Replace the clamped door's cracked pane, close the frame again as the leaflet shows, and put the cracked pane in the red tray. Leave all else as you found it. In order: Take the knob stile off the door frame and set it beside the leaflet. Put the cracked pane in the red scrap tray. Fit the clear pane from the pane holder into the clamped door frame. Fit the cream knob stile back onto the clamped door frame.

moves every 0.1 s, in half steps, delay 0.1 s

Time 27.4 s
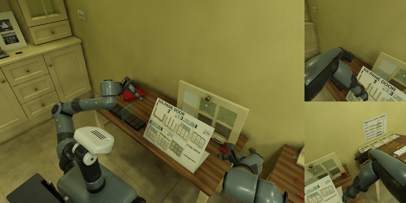C538 R577643353491563577599503510096t517487622i529606624m506607625r482607621e556690270 L484650462572568514519501402096t517513622i529394624m506393625r482393621e379668444

hold
E507510
E524534
E544562
E556579
E553574
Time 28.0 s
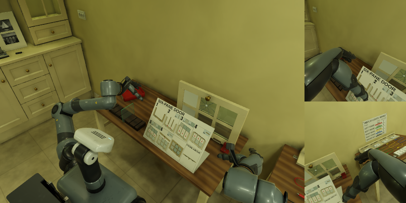C538 R577643353491563577599502510096t517487622i529606624m506607625r482607621e556690270 L484650462572568514519501402096t517513622i529394624m506393625r482393621e379668444

E536550
hold
hold
hold
hold
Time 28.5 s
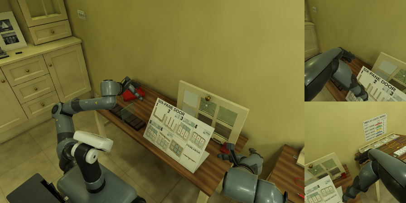C538 R577643353491563577599502510096t517487622i529606624m506607625r482607621e556690270 L484650462572568514519501402096t517513622i529394624m506393625r482393621e379668444

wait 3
R500496500 L500496500
R500488500e500488500 L500488500e500488500
R500478500e500478500 L500478500e498478501
R500470500e500472500 L500470500e497470499
R497466499e500466500 L499466498e500466500
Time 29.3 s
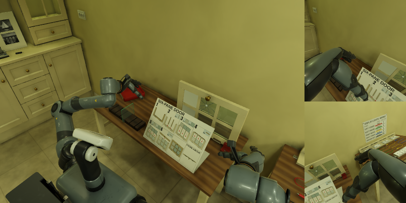C538 R577639353491563577599502510096t517487622i529606624m506607625r482607621e556688270 L484646462572568514519501402096t517513622i529394624m506393625r482393621e379665444

R500458500e500458500 L500458500e503462501
R500452500e501452502 L500452500e505458502
R500452500e501454502 L498452501e503458501
R500456500e500458500 L500458500e500458500
R500458500e500458500 L500458500e500458500
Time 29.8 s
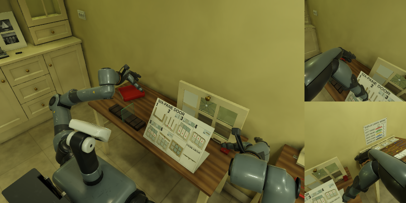C538 R577627353491563577599503510096t517487622i529606624m506607625r482607621e556676270 L484634462572568514519501402096t517513622i529394624m506393625r482393621e380654445

R500460500e500460500 L500458500e500460500
R500462500e500462500 L500460500e500462500
R500464500e500464500 L500466500e498464501
R500460500e500460500 L500462500e497460499
R498460501e500462500 L500460500e500460500
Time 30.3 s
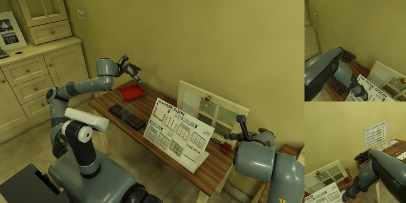C538 R577616353491563577599503510096t517487622i529606624m506607625r482607621e556665270 L484623462572568514519501402096t517513622i529394624m506393625r482393621e380643445

R497458499e500460500 L498458501e500460500
R499460498e499460498 L500460500e500460500
R500462500e499462498 L499462498e500462500
R500464500e500464500 L499462498e500462500
R500460500e500460500 L500460500e500460500
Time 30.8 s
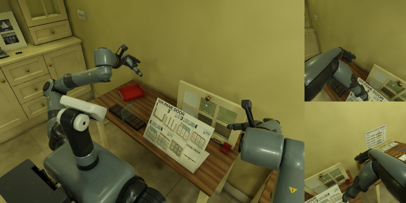C538 R577605353491563577599502510096t517487622i529606624m506607625r482607621e556653270 L484612462572568514519501402096t517513622i529394624m506393625r482393621e380632445

R500460500e500460500 L500460500e500460500
R500462500e500462500 L500462500e497460499
R500462500e500462500 L500462500e500462500
R500462500e500462500 L500462500e500462500
R500462500e500462500 L500462500e500462500
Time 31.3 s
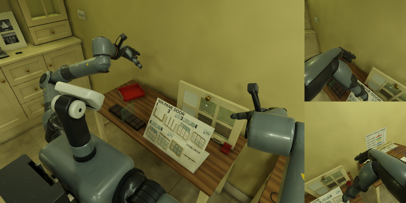C538 R577594353491563577599502510096t517487622i529606624m506607625r482607621e556643270 L484601462572568514519501402096t517513622i529394624m506393625r482393621e380621445

R500460500e500460500 L500460500e500462500
R500462500e500464500 L500462500e500464500
R500466500e500466500 L498466501e500466500
R500464500e500464500 L500464500e500464500
R500464500e500464500 L500464500e500462500
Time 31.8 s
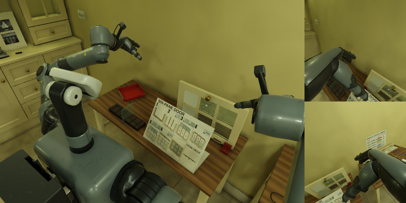C538 R577584353491563577599502510096t517487622i529606624m506607625r482607621e556632270 L484591462572568514519501402096t517513622i529394624m506393625r482393621e380611445

R500462500e500462500 L500462500e498460501
R498460501e500460500 L500460500e497458499
R498462501e500462500 L500462500e497460499
R500468500e499468498 L500468500e497464499
R500478500e499478498 L500478500e495472498
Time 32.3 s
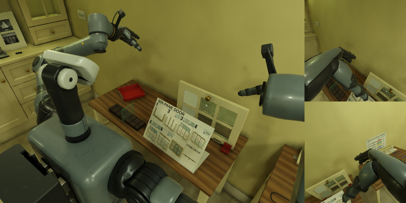C538 R577573353491563577599502510096t517487622i529606624m506607625r482607621e556622270 L484580462572568514519501402096t517513622i529394623m506393625r482393621e380600444

R500486500e500486500 L500486500e497482499
hold
R500498500
hold
hold
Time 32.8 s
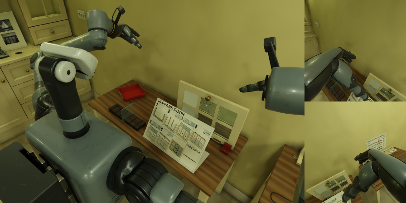C538 R577571353491563577599503510096t517487622i529606624m506607625r482607621e556619270 L484578462572568514519501402096t517513622i529394624m506393625r482393621e379596444

hold
B500500502
B500500509
B500500519
L496500502 B500500531
R497498503 B500500540
B500500548
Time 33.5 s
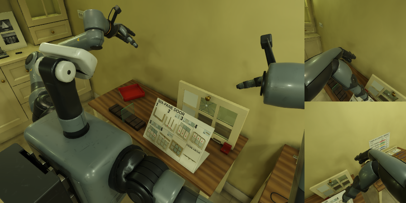C538 R576571362486562577599503516096t517487622i529606624m506607625r482607621e561618280 L475578465570568519525501403096t517513622i529394623m506393625r482393621e370596438

R497498503 L496498501 B500500555
B500500562
B500500568
L498500500 B500500573
B500500575
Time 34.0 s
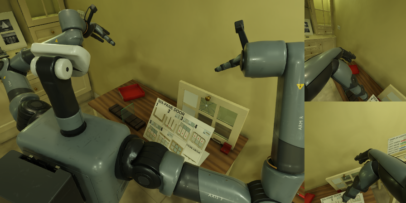C538 R566571389470563572593503536096t517487622i529606624m506607625r482607621e568618303 L447578469565568533544501410096t517513622i529394624m506393625r482393621e351596423

B500500578
B500500580
R500500500 B500500580
B500500579
B500500575
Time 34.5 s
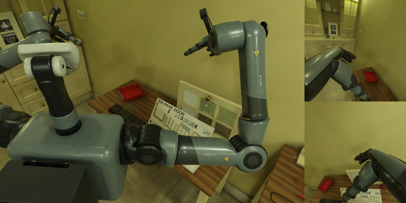C538 R540571426449563559577503564096t517487622i529606624m506607625r482607621e569618349 L402578463551568552571501429096t517513622i529394624m506393625r482393621e324596385

B500500572
B500500566
B500500560
B500500553
B500500546
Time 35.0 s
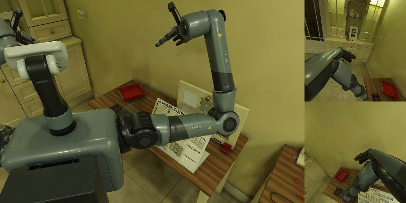C538 R514571447436563545559502580096t517487622i529606624m506607625r482607621e563618375 L371578450537568563585501448096t517513622i529394623m506393625r482393621e315596360

B500500537
R503500499 B500500527
R504500498 L504500500 B500500517
B500500507
L503498502 B504500501
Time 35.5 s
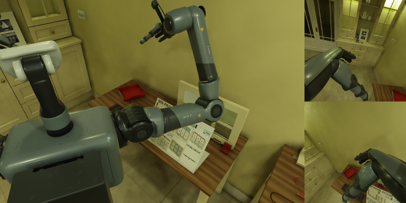C538 R499571455431563537549502587096t517487622i529606624m506607625r482607621e556618390 L356578440529568567591501460096t517513622i529394623m506393625r482393621e312596344

R503500499 B514500499
B525500500
B536500500
B545500500
B553500500
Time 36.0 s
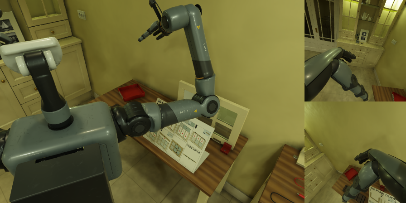C538 R496570463431562537548502587096t517487622i529606624m506607625r482607621e552618400 L354577449529568568592501460096t517513622i529394623m506393625r482393621e308596353

B558500500
B563500500
B565500500
B564500500
B564500500
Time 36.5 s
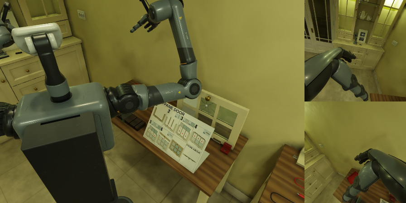C538 R485571495431562536548502588096t517487622i529606624m506607625r482607621e541618431 L342578480529568567592501460096t517513622i529394623m506393625r482393621e297596384

B560500500
B552500500
B545500500
B537500500
B526500500
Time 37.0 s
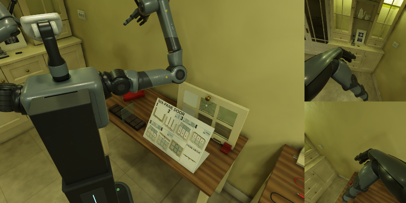C538 R474571525431563536548503588096t517487622i529606624m506607625r482607621e531618460 L331578511529568567592501460096t517513622i529394623m506393625r482393621e287596413

B515500500
B505500499
B500500494
B499500487
B499500478
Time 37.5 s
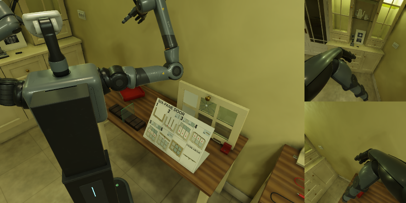C538 R472571531431563537549502587096t517487622i529606624m506607625r482607621e529618465 L330578517529568567591501459096t517513622i529394623m506393625r482393621e285596422

L501502505 B500500471
R501502505 B500500464
R504500502 B500500458
B500500452
L504498495 B500500446
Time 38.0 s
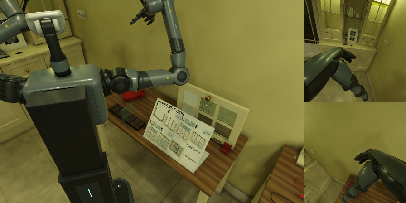C538 R486571524436563544559503581096t517487622i529606624m506607625r482607621e535618452 L343578527537568563586501449096t517513622i529394623m506393625r482393621e287596436

B500500440
B500500436
B500500431
R501500498 B500500426
B500500423
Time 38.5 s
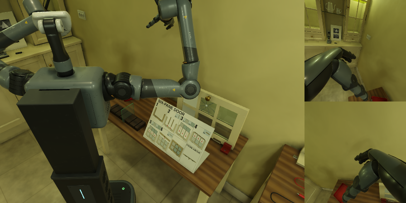C538 R512571504448563558576503565096t517487622i529606624m506607625r482607621e542618423 L373578539550568553572501431096t517513622i529394623m506393625r482393621e298596464

B500500420
B500500419
R500500500 L500500500 B500500417
B500500417
B500500417
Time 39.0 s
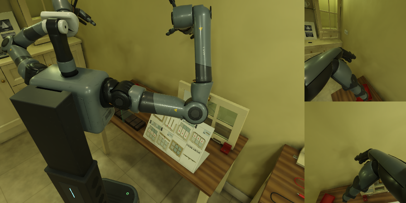C538 R536571469468563571592503540096t517487622i529606623m506607625r482607621e541619384 L415578545564568535548501412096t517513622i529394623m506393625r482393621e321596497

R500500498 B500500418
B500500419
B500500422
B500500425
B500500429
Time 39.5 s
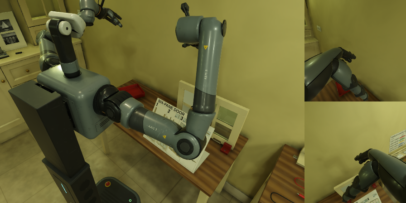C538 R550571428491562578600503509096t517487622i529606624m506607625r482607621e528619346 L458578538572568514518501402096t517513622i529394623m506393625r482393621e353596521

B500500433
B500500437
B500500443
B500500449
R500500503 B500500455
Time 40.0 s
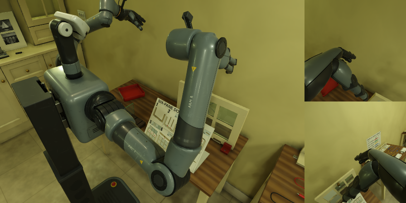C538 R551571391512562577598503482096t517487622i529606624m506607625r482607621e506619315 L492578521573568494491501400096t517513622i529394623m506393625r482393621e388596533

L497500503 B500500462
B500500469
B500500475
R500498503 B500500483
R500498503 L499500501 B500500491
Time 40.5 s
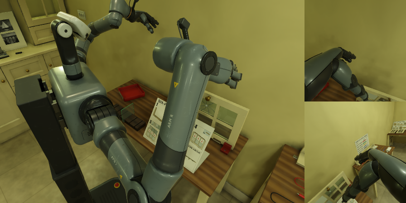C538 R548571374522563575595502470096t517487622i529606624m506607625r482607621e495618305 L506578511572568485479501402096t517513622i529394623m506393625r482393621e403596536

hold
hold
R509500514512494505500t500501501i500499501m500498500r500498500 L520512508496504502500t500499501i500501501m500502500r500502500 B500500500
R518498528527488512500t500507502i499493501m500493500r501493500 L543526513492506506500t500493502i499507501m500507500r501507500
R531496543545484520500t500511501i499489501m500488500r501488500 L569546517489510509500t500489501i499511501m500512500r501512500
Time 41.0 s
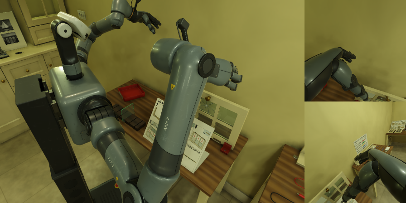C538 R548570375519558579596507472096t517488622i529604624m506606625r482605621e496619305 L509580511570569482476499403096t517512622i529395624m506394625r482395621e406598536

R542494555558480526500t500514501i499486500m500488500r501488500 L586562520488514510500t500486501i499514500m500512500r501512500
R546488562565476533500t500512500i499488500m500488500r501489500 L591576519488514510500t500488500i499512500m500512500r501512500
R545480566569476540500t500512500i499488500m500488500r501488500 L590584515490514510500t500488500i499512500m500512500r501512500
R545472564571478544500t500513500i499488500m500488500r501488500 L585588511495514509500t500487500i499512500m500512500r501512500
R547468561574478547500t500511500i500495500m500489500r501489500 L581590504499516507500t500498500i500501500m500504500r501506500e545534493
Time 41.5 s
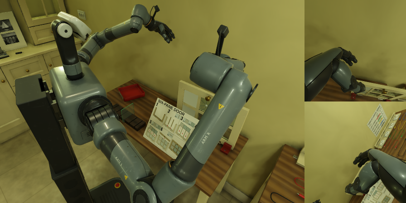C538 R559565392491507599590543505061t517508624i527584625m506586625r484586621e502626311 L532599514559573466465486408061t517492624i527416625m506414625r484414621e421607535

R552466556573480551500t500504500i500495500m500495500r500495500 L578596499503518508500t500492500i500503500m500501500r500505500e545530490
R556466552568480556500t500502500m500496500r500497500 L576598494507518507500t499500500i500503500m500502500r500502500e546536486
R562468547566482559500m500499500 L572600490510518507500t500497500m500505500r500504500e546536483
R567472546563484561500t500507499i500495499m500497499 L567602483512520505500t500498500i500503500m500505500e546536480
R569478543560484564500t500501500i500499500m500499500 L561604478516522504500t501492499i500504499m500501499e545534479
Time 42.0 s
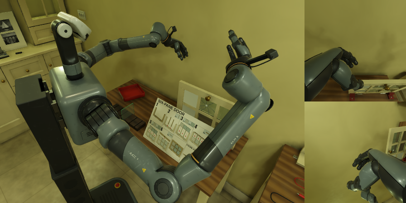C538 R575554406489440579557562555045t517516624i526577625m506578625r485578621e515634326 L552626512546580461450487414048t517486624i526422625m506420625r485422621e434616531

R574486541559484566500i500501500 L554600474519524504500t501483497i499509499m500503499
R581496542556486569500 L546588472519522504500t500499500i500501500m500501500
R586506545552486573500 L536576473517518502500t499505501i500497501
R588520546549488573500 L523556478514514502500
R587532551547488576500 L515538484510510501500t500504500
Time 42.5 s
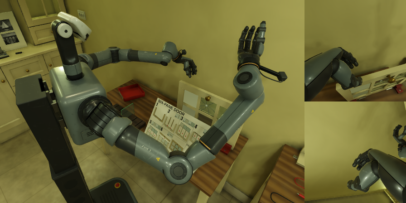C538 R596551416525413543515548587043t517517624i526577624m506577625r485577621e522639341 L564649506536587465435497424039t517479623i526425624m506423624r485423621e442623526

R582546552544490576500 L507518493506504500500
R580558555541492576500
R573568560537494575500
R564576563534496572500
R554586562531498573500
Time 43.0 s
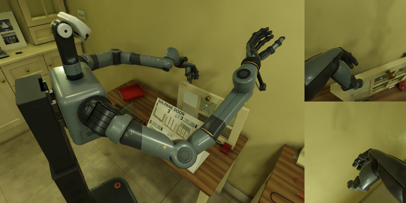C538 R620566430578440515487508599044t517517624i526577624m506577625r485577621e526638354 L566655504534588468432500427044t517483623i526424625m506423624r485423621e444625524

R546594562527500571500
R535598560524502569500
R526602557521506569500
R517606552516510567500
R506612549515512566500
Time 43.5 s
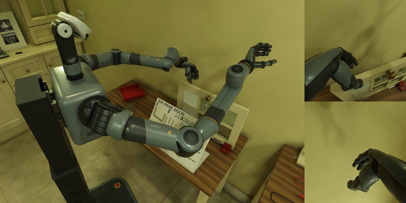C538 R633593446600497504495475597044t517517624i526577624m506577625r485577621e531626357 L566655504534588468432500427044t517483623i526424625m506423624r485423621e444625524

R495612547514514565500
R486612544511518565500
R474612539508522565500
R464610532505524562500
R456606524502528559500
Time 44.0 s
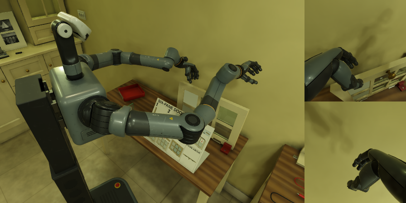C538 R630630457580559489534471590044t517517624i526577624m506577625r485577621e533621370 L566655504534588468432500427044t517483623i526424625m506423624r485423621e444625524

R450600516499530557500e499502548
R449584507495530547500
R455564502493526537500
R465544500494520527500
R474528498495516520500
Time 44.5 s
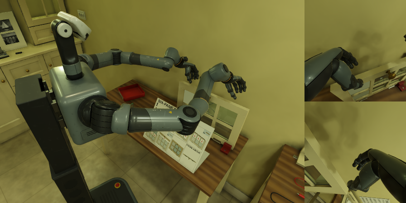C538 R617652460545585473563492578044t517517624i526577624m506577625r485577621e532623379 L566655504534588468432500427044t517483623i526424625m506423624r485423621e444624524

R484514499498508511500
hold
hold
hold
R503506500t500505500i500495500m500495500r500495500 L500506500t500495500i500505500m500505500r500505500
R506514500 L501516501
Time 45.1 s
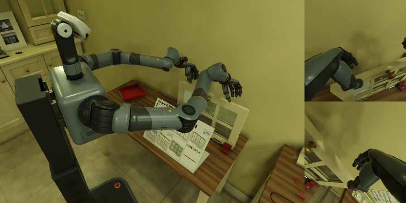C538 R613657459534588468568500573043t517517624i526577624m506576625r485577621e531623382 L566655504534588468432500427043t517483623i526424625m506423624r485423621e444625524

R507526501t500501500i500500501m500499500 L503528503t500499500i500501500m500499500
R509536503t500505499i500498500m500499500 L504538504t500495500i500503500m500501500
R509544503500502500500t500501500 L503546506t500499500i500501500m500502500e500514497
R506544503t500503500m500498500 L503546503t500498500i500503500m500502500
R503538500t500499500m500499500 L501540501t500501500i500499500m500501500
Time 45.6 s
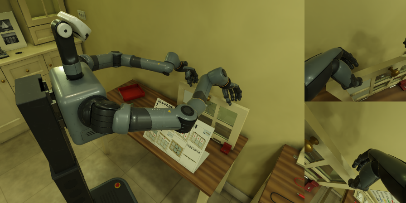C538 R615666460534588468569500572033t517522623i526572625m506572625r485573621e530627384 L567664505534588468432500427033t517478623i526429625m506427624r485428621e444629523

R500532500 L500534500
R499520499m500501500 L500522500
R499510499 L500510500
hold
L497502500500502500500
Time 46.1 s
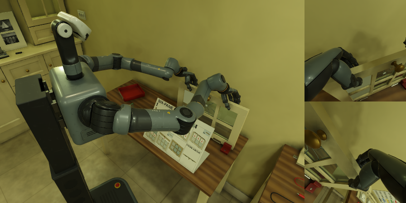C538 R616672460534588468569500572034t517521623i526572624m506572625r485573621e530629385 L567671505534588468432500427034t517479623i526428625m506428624r485428621e444631522

hold
L500500500
Rt500502500i500498500m500497500r500497500 Lt500498500i500504500m500502500r500503500
Rt500504500i500496500m500495500r500495500 Lt500496500i499506500m500505500r500505500
Ri500496500m500495500r500495500 Lt500496500i499506500r500505500
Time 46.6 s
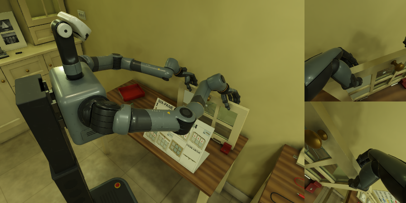C538 R616672460534588468569500573032t517522623i526570624m506571625r485571621e530629385 L567671505534588468431500428032t517478623i526430625m506429624r485429621e444631522

R500500500t500504500i500496500m500495500r500495500 Lt500496500i499506500m500505500r500505500
Rt500503500i500496500m500495500r500495500 Lt500496500i499506499m500505500r500505500
Rt500503500i500496500m500495500r500494500 Lt500496500i500502499m500505500r500505500
Rt500503500i500496500m500495500r501494500 Lt500496500m500505500r500505500
Rt500504500i500495500m500500499r500500499 Lt500500499i500502500m500499500r500501500
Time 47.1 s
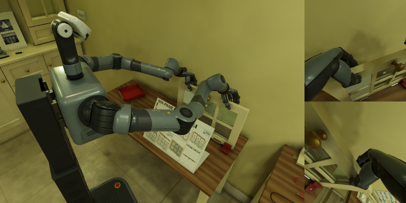C538 R616672460534588468569500573020t517527623i525564625m506564625r486563622e530629385 L567671505534588468431500428020t517472624i525436625m506436625r486437621e444631522

Rt500499500i500498500m500501499r500501499 Lt501490498i499507499m500502499r500502499
Rt501509498i500496499m500496499r500497499 Lt502480494i499512497m500505498r500504499
Rt502519494i499490496m500492498r500497499 Lt503474491i499516494m500508497r500505498
Rt503527490i499485494m500490496r500496499
Rr500496499 Lt503474491i499517494m500508497
Rm500490497
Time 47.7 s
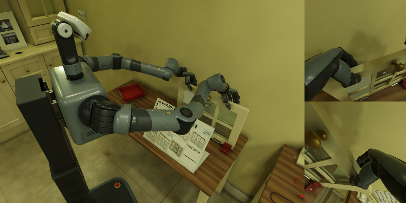C538 R616672460534588468569500573016t517530623i525562624m506563625r486563621e530629385 L567671505534588468431500428016t517470623i525438625m506437624r486437621e444631522

R499496499 L499498499
R499492499t503525491r500496499 L499492499
R499486499 L499486499
R499476499 L499476499
R499466499 L497468500
R497460497 L496460499
R494458495 L494458495
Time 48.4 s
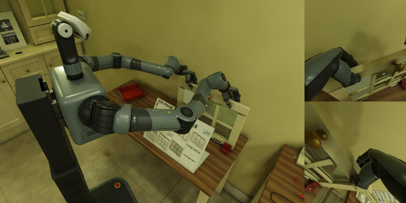C538 R616667460534588468569500573016t517529623i525562624m506562625r486563621e530627384 L567666505534588467431500428016t517470623i525438625m506437624r486437621e444629523

R485460484e509484470 L482462484e493480510
R472466468500500500500 L471468470
R456474451 L456476453
R443484436 L441488437
R434496427 L434500430
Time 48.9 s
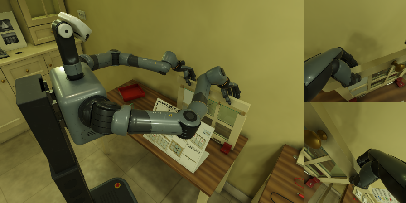C538 R610659454535588468568500573016t517529623i525562624m506562625r486563621e532625373 L561658498534588467431500428016t517470623i525438625m506437624r486437621e441627526

R431508425 L431510427e475512509
R434524427 L434524430e478516506
R435536429e476502412 L435538432e479524502
R438546431499502501500e472500419 L438548434e483532498
R440554436e469502425 L440554436e486534495
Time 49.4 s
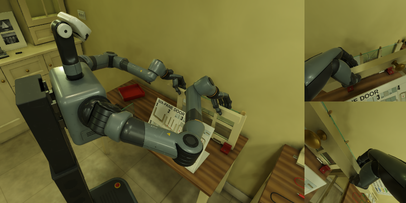C538 R590664433535588468568499573016t517529623i525562624m506562625r486562621e526628342 L541664477534588468431500428016t517470623i525438625m506437624r486437621e433633528

R441562437m500490495 L440562438e487538491
R444564440 L444564443e487542488
R450572445 L450572448e488544483
R456580451 L456580453e487546482
R460588458 L459588459e487546479
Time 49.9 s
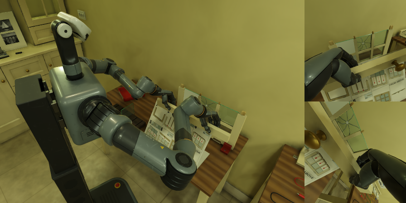C538 R575682417534588468568500573016t517529623i525562624m506562624r486562621e516629326 L526682461534588468431500428016t517470623i525438625m506437624r486437621e429645524

R465592462 L463590463e485546478
R465594462 L465592464e485546475
R465594462 L465594464e485544472
R465590462 L465592464e486542471
R465592462 L463592463e488542469
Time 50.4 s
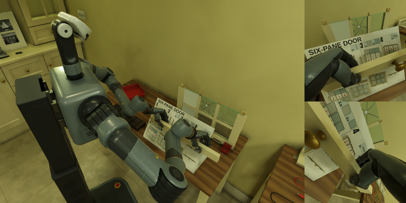C538 R565708406534588467568500573016t517529623i525562624m506562624r486562621e509636320 L516707451534588467431500428016t517470623i525438625m506437624r486437621e425658517

R466592463 L465594464e488542466
R470588464 L468590467e488538466
R472584468 L471586473e489534468
R478574477501502499500 L477578481e492528471
R488566486 L485568489e495520476
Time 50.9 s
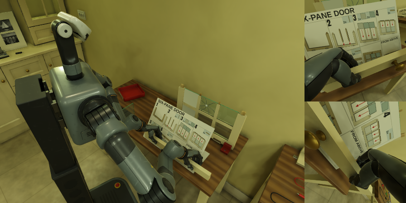C538 R557730397534588467568501573016t517529623i525562624m506562624r486562621e503644318 L508729442534588467431500428016t517470623i525438625m506437624r486437621e422666510

R497556494 L494556497e499514480
R501544499 L499546504e501512484
R503536500 L502538507e502510489
R503526500 L500528506e503506491
R503518500 L499520504
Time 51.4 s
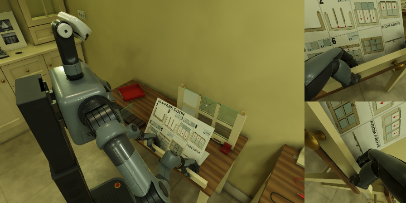C538 R555745396535588468568500573016t517529623i525562624m506562624r486562621e499652321 L506744440534588467431500428016t517470623i525438625m506437624r486437621e421671505

R501510499 L499512504
R503504500 L499512504
hold
hold
R501496501
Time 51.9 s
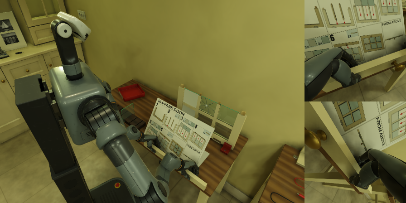C538 R555749395534588468568500573016t517529623i525562624m506562624r486563621e499654323 L506746440535588467431500428016t517470623i525438625m506437624r486438621e421671504

hold
Lt502480493i499512496m500506498r500502499
Lt501493498i500504499m500502499r500501500
L499508504t500501500i500499500m500499500r500499500
Lt500501500i500499500r500499500
Lt500501500i500498500m500498500r500498500
Lt500502500i500498500m500498500r500498500
Lt500505500i501494500m500494500r499494500
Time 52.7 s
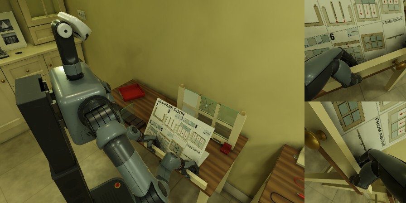C538 R555748396535588468568500573016t517529623i525562624m506562624r486562621e499654323 L506747440534588467431500428021t517473624i525436625m506436624r486436621e421671504

Lt500507500i501492500m500492500r499492500
L500498503
L500492503
L500482500r500498500
L500470500
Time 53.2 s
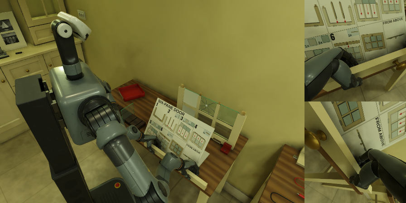C538 R555748395535588468568500573016t517529623i525562624m506562624r486562621e499654323 L506746441534588467431500428036t517480623i526427625m506427624r485428621e421671504

L503456500e503488514
L508438500e508484518
L516424501t500499500e512482519
L524414501e518478519
L531408502499500499500e523476516
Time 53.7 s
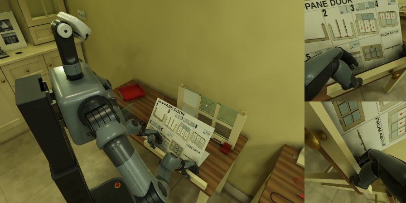C538 R555748396535588468568500573016t517529623i525562624m506562624r486562621e499654323 L508732441534588467431500428036t517480623i526427625m506427624r485427621e422668508

L537404502e527476515
L538402503499500499500e530476512
L538400503e533474509
L540404504500500497500e536472509
L544410508e537470507
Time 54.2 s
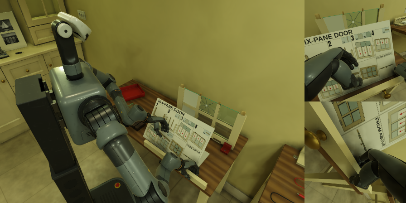C538 R555748396535588468568500573016t517529623i525562624m506562624r486562621e499654323 L518706442535587466431499428036t517479623i526427625m506427624r485427621e430661512

L551416515499500499500e536468506
Ri499487496m500489495r500497500 L562424525e536466506
L568436536e534466507
L574442541e533464506
Ri499487495r500496499 L577442544e533462503
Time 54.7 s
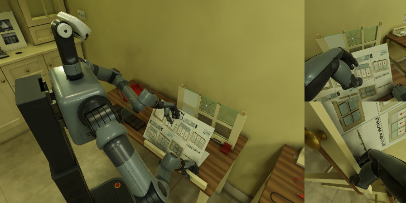C538 R555748396535588468568500573016t517529623i525562624m506562624r486562622e499654323 L536682448536587466431500428036t517479623i526427625m506427624r485427621e442650514

L575444545e533462500
L577446547e534462499
L578452548e535462495
L580458550e534464490
L580470555e532470486
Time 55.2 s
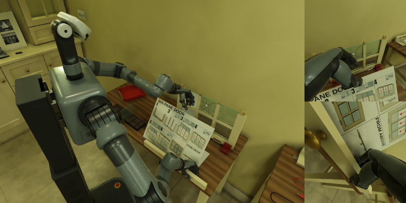C538 R555748396535588468568500573016t517529623i525562624m506562624r486562622e499654323 L558668461535587465431500428036t517479623i526427625m506427624r485427621e451639513

L580482558e532472483
L580490561e533474479
L580494564500498497500e536474473
L574496558
L561498549
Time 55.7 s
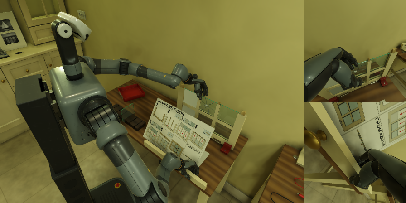C538 R555748396535588468568500573016t517529623i525562624m506562624r486562622e499654323 L578665475535587465431499428036t517479623i526427625m506427624r485427621e459633508

L542500534
L526500522
L512500511
hold
hold
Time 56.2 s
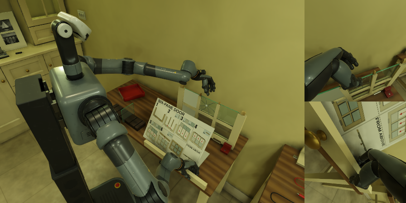C538 R555748396535588468568500573016t517529623i525562624m506562624r486562622e499654323 L589664484536587465431500427036t517479623i526427625m506427624r485427621e465629501

L500500500
hold
L500500500t499498500i500504500m500503500r500503500
L499506501t499495500i499506500m500505500r500505500
L500512500i499506500
L501522499t500496500i500505500m500505500r500505500
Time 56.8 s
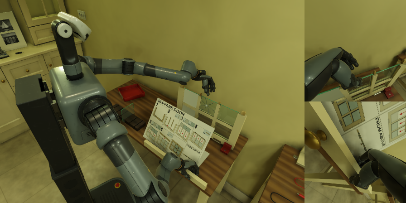C538 R555748396535588468568500573016t517529623i525562624m506562624r486562622e499654323 L589665484536587466431500427031t517477623i526430625m506429624r485429621e465629501

L503530497t500496500m500504500
L504538496t501496499i500504499m500501500
L504542496t500499500i500500499m500501500r500501500
L503542497t500498500i500501500m500501500
L503538497t500494499i500503499m500503499
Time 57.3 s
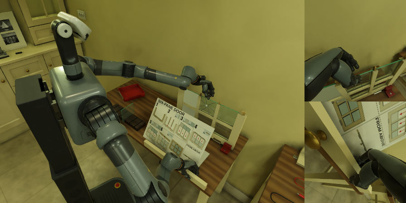C538 R555748396535588468568500573016t517529623i525562624m506562624r486562622e499654323 L590674483536587466431500427019t517471623i525437624m506434624r486434621e466633498

L501530499t500499500i500499500m500501500e503506491
L501522499t500502500e503502494
L500514500m500499501
L499508499m500499500
hold
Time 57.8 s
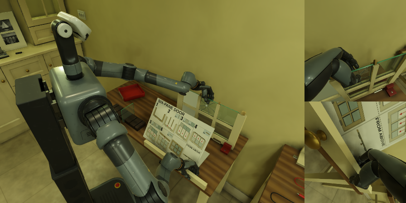C538 R555748396535588468568500573016t517529623i525562624m506562624r486562622e499654323 L591682482536587466431500427019t517471623i525435624m506435625r486434621e466635495

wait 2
L500500500
Lt500499500i500501500m500502500r500502500
Lt500496500i500503500m500505500r500505500
hold
Li500503500m500505500r500505500
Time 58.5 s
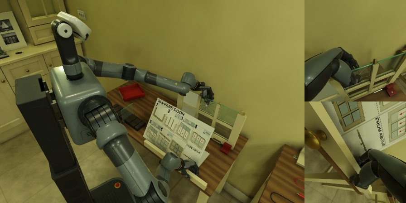C538 R555748396535588468568500573016t517529623i525562624m506562624r486562622e499654323 L591682482536587466431500427015t517469623i525437624m506438624r486438621e466635495

Lt500497500i500503500m500505500r500505500
Li500503500m500505500r500505500
Lt500497500i500504500m500505500r500505500
Lt500497500i500504500m500505500r500505500
Lt500497500i500504500m500504500r500504500
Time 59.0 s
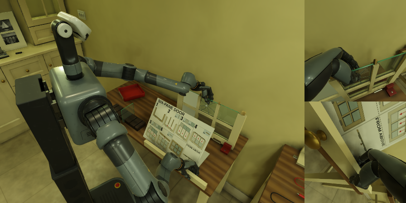C538 R555748396535588468568500573016t517529623i525562624m506562624r486562622e499654323 L591682482536587466431500427005t517465623i525442624m506445625r487445621e466635495

Lt500499501i500504501m500501500
Lt500501500i500504500r500500499
Lt500498499i500501499m500502499r500501500
Lt501488496i500504497m500505498r500502499
Lt502478492i499509496m500507497
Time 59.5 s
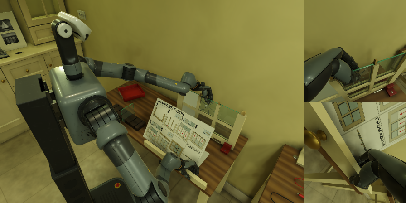C538 R555748396535588468568500573016t517529623i525562624m506562624r486562622e499654323 L591682482536587466431500427002t517465623i524446624m506447625r487447621e466635495

Lt503473489i499513495m500509496r500504498
Lm500509495
L499498501t504475489i499513494m500510495
L499494501
L500486500
R500498500500502500500 L499472499
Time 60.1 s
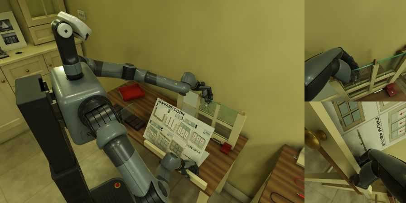C538 R555748396535588468568500573016t517529623i525562624m506562624r486562622e499654323 L591682482536587466431500427000t516462623i524448624m506448625r487447621e466635495

L499458499
L497444500
L499438499
L499432499
L499432499e503466511
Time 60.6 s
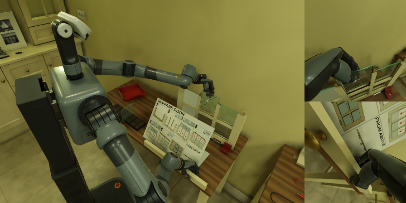C538 R555748396534588468569500573016t517529623i525562624m506562624r486562622e499654323 L591666482537587466431500427000t516462623i524448624m506448625r487448621e466630499

L497430500e506464511
L497430500e503468508
L496432499e502470507
L489438498
L474448495
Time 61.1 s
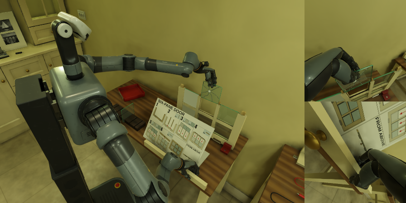C538 R555748396534588468569500573016t517529623i525562624m506562624r486562622e499654323 L590648482537587466431500427000t516462623i524447624m506448625r487448620e467621501

L457462493
L439480498
L428496507501496501500
L426506524503492500500e451516553
L426512541504488501500e442514553
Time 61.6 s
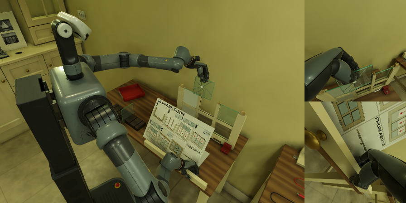C538 R555748396534588468569500573016t517529623i525562624m506562624r486562622e499654323 L576643483538587468433501426000t516462623i524447624m506448625r487449620e459623511

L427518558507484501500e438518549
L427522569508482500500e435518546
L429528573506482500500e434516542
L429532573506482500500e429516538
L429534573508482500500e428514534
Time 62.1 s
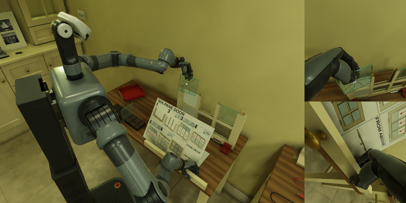C538 R555748396534588468569500573016t517529623i525562624m506562624r486562622e499654323 L557649500543588479446507416000t516462623i524447624m506448625r487449620e442628524

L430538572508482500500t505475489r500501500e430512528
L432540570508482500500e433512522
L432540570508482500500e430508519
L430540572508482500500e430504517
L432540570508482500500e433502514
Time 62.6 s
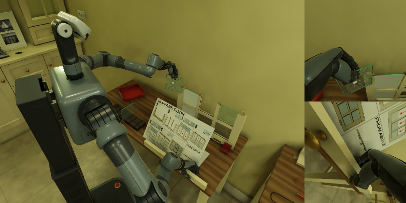C538 R555748396534588468569500573016t517529623i525562624m506562624r486562622e499654323 L538660521546589494461514409000t517462623i524447624m506448625r487448621e423631532

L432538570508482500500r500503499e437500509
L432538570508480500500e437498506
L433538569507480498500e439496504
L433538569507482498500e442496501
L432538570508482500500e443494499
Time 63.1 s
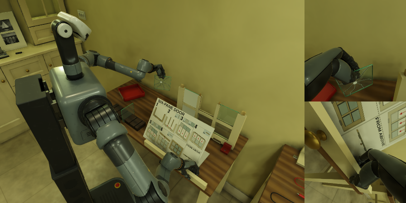C538 R555748396534588468569500573016t517529623i525562624m506562624r486562622e499654323 L519671541547588509478521405000t517462623i524447624m506448625r487449621e404631535

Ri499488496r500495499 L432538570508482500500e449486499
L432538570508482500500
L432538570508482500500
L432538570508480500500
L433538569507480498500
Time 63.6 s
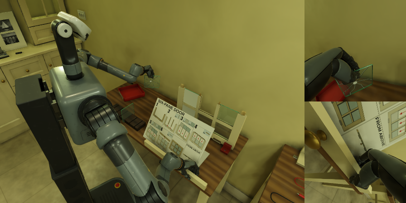C538 R555748396534588468569500573016t517529623i525562624m506562624r486562622e499654323 L500682561545586524494529404000t517462623i524447624m506448625r487449621e390629534

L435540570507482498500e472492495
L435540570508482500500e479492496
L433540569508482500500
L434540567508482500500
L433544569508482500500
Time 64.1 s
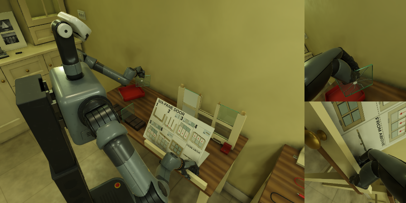C538 R555748396534588468569500573016t517529623i525562624m506562624r486562622e499654323 L482693581540584537511536407000t517462623i524447624m506448625r487449621e383628532

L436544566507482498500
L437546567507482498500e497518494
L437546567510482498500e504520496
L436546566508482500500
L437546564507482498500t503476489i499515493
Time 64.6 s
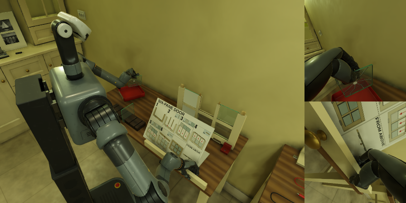C538 R555748396534588468569500573016t517529623i525562624m506562624r486562622e499654323 L464706601534580550527543414000t517462623i524446624m506448625r487449621e381633531

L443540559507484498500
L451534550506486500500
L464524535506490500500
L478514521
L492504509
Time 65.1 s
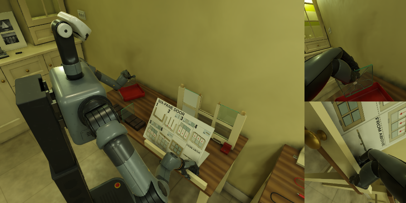C538 R555748396534588468569500573016t517529623i525562624m506562624r486562622e499654323 L451715614528577558537547420000t517462623i524447624m506448625r487449621e384641529

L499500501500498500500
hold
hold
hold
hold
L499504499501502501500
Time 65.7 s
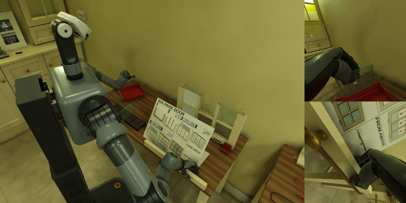C538 R555748396534588468569500573016t517529623i525562624m506562624r486562622e499654323 L450716615527577558538547420000t517462623i524447624m506448625r487449621e384642528

L497510497
L498520496503504503500e508508500
L500528494504504504500
L501532493504504504500
L500532494504504504500
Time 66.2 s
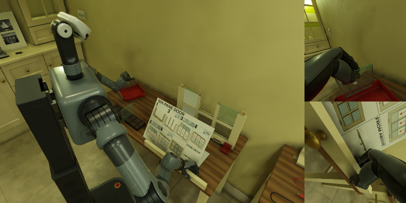C538 R555748396534588468569500573016t517529623i525562624m506562624r486562622e499654323 L450720615527576559535549420000t517462623i524447624m506448625r487449621e386644528

L498526496
L500518497501502501500
L500512497
L497506500
hold
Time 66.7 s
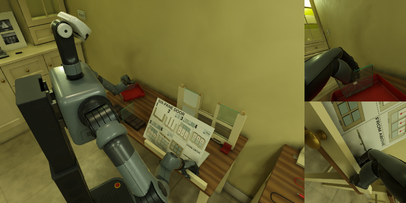C538 R555748396534588468569500573016t517529623i525562624m506562624r486562622e499654323 L450727614527575560532552421000t517462623i524447624m506448625r487449621e388649526

hold
hold
L501504496499498501500t502488496i499508497m500505498r500501500
L503508491497498500500t500499500i500501500m500501500r500501500
L502512489494498500500t500501500i500499500m500499500r500499500
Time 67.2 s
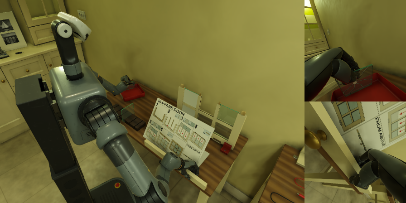C538 R555748396534588468569500573016t517529623i525562624m506562624r486562622e499654323 L450728613526576560532551420000t517463623i524446624m506448625r487449621e389649526

L502518486494498500500t500501500i500498500m500498500r500498500
L505518486494496500500t500501499i500497499m500498499r500497500
L505518486494496500500t500501499i500497500m500497499r500497500
Rt502526491m500488495r500494498 L508518486494498500500t500508500i501491501m500489500r499488500
L507518484493496502500t500515500i501486501m500486500r498482500
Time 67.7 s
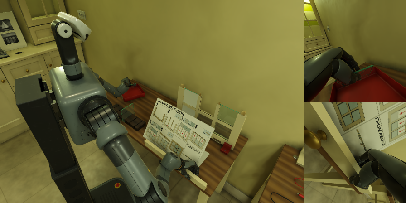C538 R555748396534588468569500573016t517529623i525562624m506562624r486562622e499654323 L452733608524579556534547418010t517468623i525441624m506442624r487443621e390652524

L507516487493496502500t500522499i502484500m500484500r498482500
L508518486494498500500t500525498i502482500m500484500r499484500
L507520487494498500500t501522498i501486500m500486500r499489500
L505520488494496500500t501515498i501492500m500490500r499492500
L505522488493496502500t500499501
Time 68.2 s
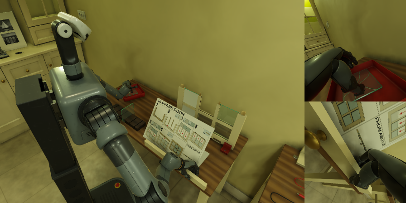C538 R555748396534588468569500573016t517529623i525561624m506561624r486561622e499654323 L454738605522583552537542417066t517501621i527418625m506419625r484419621e392655523

L505524488493496502500t499490502
L507524490494496500500t499489502r500499500
L505524491494498500500t500493501
L504520493496498502500
L503514494
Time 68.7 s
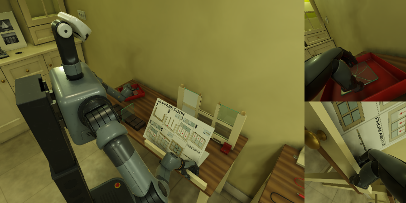C538 R555748396534588468569500573016t517529623i525561624m506561624r486561622e499654323 L455745602520586548539538416057t517490624i527417625m506417624r484417621e396658521

L501508496t500499500
hold
hold
hold
L499490501t500495500i499506500m500506500r501506500
L499478501499500499500t500489500i499511500m500511500r501511500
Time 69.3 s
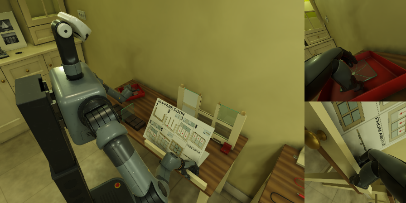C538 R555748396534588468569500573016t517529623i525561624m506561624r486561622e499654323 L455745601519586548539538416054t517489624i527419625m506418625r484418621e396659521

L499460499499498499500t500499500i500501500m500501500r501506500
L500446497497498497500t500492499i500503500m500501500r500505500
L500434489496496496500t500499500i500503500m500503500e461458521
L498428476496492493500t500496500r500503500e460452520
L500434453493490490500t500497500i500504500m500505500
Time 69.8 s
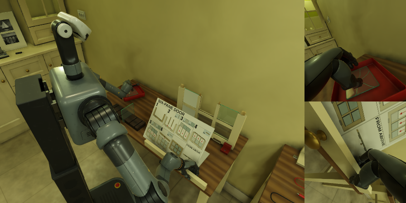C538 R555748396534588468569500572016t517529623i525561624m506561624r486561622e499654323 L455732600521586546542535416039t517481623i526426625m506425625r485427621e389652524

L500444432491490489500t500492499i500504499m500502499
L500452415491488489500t501484497i499509498m500504499
L499458404491488489500t500499500i500501500m500501500
L501464400491488489500t500505501i500497501e470484497
L499468398491488489500e474502490
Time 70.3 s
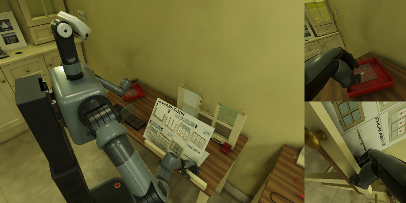C538 R555748396534588468569500573016t517529623i525561624m506561624r486561622e499654323 L455717578525587542554523419024t517472622i525432624m506430624r485429621e378643526

L501474397491490489500e471534470
L501478397491490489500e471560451
Rt502527490i500489496r500496498 L501480397491488489500e475574439
L499484395492488488500e483582427
L499490395492488488500e489584415
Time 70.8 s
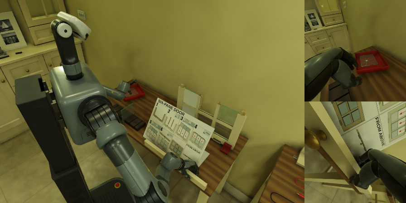C538 R555748396534588468569500572016t517529623i525561624m506561624r486561621e499654323 L455710549531588537564510424032t517477623i526429625m506429624r485429621e370653516

L499494395491486489500e497582404
L501496402493488490500e502572404
L501498414493490490500e502558409
L501500438496492493500e503540426
Rr500497499 L499500460497496494500e504526443
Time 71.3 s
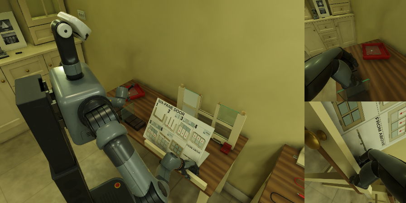C538 R555748395534588468569500572016t517529623i525561624m506561624r486561621e499654323 L455708523536587535573498431032t517477623i526429625m506429624r485429621e368674488

L501502482e502514469
hold
hold
hold
L497506500500498500500t500497500i500503500m500502500r500503500
L497514500t500495500i500505500m500504500r500505500e499506480
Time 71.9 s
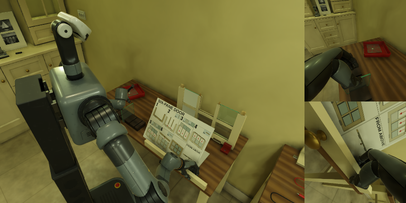C538 R555748396534588468569500572016t517529623i525561624m506561624r486561621e499654323 L455708520537587534573496432032t517477623i526429625m506429624r485429621e368676485

L499524501m500504500r500505500e499508466
L497534503t500496500i500504500m500504500r500504500e499510463
L497540503t500495499i500503499m500501500e500510462
L499544501t500499500i500501500m500501500e503510459
L499542501t500498500i500502500m500501500e504508460
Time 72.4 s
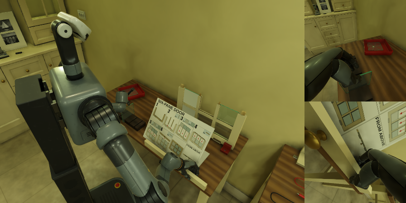C538 R555748396534588468569500572016t517529623i525561624m506561624r486561621e499654323 L455715521536587534573496432020t517471623i525435624m506434624r486435621e368678476

L500538500t501493498i500505499m500503499
L499532499t500499500i500501500m500501500
L500524500t500503501i500498501
L500516500t499505501i500497501
L500510500
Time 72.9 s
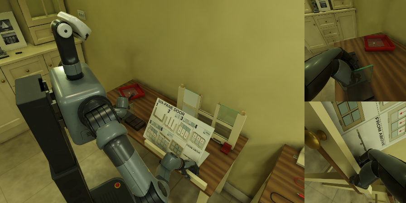C538 R555748396534588468569500572016t517529623i525561624m506561624r486561621e499654323 L455725521536587535573496432015t517468623i525437624m506436624r486435621e369679471

hold
hold
hold
Lt500495500i499505500m500504500r500505500
hold
Li499506499m500504500r500506500
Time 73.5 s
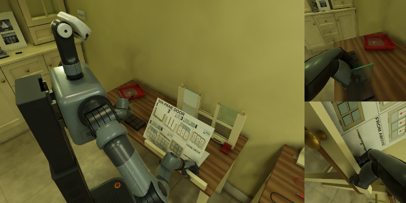C538 R555748396534588468569500572016t517529623i525561624m506561624r486561621e499654323 L455726521536587534573496432015t517469623i525438625m506438624r486438621e369679471

Lt500496500i499506499m500504500r500506500
Li500505500m500504500r500506500
Lt500496500m500505500r501506500
Lt500496500i500504500m500505500
Lt500501500i500504500m500505500r500501499
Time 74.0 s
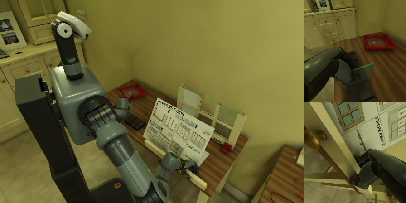C538 R555748396534588468569500572016t517529623i525561624m506561624r486561621e499654323 L455726521536587535573496432002t517464624i524446625m506445624r487446622e369679471

Lt501496499i500503499m500500499r500502499
Lt502485494i499507496m500502498r500503499
Lt503474489i499511494m500504497r500503499
Lt503473488i499513494m500506497r500504498
Lt503476489i499514494r500505498
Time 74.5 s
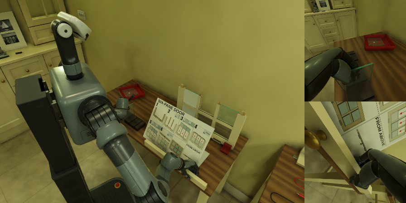C538 R555748396534588468569500572016t517529623i525561624m506561624r486561621e499654323 L455726521536587534573496432000t517462623i524447624m506446624r487447621e369679471

hold
L500496500
L500490500
L500482500
L499474499
L497464500
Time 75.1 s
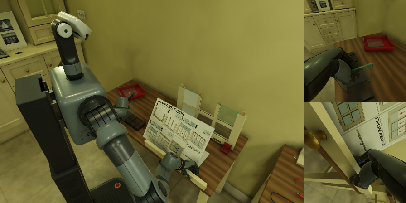C538 R555748396534588468569500572016t517529623i525561624m506561624r486561621e499654323 L455724521536587534573496432000t517461623i524447624m506446624r487447621e369679471

L497454500
L500442500e503500508
L504432501500502500500e507502507
L513424498500506500500e519510488
L525418493500510500500e536518473
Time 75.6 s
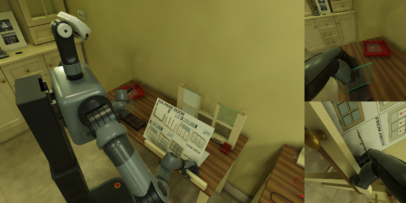C538 R555748396534588468569500572016t517529623i525561624m506561624r486561621e499654323 L455708521537587534572496431000t517461622i524446624m506446623r487448621e369679471

L538416489501516501500e553522464
L549414488503520500500e563522477
L556414487503522500500
L559414487503524500500
L558416485501524499500
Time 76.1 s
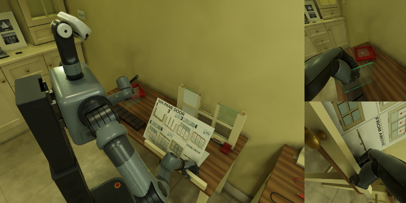C538 R555748396534588468569500572016t517529623i525561624m506561624r486561621e499654323 L470683517542586527557497418000t517461622i524446624m506447623r487448621e388685469

L558414485501524499500
Rt503527490i500490497m500488494r500498500 L558414485503524500500
L559414487503524500500e598496512
L559414487501524499500e607492482
Rr500496499 L559416484501524499500t503477490i499515493r500505498e609484468
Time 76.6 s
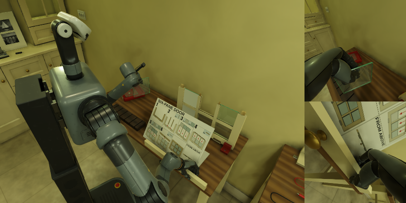C538 R555748396534588467569500572016t517529623i525562624m506561624r486562622e499654323 L484661514547586519539499408000t517461622i524446624m506447623r487448621e408685474

L562426484501526499500e596476480
L567438484503528497500e576474500
L573454483504530498500e556474525
L579472483503532500500e539478537
L586482481501536499500e532480527
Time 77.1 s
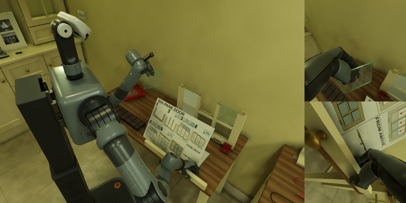C538 R555748395534588468569500573016t517529623i525562624m506561624r486562622e499654323 L504645508551586507513500401000t517461623i524446624m506447623r487448621e433679472

L587488480503536497500e527482530
L590490477503536497500e524478542
L590490477504536498500e520472557
L588490479503538497500e517464570
L589492481501538499500e515456577
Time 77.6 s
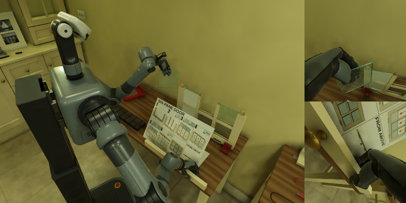C538 R555748396534588468569500573016t517529623i525562624m506561624r486562622e499654323 L529641501551585492479503402000t517461623i524446624m506447623r487448621e441672483

L588492481501536499500e520454560
L589490481501536499500e528458537
L588492479501536499500e532458524
L588492479503536497500e532456519
L589496481503536497500e532454516
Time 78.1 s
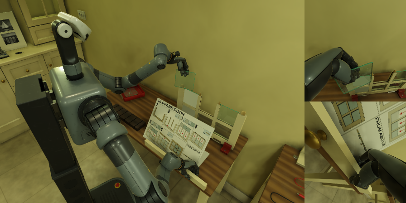C538 R555748396534588468569500573016t517529623i525562624m506561624r486562622e499654323 L554639495545586476446505416000t517461623i524446624m506447623r487449621e449659497

L589502481500534497500e536454506
L587508480500528497500e538454497
L583512476501520499500e534448502
L576514475501512499500e534448496
L566512476e531454488
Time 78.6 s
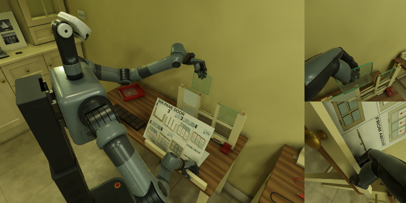C538 R555748396534588468569500572016t517529623i525562624m506561624r486561622e499654323 L578641488538586466426507433000t517461623i524446624m506447623r487449621e460645498

L554512477e528454491
L542512482499500499500e520460496
L528510491t503478491r500505498e511470500
L515506495499498499500e506482500
L507504498e503492500
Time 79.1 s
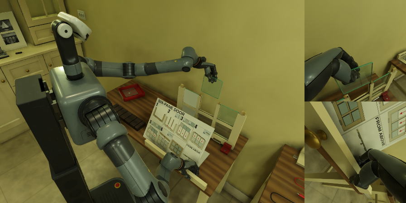C538 R555748396534588468569500572016t517529623i525562624m506561624r486561622e499654323 L590644482538586466425507434000t517462623i524446624m506447623r487449621e467633496

hold
hold
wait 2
L499500501501498499500
L500500500501496499500
L499502499501494499500
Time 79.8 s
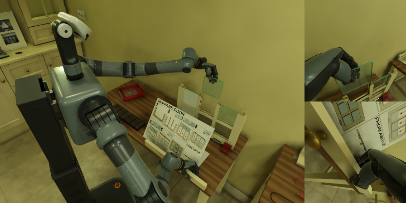C538 R555748396534588468569500572016t517529623i525562624m506561624r486561622e499654323 L591645483539586466426508433000t517462623i524446624m506447623r487449621e467632495

L499504499501494499500
L499510499501494499500
L500514500
L500520500
L500522500
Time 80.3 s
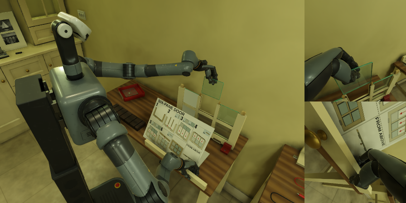C538 R555748396534588468569500572016t517529623i525562624m506561624r486561622e499654323 L591647482541586469429509430000t517462623i524446624m506447623r487449621e467634495

L497522500
L497516500
L499508499
L499502499
hold
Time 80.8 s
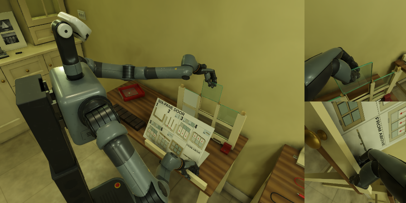C538 R555748396534588468569500572016t517529623i525562624m506561624r486561622e499654323 L591652482541586469429509430000t517462623i524446624m506447623r487449621e466636494

L499500501
hold
hold
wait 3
L499498499501500501500
L499500499
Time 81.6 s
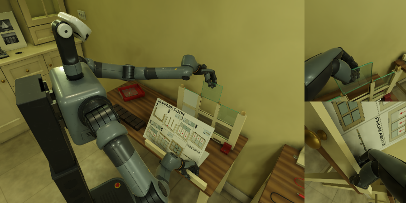C538 R555748396534588468569500572016t517529623i525562624m506561624r486561622e499654323 L591653482541586469429509430000t517462623i524446624m506447623r487449621e466637494

L499504499
L497510500
L497512500
L499512501
L500510500
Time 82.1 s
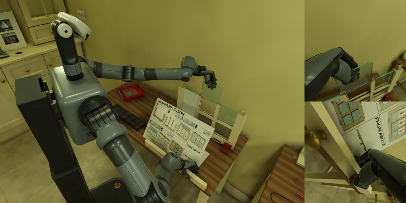C538 R555748396534588468569500572016t517529623i525562624m506561624r486561622e499654323 L591655482541586470429509430000t517462623i524446624m506447623r487449621e466637494

L499508499
hold
hold
hold
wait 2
L499496501m500504498r500505497
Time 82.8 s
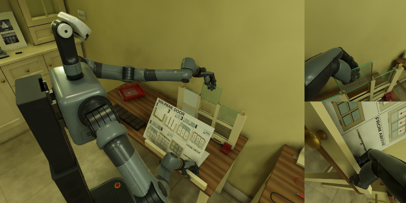C538 R555748396534588468569500572016t517529623i525562624m506561624r486561622e499654323 L591657482541586470429509430000t517462623i524446624m506447623r487449621e466638494

hold
hold
hold
L497502500
L499508501500502500500
L499516501
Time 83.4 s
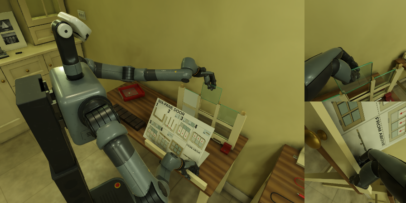C538 R555748396534588468569500572016t517529623i525562624m506561624r486561622e499654323 L591657482541586470429509430000t517462623i524446624m506447623r487450620e466638494

L500526500500502500500
L501536501501504499500
L500544503
L499548501500502500500
L499550501
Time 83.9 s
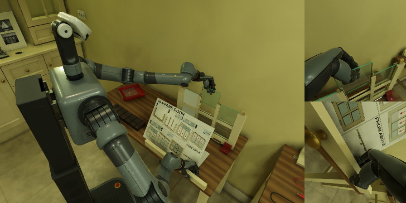C538 R555748396534588468569500572016t517529623i525562624m506561624r486561622e499654323 L591666482540586469427510432000t517462623i524446624m506447623r487450620e464642493

L499550501e494512497
L499546501
L499540501
L500534500
L499522501
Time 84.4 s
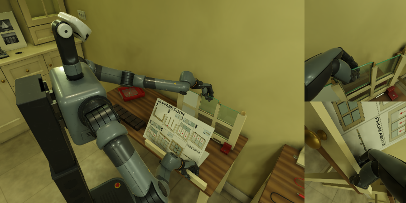C538 R555748396534588468569500572016t517529623i525562624m506561624r486561622e499654323 L591678482540586468427509432000t517462623i524446624m506447623r487450620e463645491

L499514501t502478491i499516493r500503498
L499508501
L497504500
hold
L500500500
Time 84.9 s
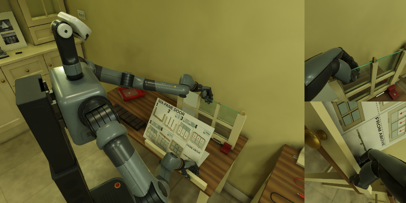C538 R555748396534588468569500572016t517529623i525562624m506561624r486561622e499654323 L591683482540586468427509432000t517462623i524446624m506447623r487449620e463646490

hold
hold
Lt501483494i499512495m500503499r500502499
Lt500494498i500504498m500501499r500501500
Lt500501500i500499500m500499500r500499500
Lt500501500i500499500m500499500r500499500
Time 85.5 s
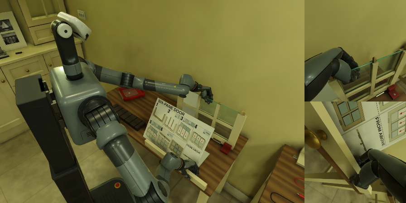C538 R555748396534588468569500572016t517529623i525562624m506561624r486561622e499654323 L591683483540586468427509432000t517462623i524446625m506447623r487449620e463646490

Lt500502500i500498500m500498500r500498500
L500498500t500502500i500498500m500497500r500497500
L500492500t500506500i501493500m500494500r499492500
L499482499t500511500i501488500m500488501r499490500
L497468500t500515500i501485500m500485501r499486501
L497456500499500501500t500513500i501487500m500487501r499484501
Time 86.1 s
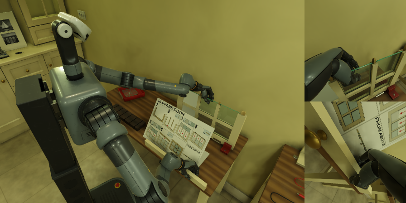C538 R555748396534588468569500572016t517529623i525562624m506561624r486561622e499654323 L591681482540586468427509432015t517470623i525438625m506439624r486440620e463646490

L494444495497496506500i501492500m500491500
L487440488496492510500m500495500r499493500
L472448477495492512500e499482518
L453460465496494510500e488496527
L435478453497496509500e474520525
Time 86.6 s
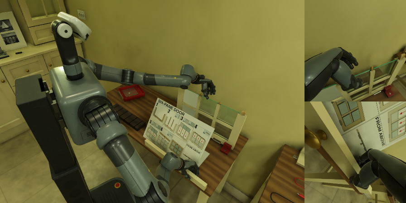C538 R555748395534588468569500572016t517529623i525562624m506561624r486561622e499654323 L586666479536588468430502428042t517482623i526424625m506424624r485424621e463642495

L422496443e464540521
L414506439e458548518
L413512438e458548513
L413522441e456546506
L413534446e453546503
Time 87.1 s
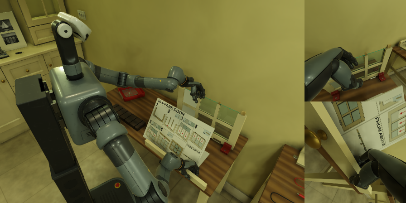C538 R555748396534588468569500572016t517529623i525562625m506561624r486561622e499654323 L567665465535588468431500427042t517483623i526424625m506424624r485424621e454652499

L416546449e452548502
L416556452e448548500
L416558455e445544498
L416560452e443540496
L418562456e445536495
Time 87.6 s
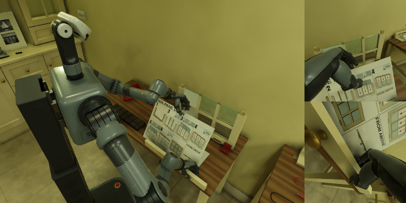C538 R555748396534588468569500572016t517529623i525562625m506561624r486561622e499654323 L541678450535588467431500427042t517483623i526424625m506424624r485424621e437667500

L421566459e443534496
L430572467e442528498
L437580477e442524498
L443590488e442520501
L450596495e443516502
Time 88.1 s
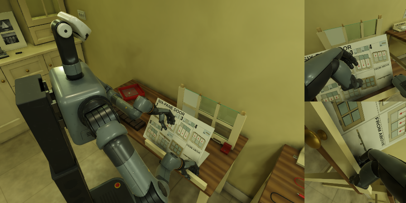C538 R555748396534588468569500572016t517529623i525562625m506561624r486561622e499654323 L523695442535588467431500427042t517483623i526424625m506424624r485424621e424673499

L455598499e448510500
L455598499e452508499
L458592499e459508497
L465578500500500500500e469508495
L475554501e480504495
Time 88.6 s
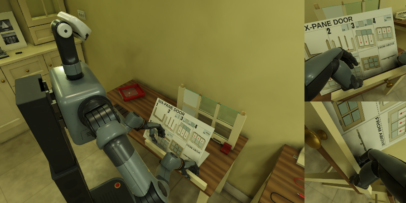C538 R555748396534588468569500572016t517529623i525562625m506561624r486561622e499654323 L510722441534588467431500428042t517483623i526424625m506424624r485424621e410677499

L483534501
L493514499
L497506500
L500500500
hold
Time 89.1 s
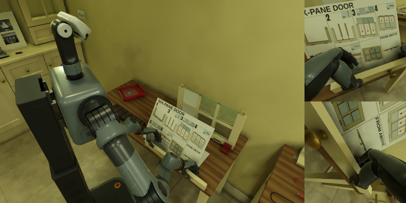C538 R555748396534588468569500572016t517529623i525562625m506561624r486561622e499654323 L506731441534588467431500427042t517483623i526424625m506424624r485424621e406677499

L500500500t500497500i500503500m500503500r500503500
L500506500i500502500m500501500r500504500
L501512501t501490499i500505499m500503499
L501524501t500499500i500501500m500501500
L502536504t500494500i500504500m500503500
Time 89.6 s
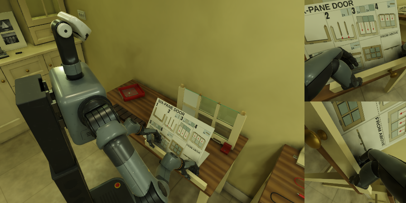C538 R555748396534588468569500572016t517529623i525562625m506561624r486561622e499654323 L506733441534588467431500428033t517477623i526428624m506427624r485427621e406677498

L502542504t499502501i500500501m500501501
L503542506t500497500i500502500m500501500e508504494
Rt501527490i500490497m500489495r499496499 L503536503t500503500i500499500e510502495
L501528501i500499500
L500518500
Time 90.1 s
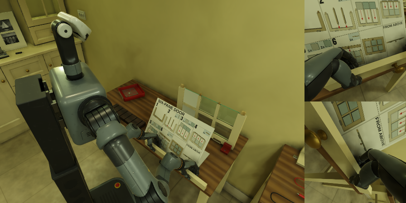C538 R555748396534588468569500572016t517529623i525562625m506561624r486561622e499654323 L507743441534588467431500428031t517477623i526429625m506428624r485428621e407679496

L499510501
L500506503
hold
Lr500498500
hold
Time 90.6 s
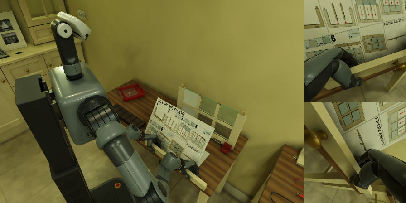C538 R555748396534588468569500572016t517529623i525562625m506561624r486562622e499654323 L507746442534588468431500427033t517478623i526428625m506428624r485429621e408679495

L500500500t500498500i500503500m500502500r500502500
Lt500496500i499505500m500504500r500504500
Lt500496500i499506500m500504500r500504500
Lt500496500i499506500m500504500r500504500
Lt500497500i499506500m500504500r500504500
Lt500497500i499506499m500504500r500504500
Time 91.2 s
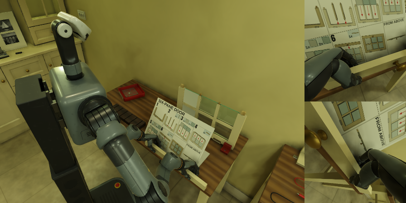C538 R555748396534588468569500572016t517529623i525562625m506561624r486562622e499654323 L507746442534588467431500427024t517474623i525435625m506433624r486433621e408679495

Lt500497500i500500499m500504500r500504500
Lt500501500m500505500r500504500
Lt500499500i500501500m500499500r500499500
Lt501489498i499507499m500502499r500502500
Lt502478494i499513497m500504498r500503499
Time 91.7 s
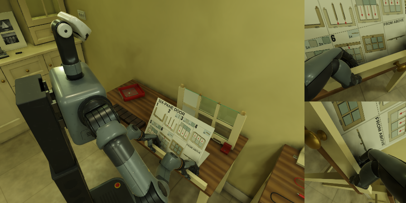C538 R555748396534588468569500572016t517529623i525562625m506561624r486562622e499654323 L507746442534588467431500428021t517474624i525436624m506437625r486437621e408679495

Lt503473490i499515495m500507497r500504499
Li499515494m500507497r500505498
Lt503473490i499516494m500508497
L500498500
R499492499 L499492499r500504499
R499484499 L496482496
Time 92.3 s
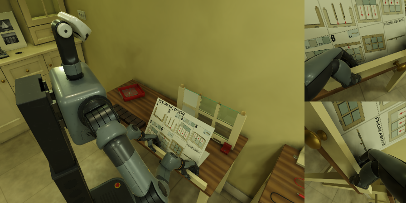C538 R555748396534588467569500572016t516529623i525562625m506562624r486562622e499654323 L507746442534588467431500428016t517471623i525439625m506438624r486437621e408679495

R497472500 L494464495
R499458501t503527490i500490496r499495498 L496446496
R503442503500500500500 L503428503e502488521
R506428508 L513416512e511484527
R515416516 L523408525e515482528
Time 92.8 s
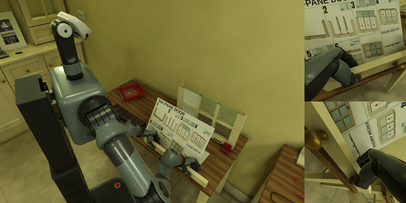C538 R555739396534588468569500573016t517529623i525562624m506562624r486562622e500649320 L506734441534588468431500427016t517471623i525439625m506438624r486438621e406678498

R522412526i500490497m500488494r499496499 L531404531e519482529
R528408532 L532402536e525478529
R530408536 L535402538e528476529
R532406538 L537402540e532474527
R534408537 L537402537e535476524
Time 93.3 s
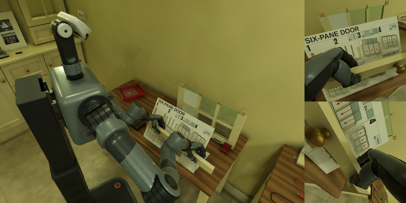C538 R562714403534588468569500572016t517529623i525562624m506562624r486562622e507638319 L515708450534588468431500428016t516471623i525439625m506438624r486437621e412672506

R534406537500498500500 L537400537e538474521
R534408537 L537402540e539470520
R532408538i500489497r499495498 L540408542e539468520
R534408540499500499500 L544410547e540466518
R538416544 L547418552e539466517
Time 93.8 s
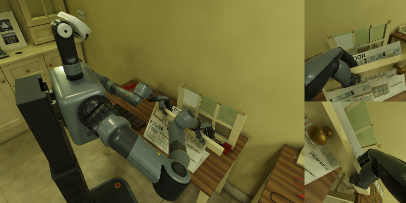C538 R572689413534589468569500573016t517530623i525563625m506562624r486561622e515630324 L525682461534588468431500428016t516471623i525439625m506438624r486437621e422664512

R544424549t502526490i500488496r499497499 L553428558e537464516
R550432555 L559436563e537462516
R554438559 L562440566t506473490e537460513
R557442562 L560448567e534462510
R557446565 L557456565e533466506
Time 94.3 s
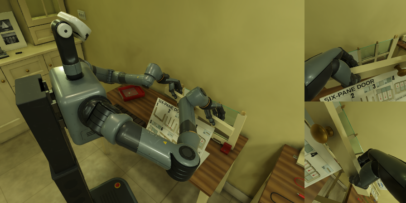C538 R587667429533588467569501572016t518530623i525563625m506562624r486561621e526627343 L542662479533588467431499428016t515471623i525439624m506437624r486436621e435651517

R555456562 L555470562e530472503
R554466559 L553482558e527476500
R553478558 L550492555e524478498
R550490555 L549498553e523480496
R547498552 L546504548e522484494
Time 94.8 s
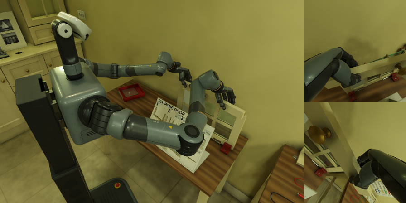C538 R602658445533588467569501572016t518530623i525563625m506562624r486561621e532625364 L558656495533588467430499428016t516471623i525439624m506437625r486436622e442644517

R546502551 L538506541e521488492
R541506547 L528510532e514492494
R535508541t501525491i500487496r499497499 L519514521e510496495
R525512532 L510512510501498499500
R516514521 L503506503
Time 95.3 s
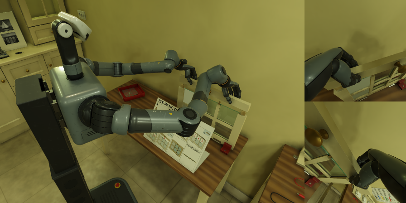C538 R614659457534588467569501572016t517529623i525562625m506561624r486561621e531624382 L566660505534588467431499428016t517471623i525439625m506438624r486437621e446642516

R508512512 L500502497
R503508506i500489496r499497499
R499506501
hold
hold
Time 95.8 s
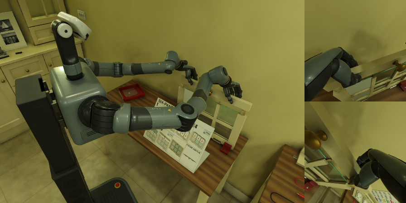C538 R616661460534588467569500573016t516529623i525562624m506561624r486562621e531624384 L567660505534588468431500427016t517471623i525439625m506438624r486438621e446642516

hold
R499502501 L500500497
R499502501501500501500 L500502497
R499506504500500503500 L499504499499500501500
R499508504499500501500 L499504499497500503500
R499510504 L500506500
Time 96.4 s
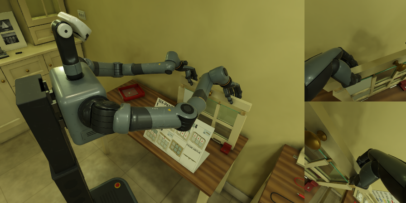C538 R616663460533588467569502573016t516529623i525562624m506561624r486562621e531625385 L567661505533588467431499427016t517471623i525439625m506438624r486438621e446643515

R497512503499500501500 L501510499497500500500
R499516501 L500514497
R499518501 L498516496
R497520500 L498516496
R497520500 L498516496
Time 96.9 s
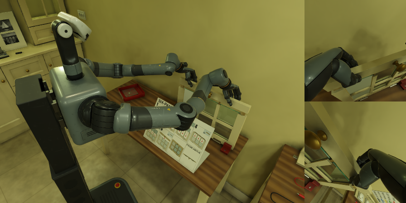C538 R616666460533588466568503573016t516529623i525562624m506561624r486562621e530625387 L567665506533588466432498427016t517471623i525439625m506438624r486438621e446644515

R497516500 L500512494
R500512500t504527490i500490497r499497499 L501510496
R499506501
hold
hold
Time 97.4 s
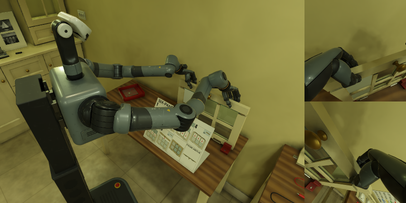C538 R616669460532588466568503573016t516529623i525562625m506561624r486562621e530627387 L567668506533588466432498427016t517471623i525439625m506438624r486438621e445645515

R499500501
L501500496
R499504501 L501502496
R499510501 L501506496
R499516501 L501514496
R499520501 L501518496
R499518501 L501516496
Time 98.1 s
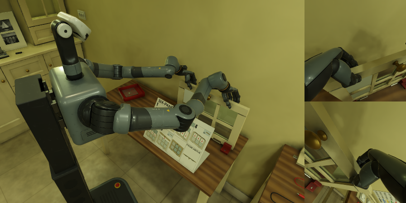C538 R616671460533588466568503573016t516529623i525562625m506561624r486562621e529628387 L567670506533588466432498427016t517471623i525439625m506438624r486438621e445646514

R499514501 L501510496
Rt504527490i500490496m500489495r499498499 L501506496
Ri500489496r499498499
hold
Ri500490497r499498500
R500510500t503520493i500492497m500491496r499499500 L501506496t504479493i499512496m500505498r500503499
Rt501507498i500497499m500497499 L501504496t501493499i500504499m500502500r500501500
R500508500t500499500i500501500m500501500r500500499 Lt500501500i500499500m500499500r500499500
Rt500499500i500501500r500501500 L501504496500500503500t500501500i500499500m500499500
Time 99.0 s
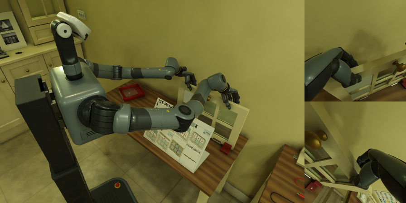C538 R616672460533588466568502573018t516528623i525562624m506562624r486562621e529629387 L567671506534588466431498427018t517472624i525438625m506438625r486438621e445647514

Rt500499500i500502500m500502500r500503500 Lt500501500i500498500m500498500r500498500
Rt501499500i500503500m500502500r500503500 Lt500502500i500498500m500498500r500497500
Rt501496500i501506500m500506500r499507500 Lt500505500i501494500m500494500r499494500
Rt501490500i501511500m500511500r499510500 Lt500510500i501488500m500489500r499490500
R500498500t500486500i501515500m500514500r499511500 L499498501t500513500i501485500m500487500r499490500
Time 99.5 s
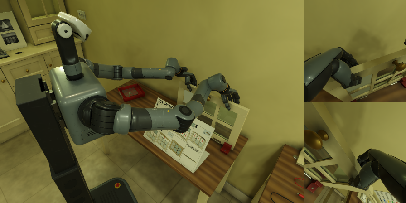C538 R616673460533588466568502573027t517524623i525568624m506567624r486568621e529629387 L567672505532588466431497427028t517477624i525433625m506432625r486432621e445647514

R500494500t500486500i501515500m500515500r499512500 L500492500t500514500i501485500m500486500r499489500
R500486500t500491500m500511500r499511500 L500484500t500509500m500490500r499489500
R499472499t500496500 L499474499
R499460499 L499462499
R494452495 L494452495m500499500r500498500
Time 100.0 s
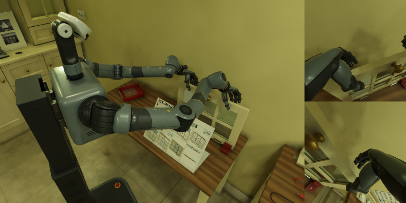C538 R616669460533588466569502573059t517508624i527584624m506585624r484584621e529628387 L567667505532588466431497427059t517491624i527416625m506416625r484416621e445645514

R490448488e511478477 L488448489e499480513
R479452475e511482456 L476454475
R465460462 L465462462
R451468447 L453468448
R444474437 L445474438
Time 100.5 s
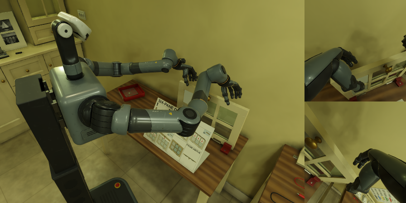C538 R610657454533588467568502573060t517508624i527584624m506585624r484585621e532624377 L561655499533588466432498427060t517492624i527415625m506415625r484415621e444643517

R447480440 L446482441
R454484449 L453486451
R466490466 L466492466
R480494481 L481496479
R491498492e500492489 L493498490
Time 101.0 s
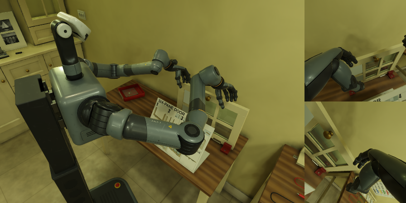C538 R597652441533588467568502573060t517508624i527584624m506585624r484585621e531624357 L548651486533588467432498427060t517492624i527415625m506415625r484415621e440647518

R498500496499500499500
R500500500499500499500
hold
hold
R500500500
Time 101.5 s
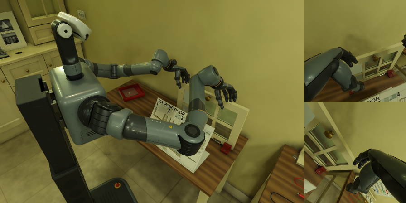C538 R597652440533588466569502573060t517508624i527584624m506585624r484585621e531623356 L548651485533588466432497427060t517492624i527415625m506415625r484415621e440647518

hold
hold
hold
hold
hold
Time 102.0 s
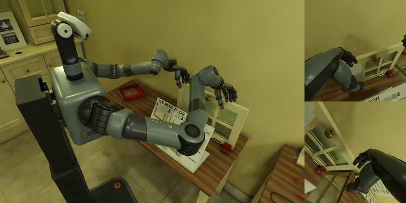C538 R597652440533588466569502573060t517508624i527584624m506585624r484585621e531623356 L548651485533588466432497427060t517492624i527415625m506415625r484415621e440647518

hold
hold
hold
hold
hold
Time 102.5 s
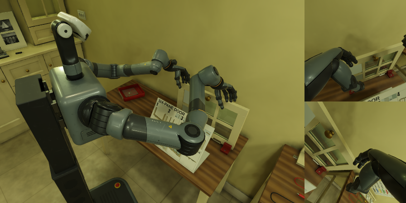C538 R597652440533588466569502573060t517508624i527584624m506585624r484585621e531623356 L548651485533588466432497427060t517492624i527415625m506415625r484415621e440647518

done
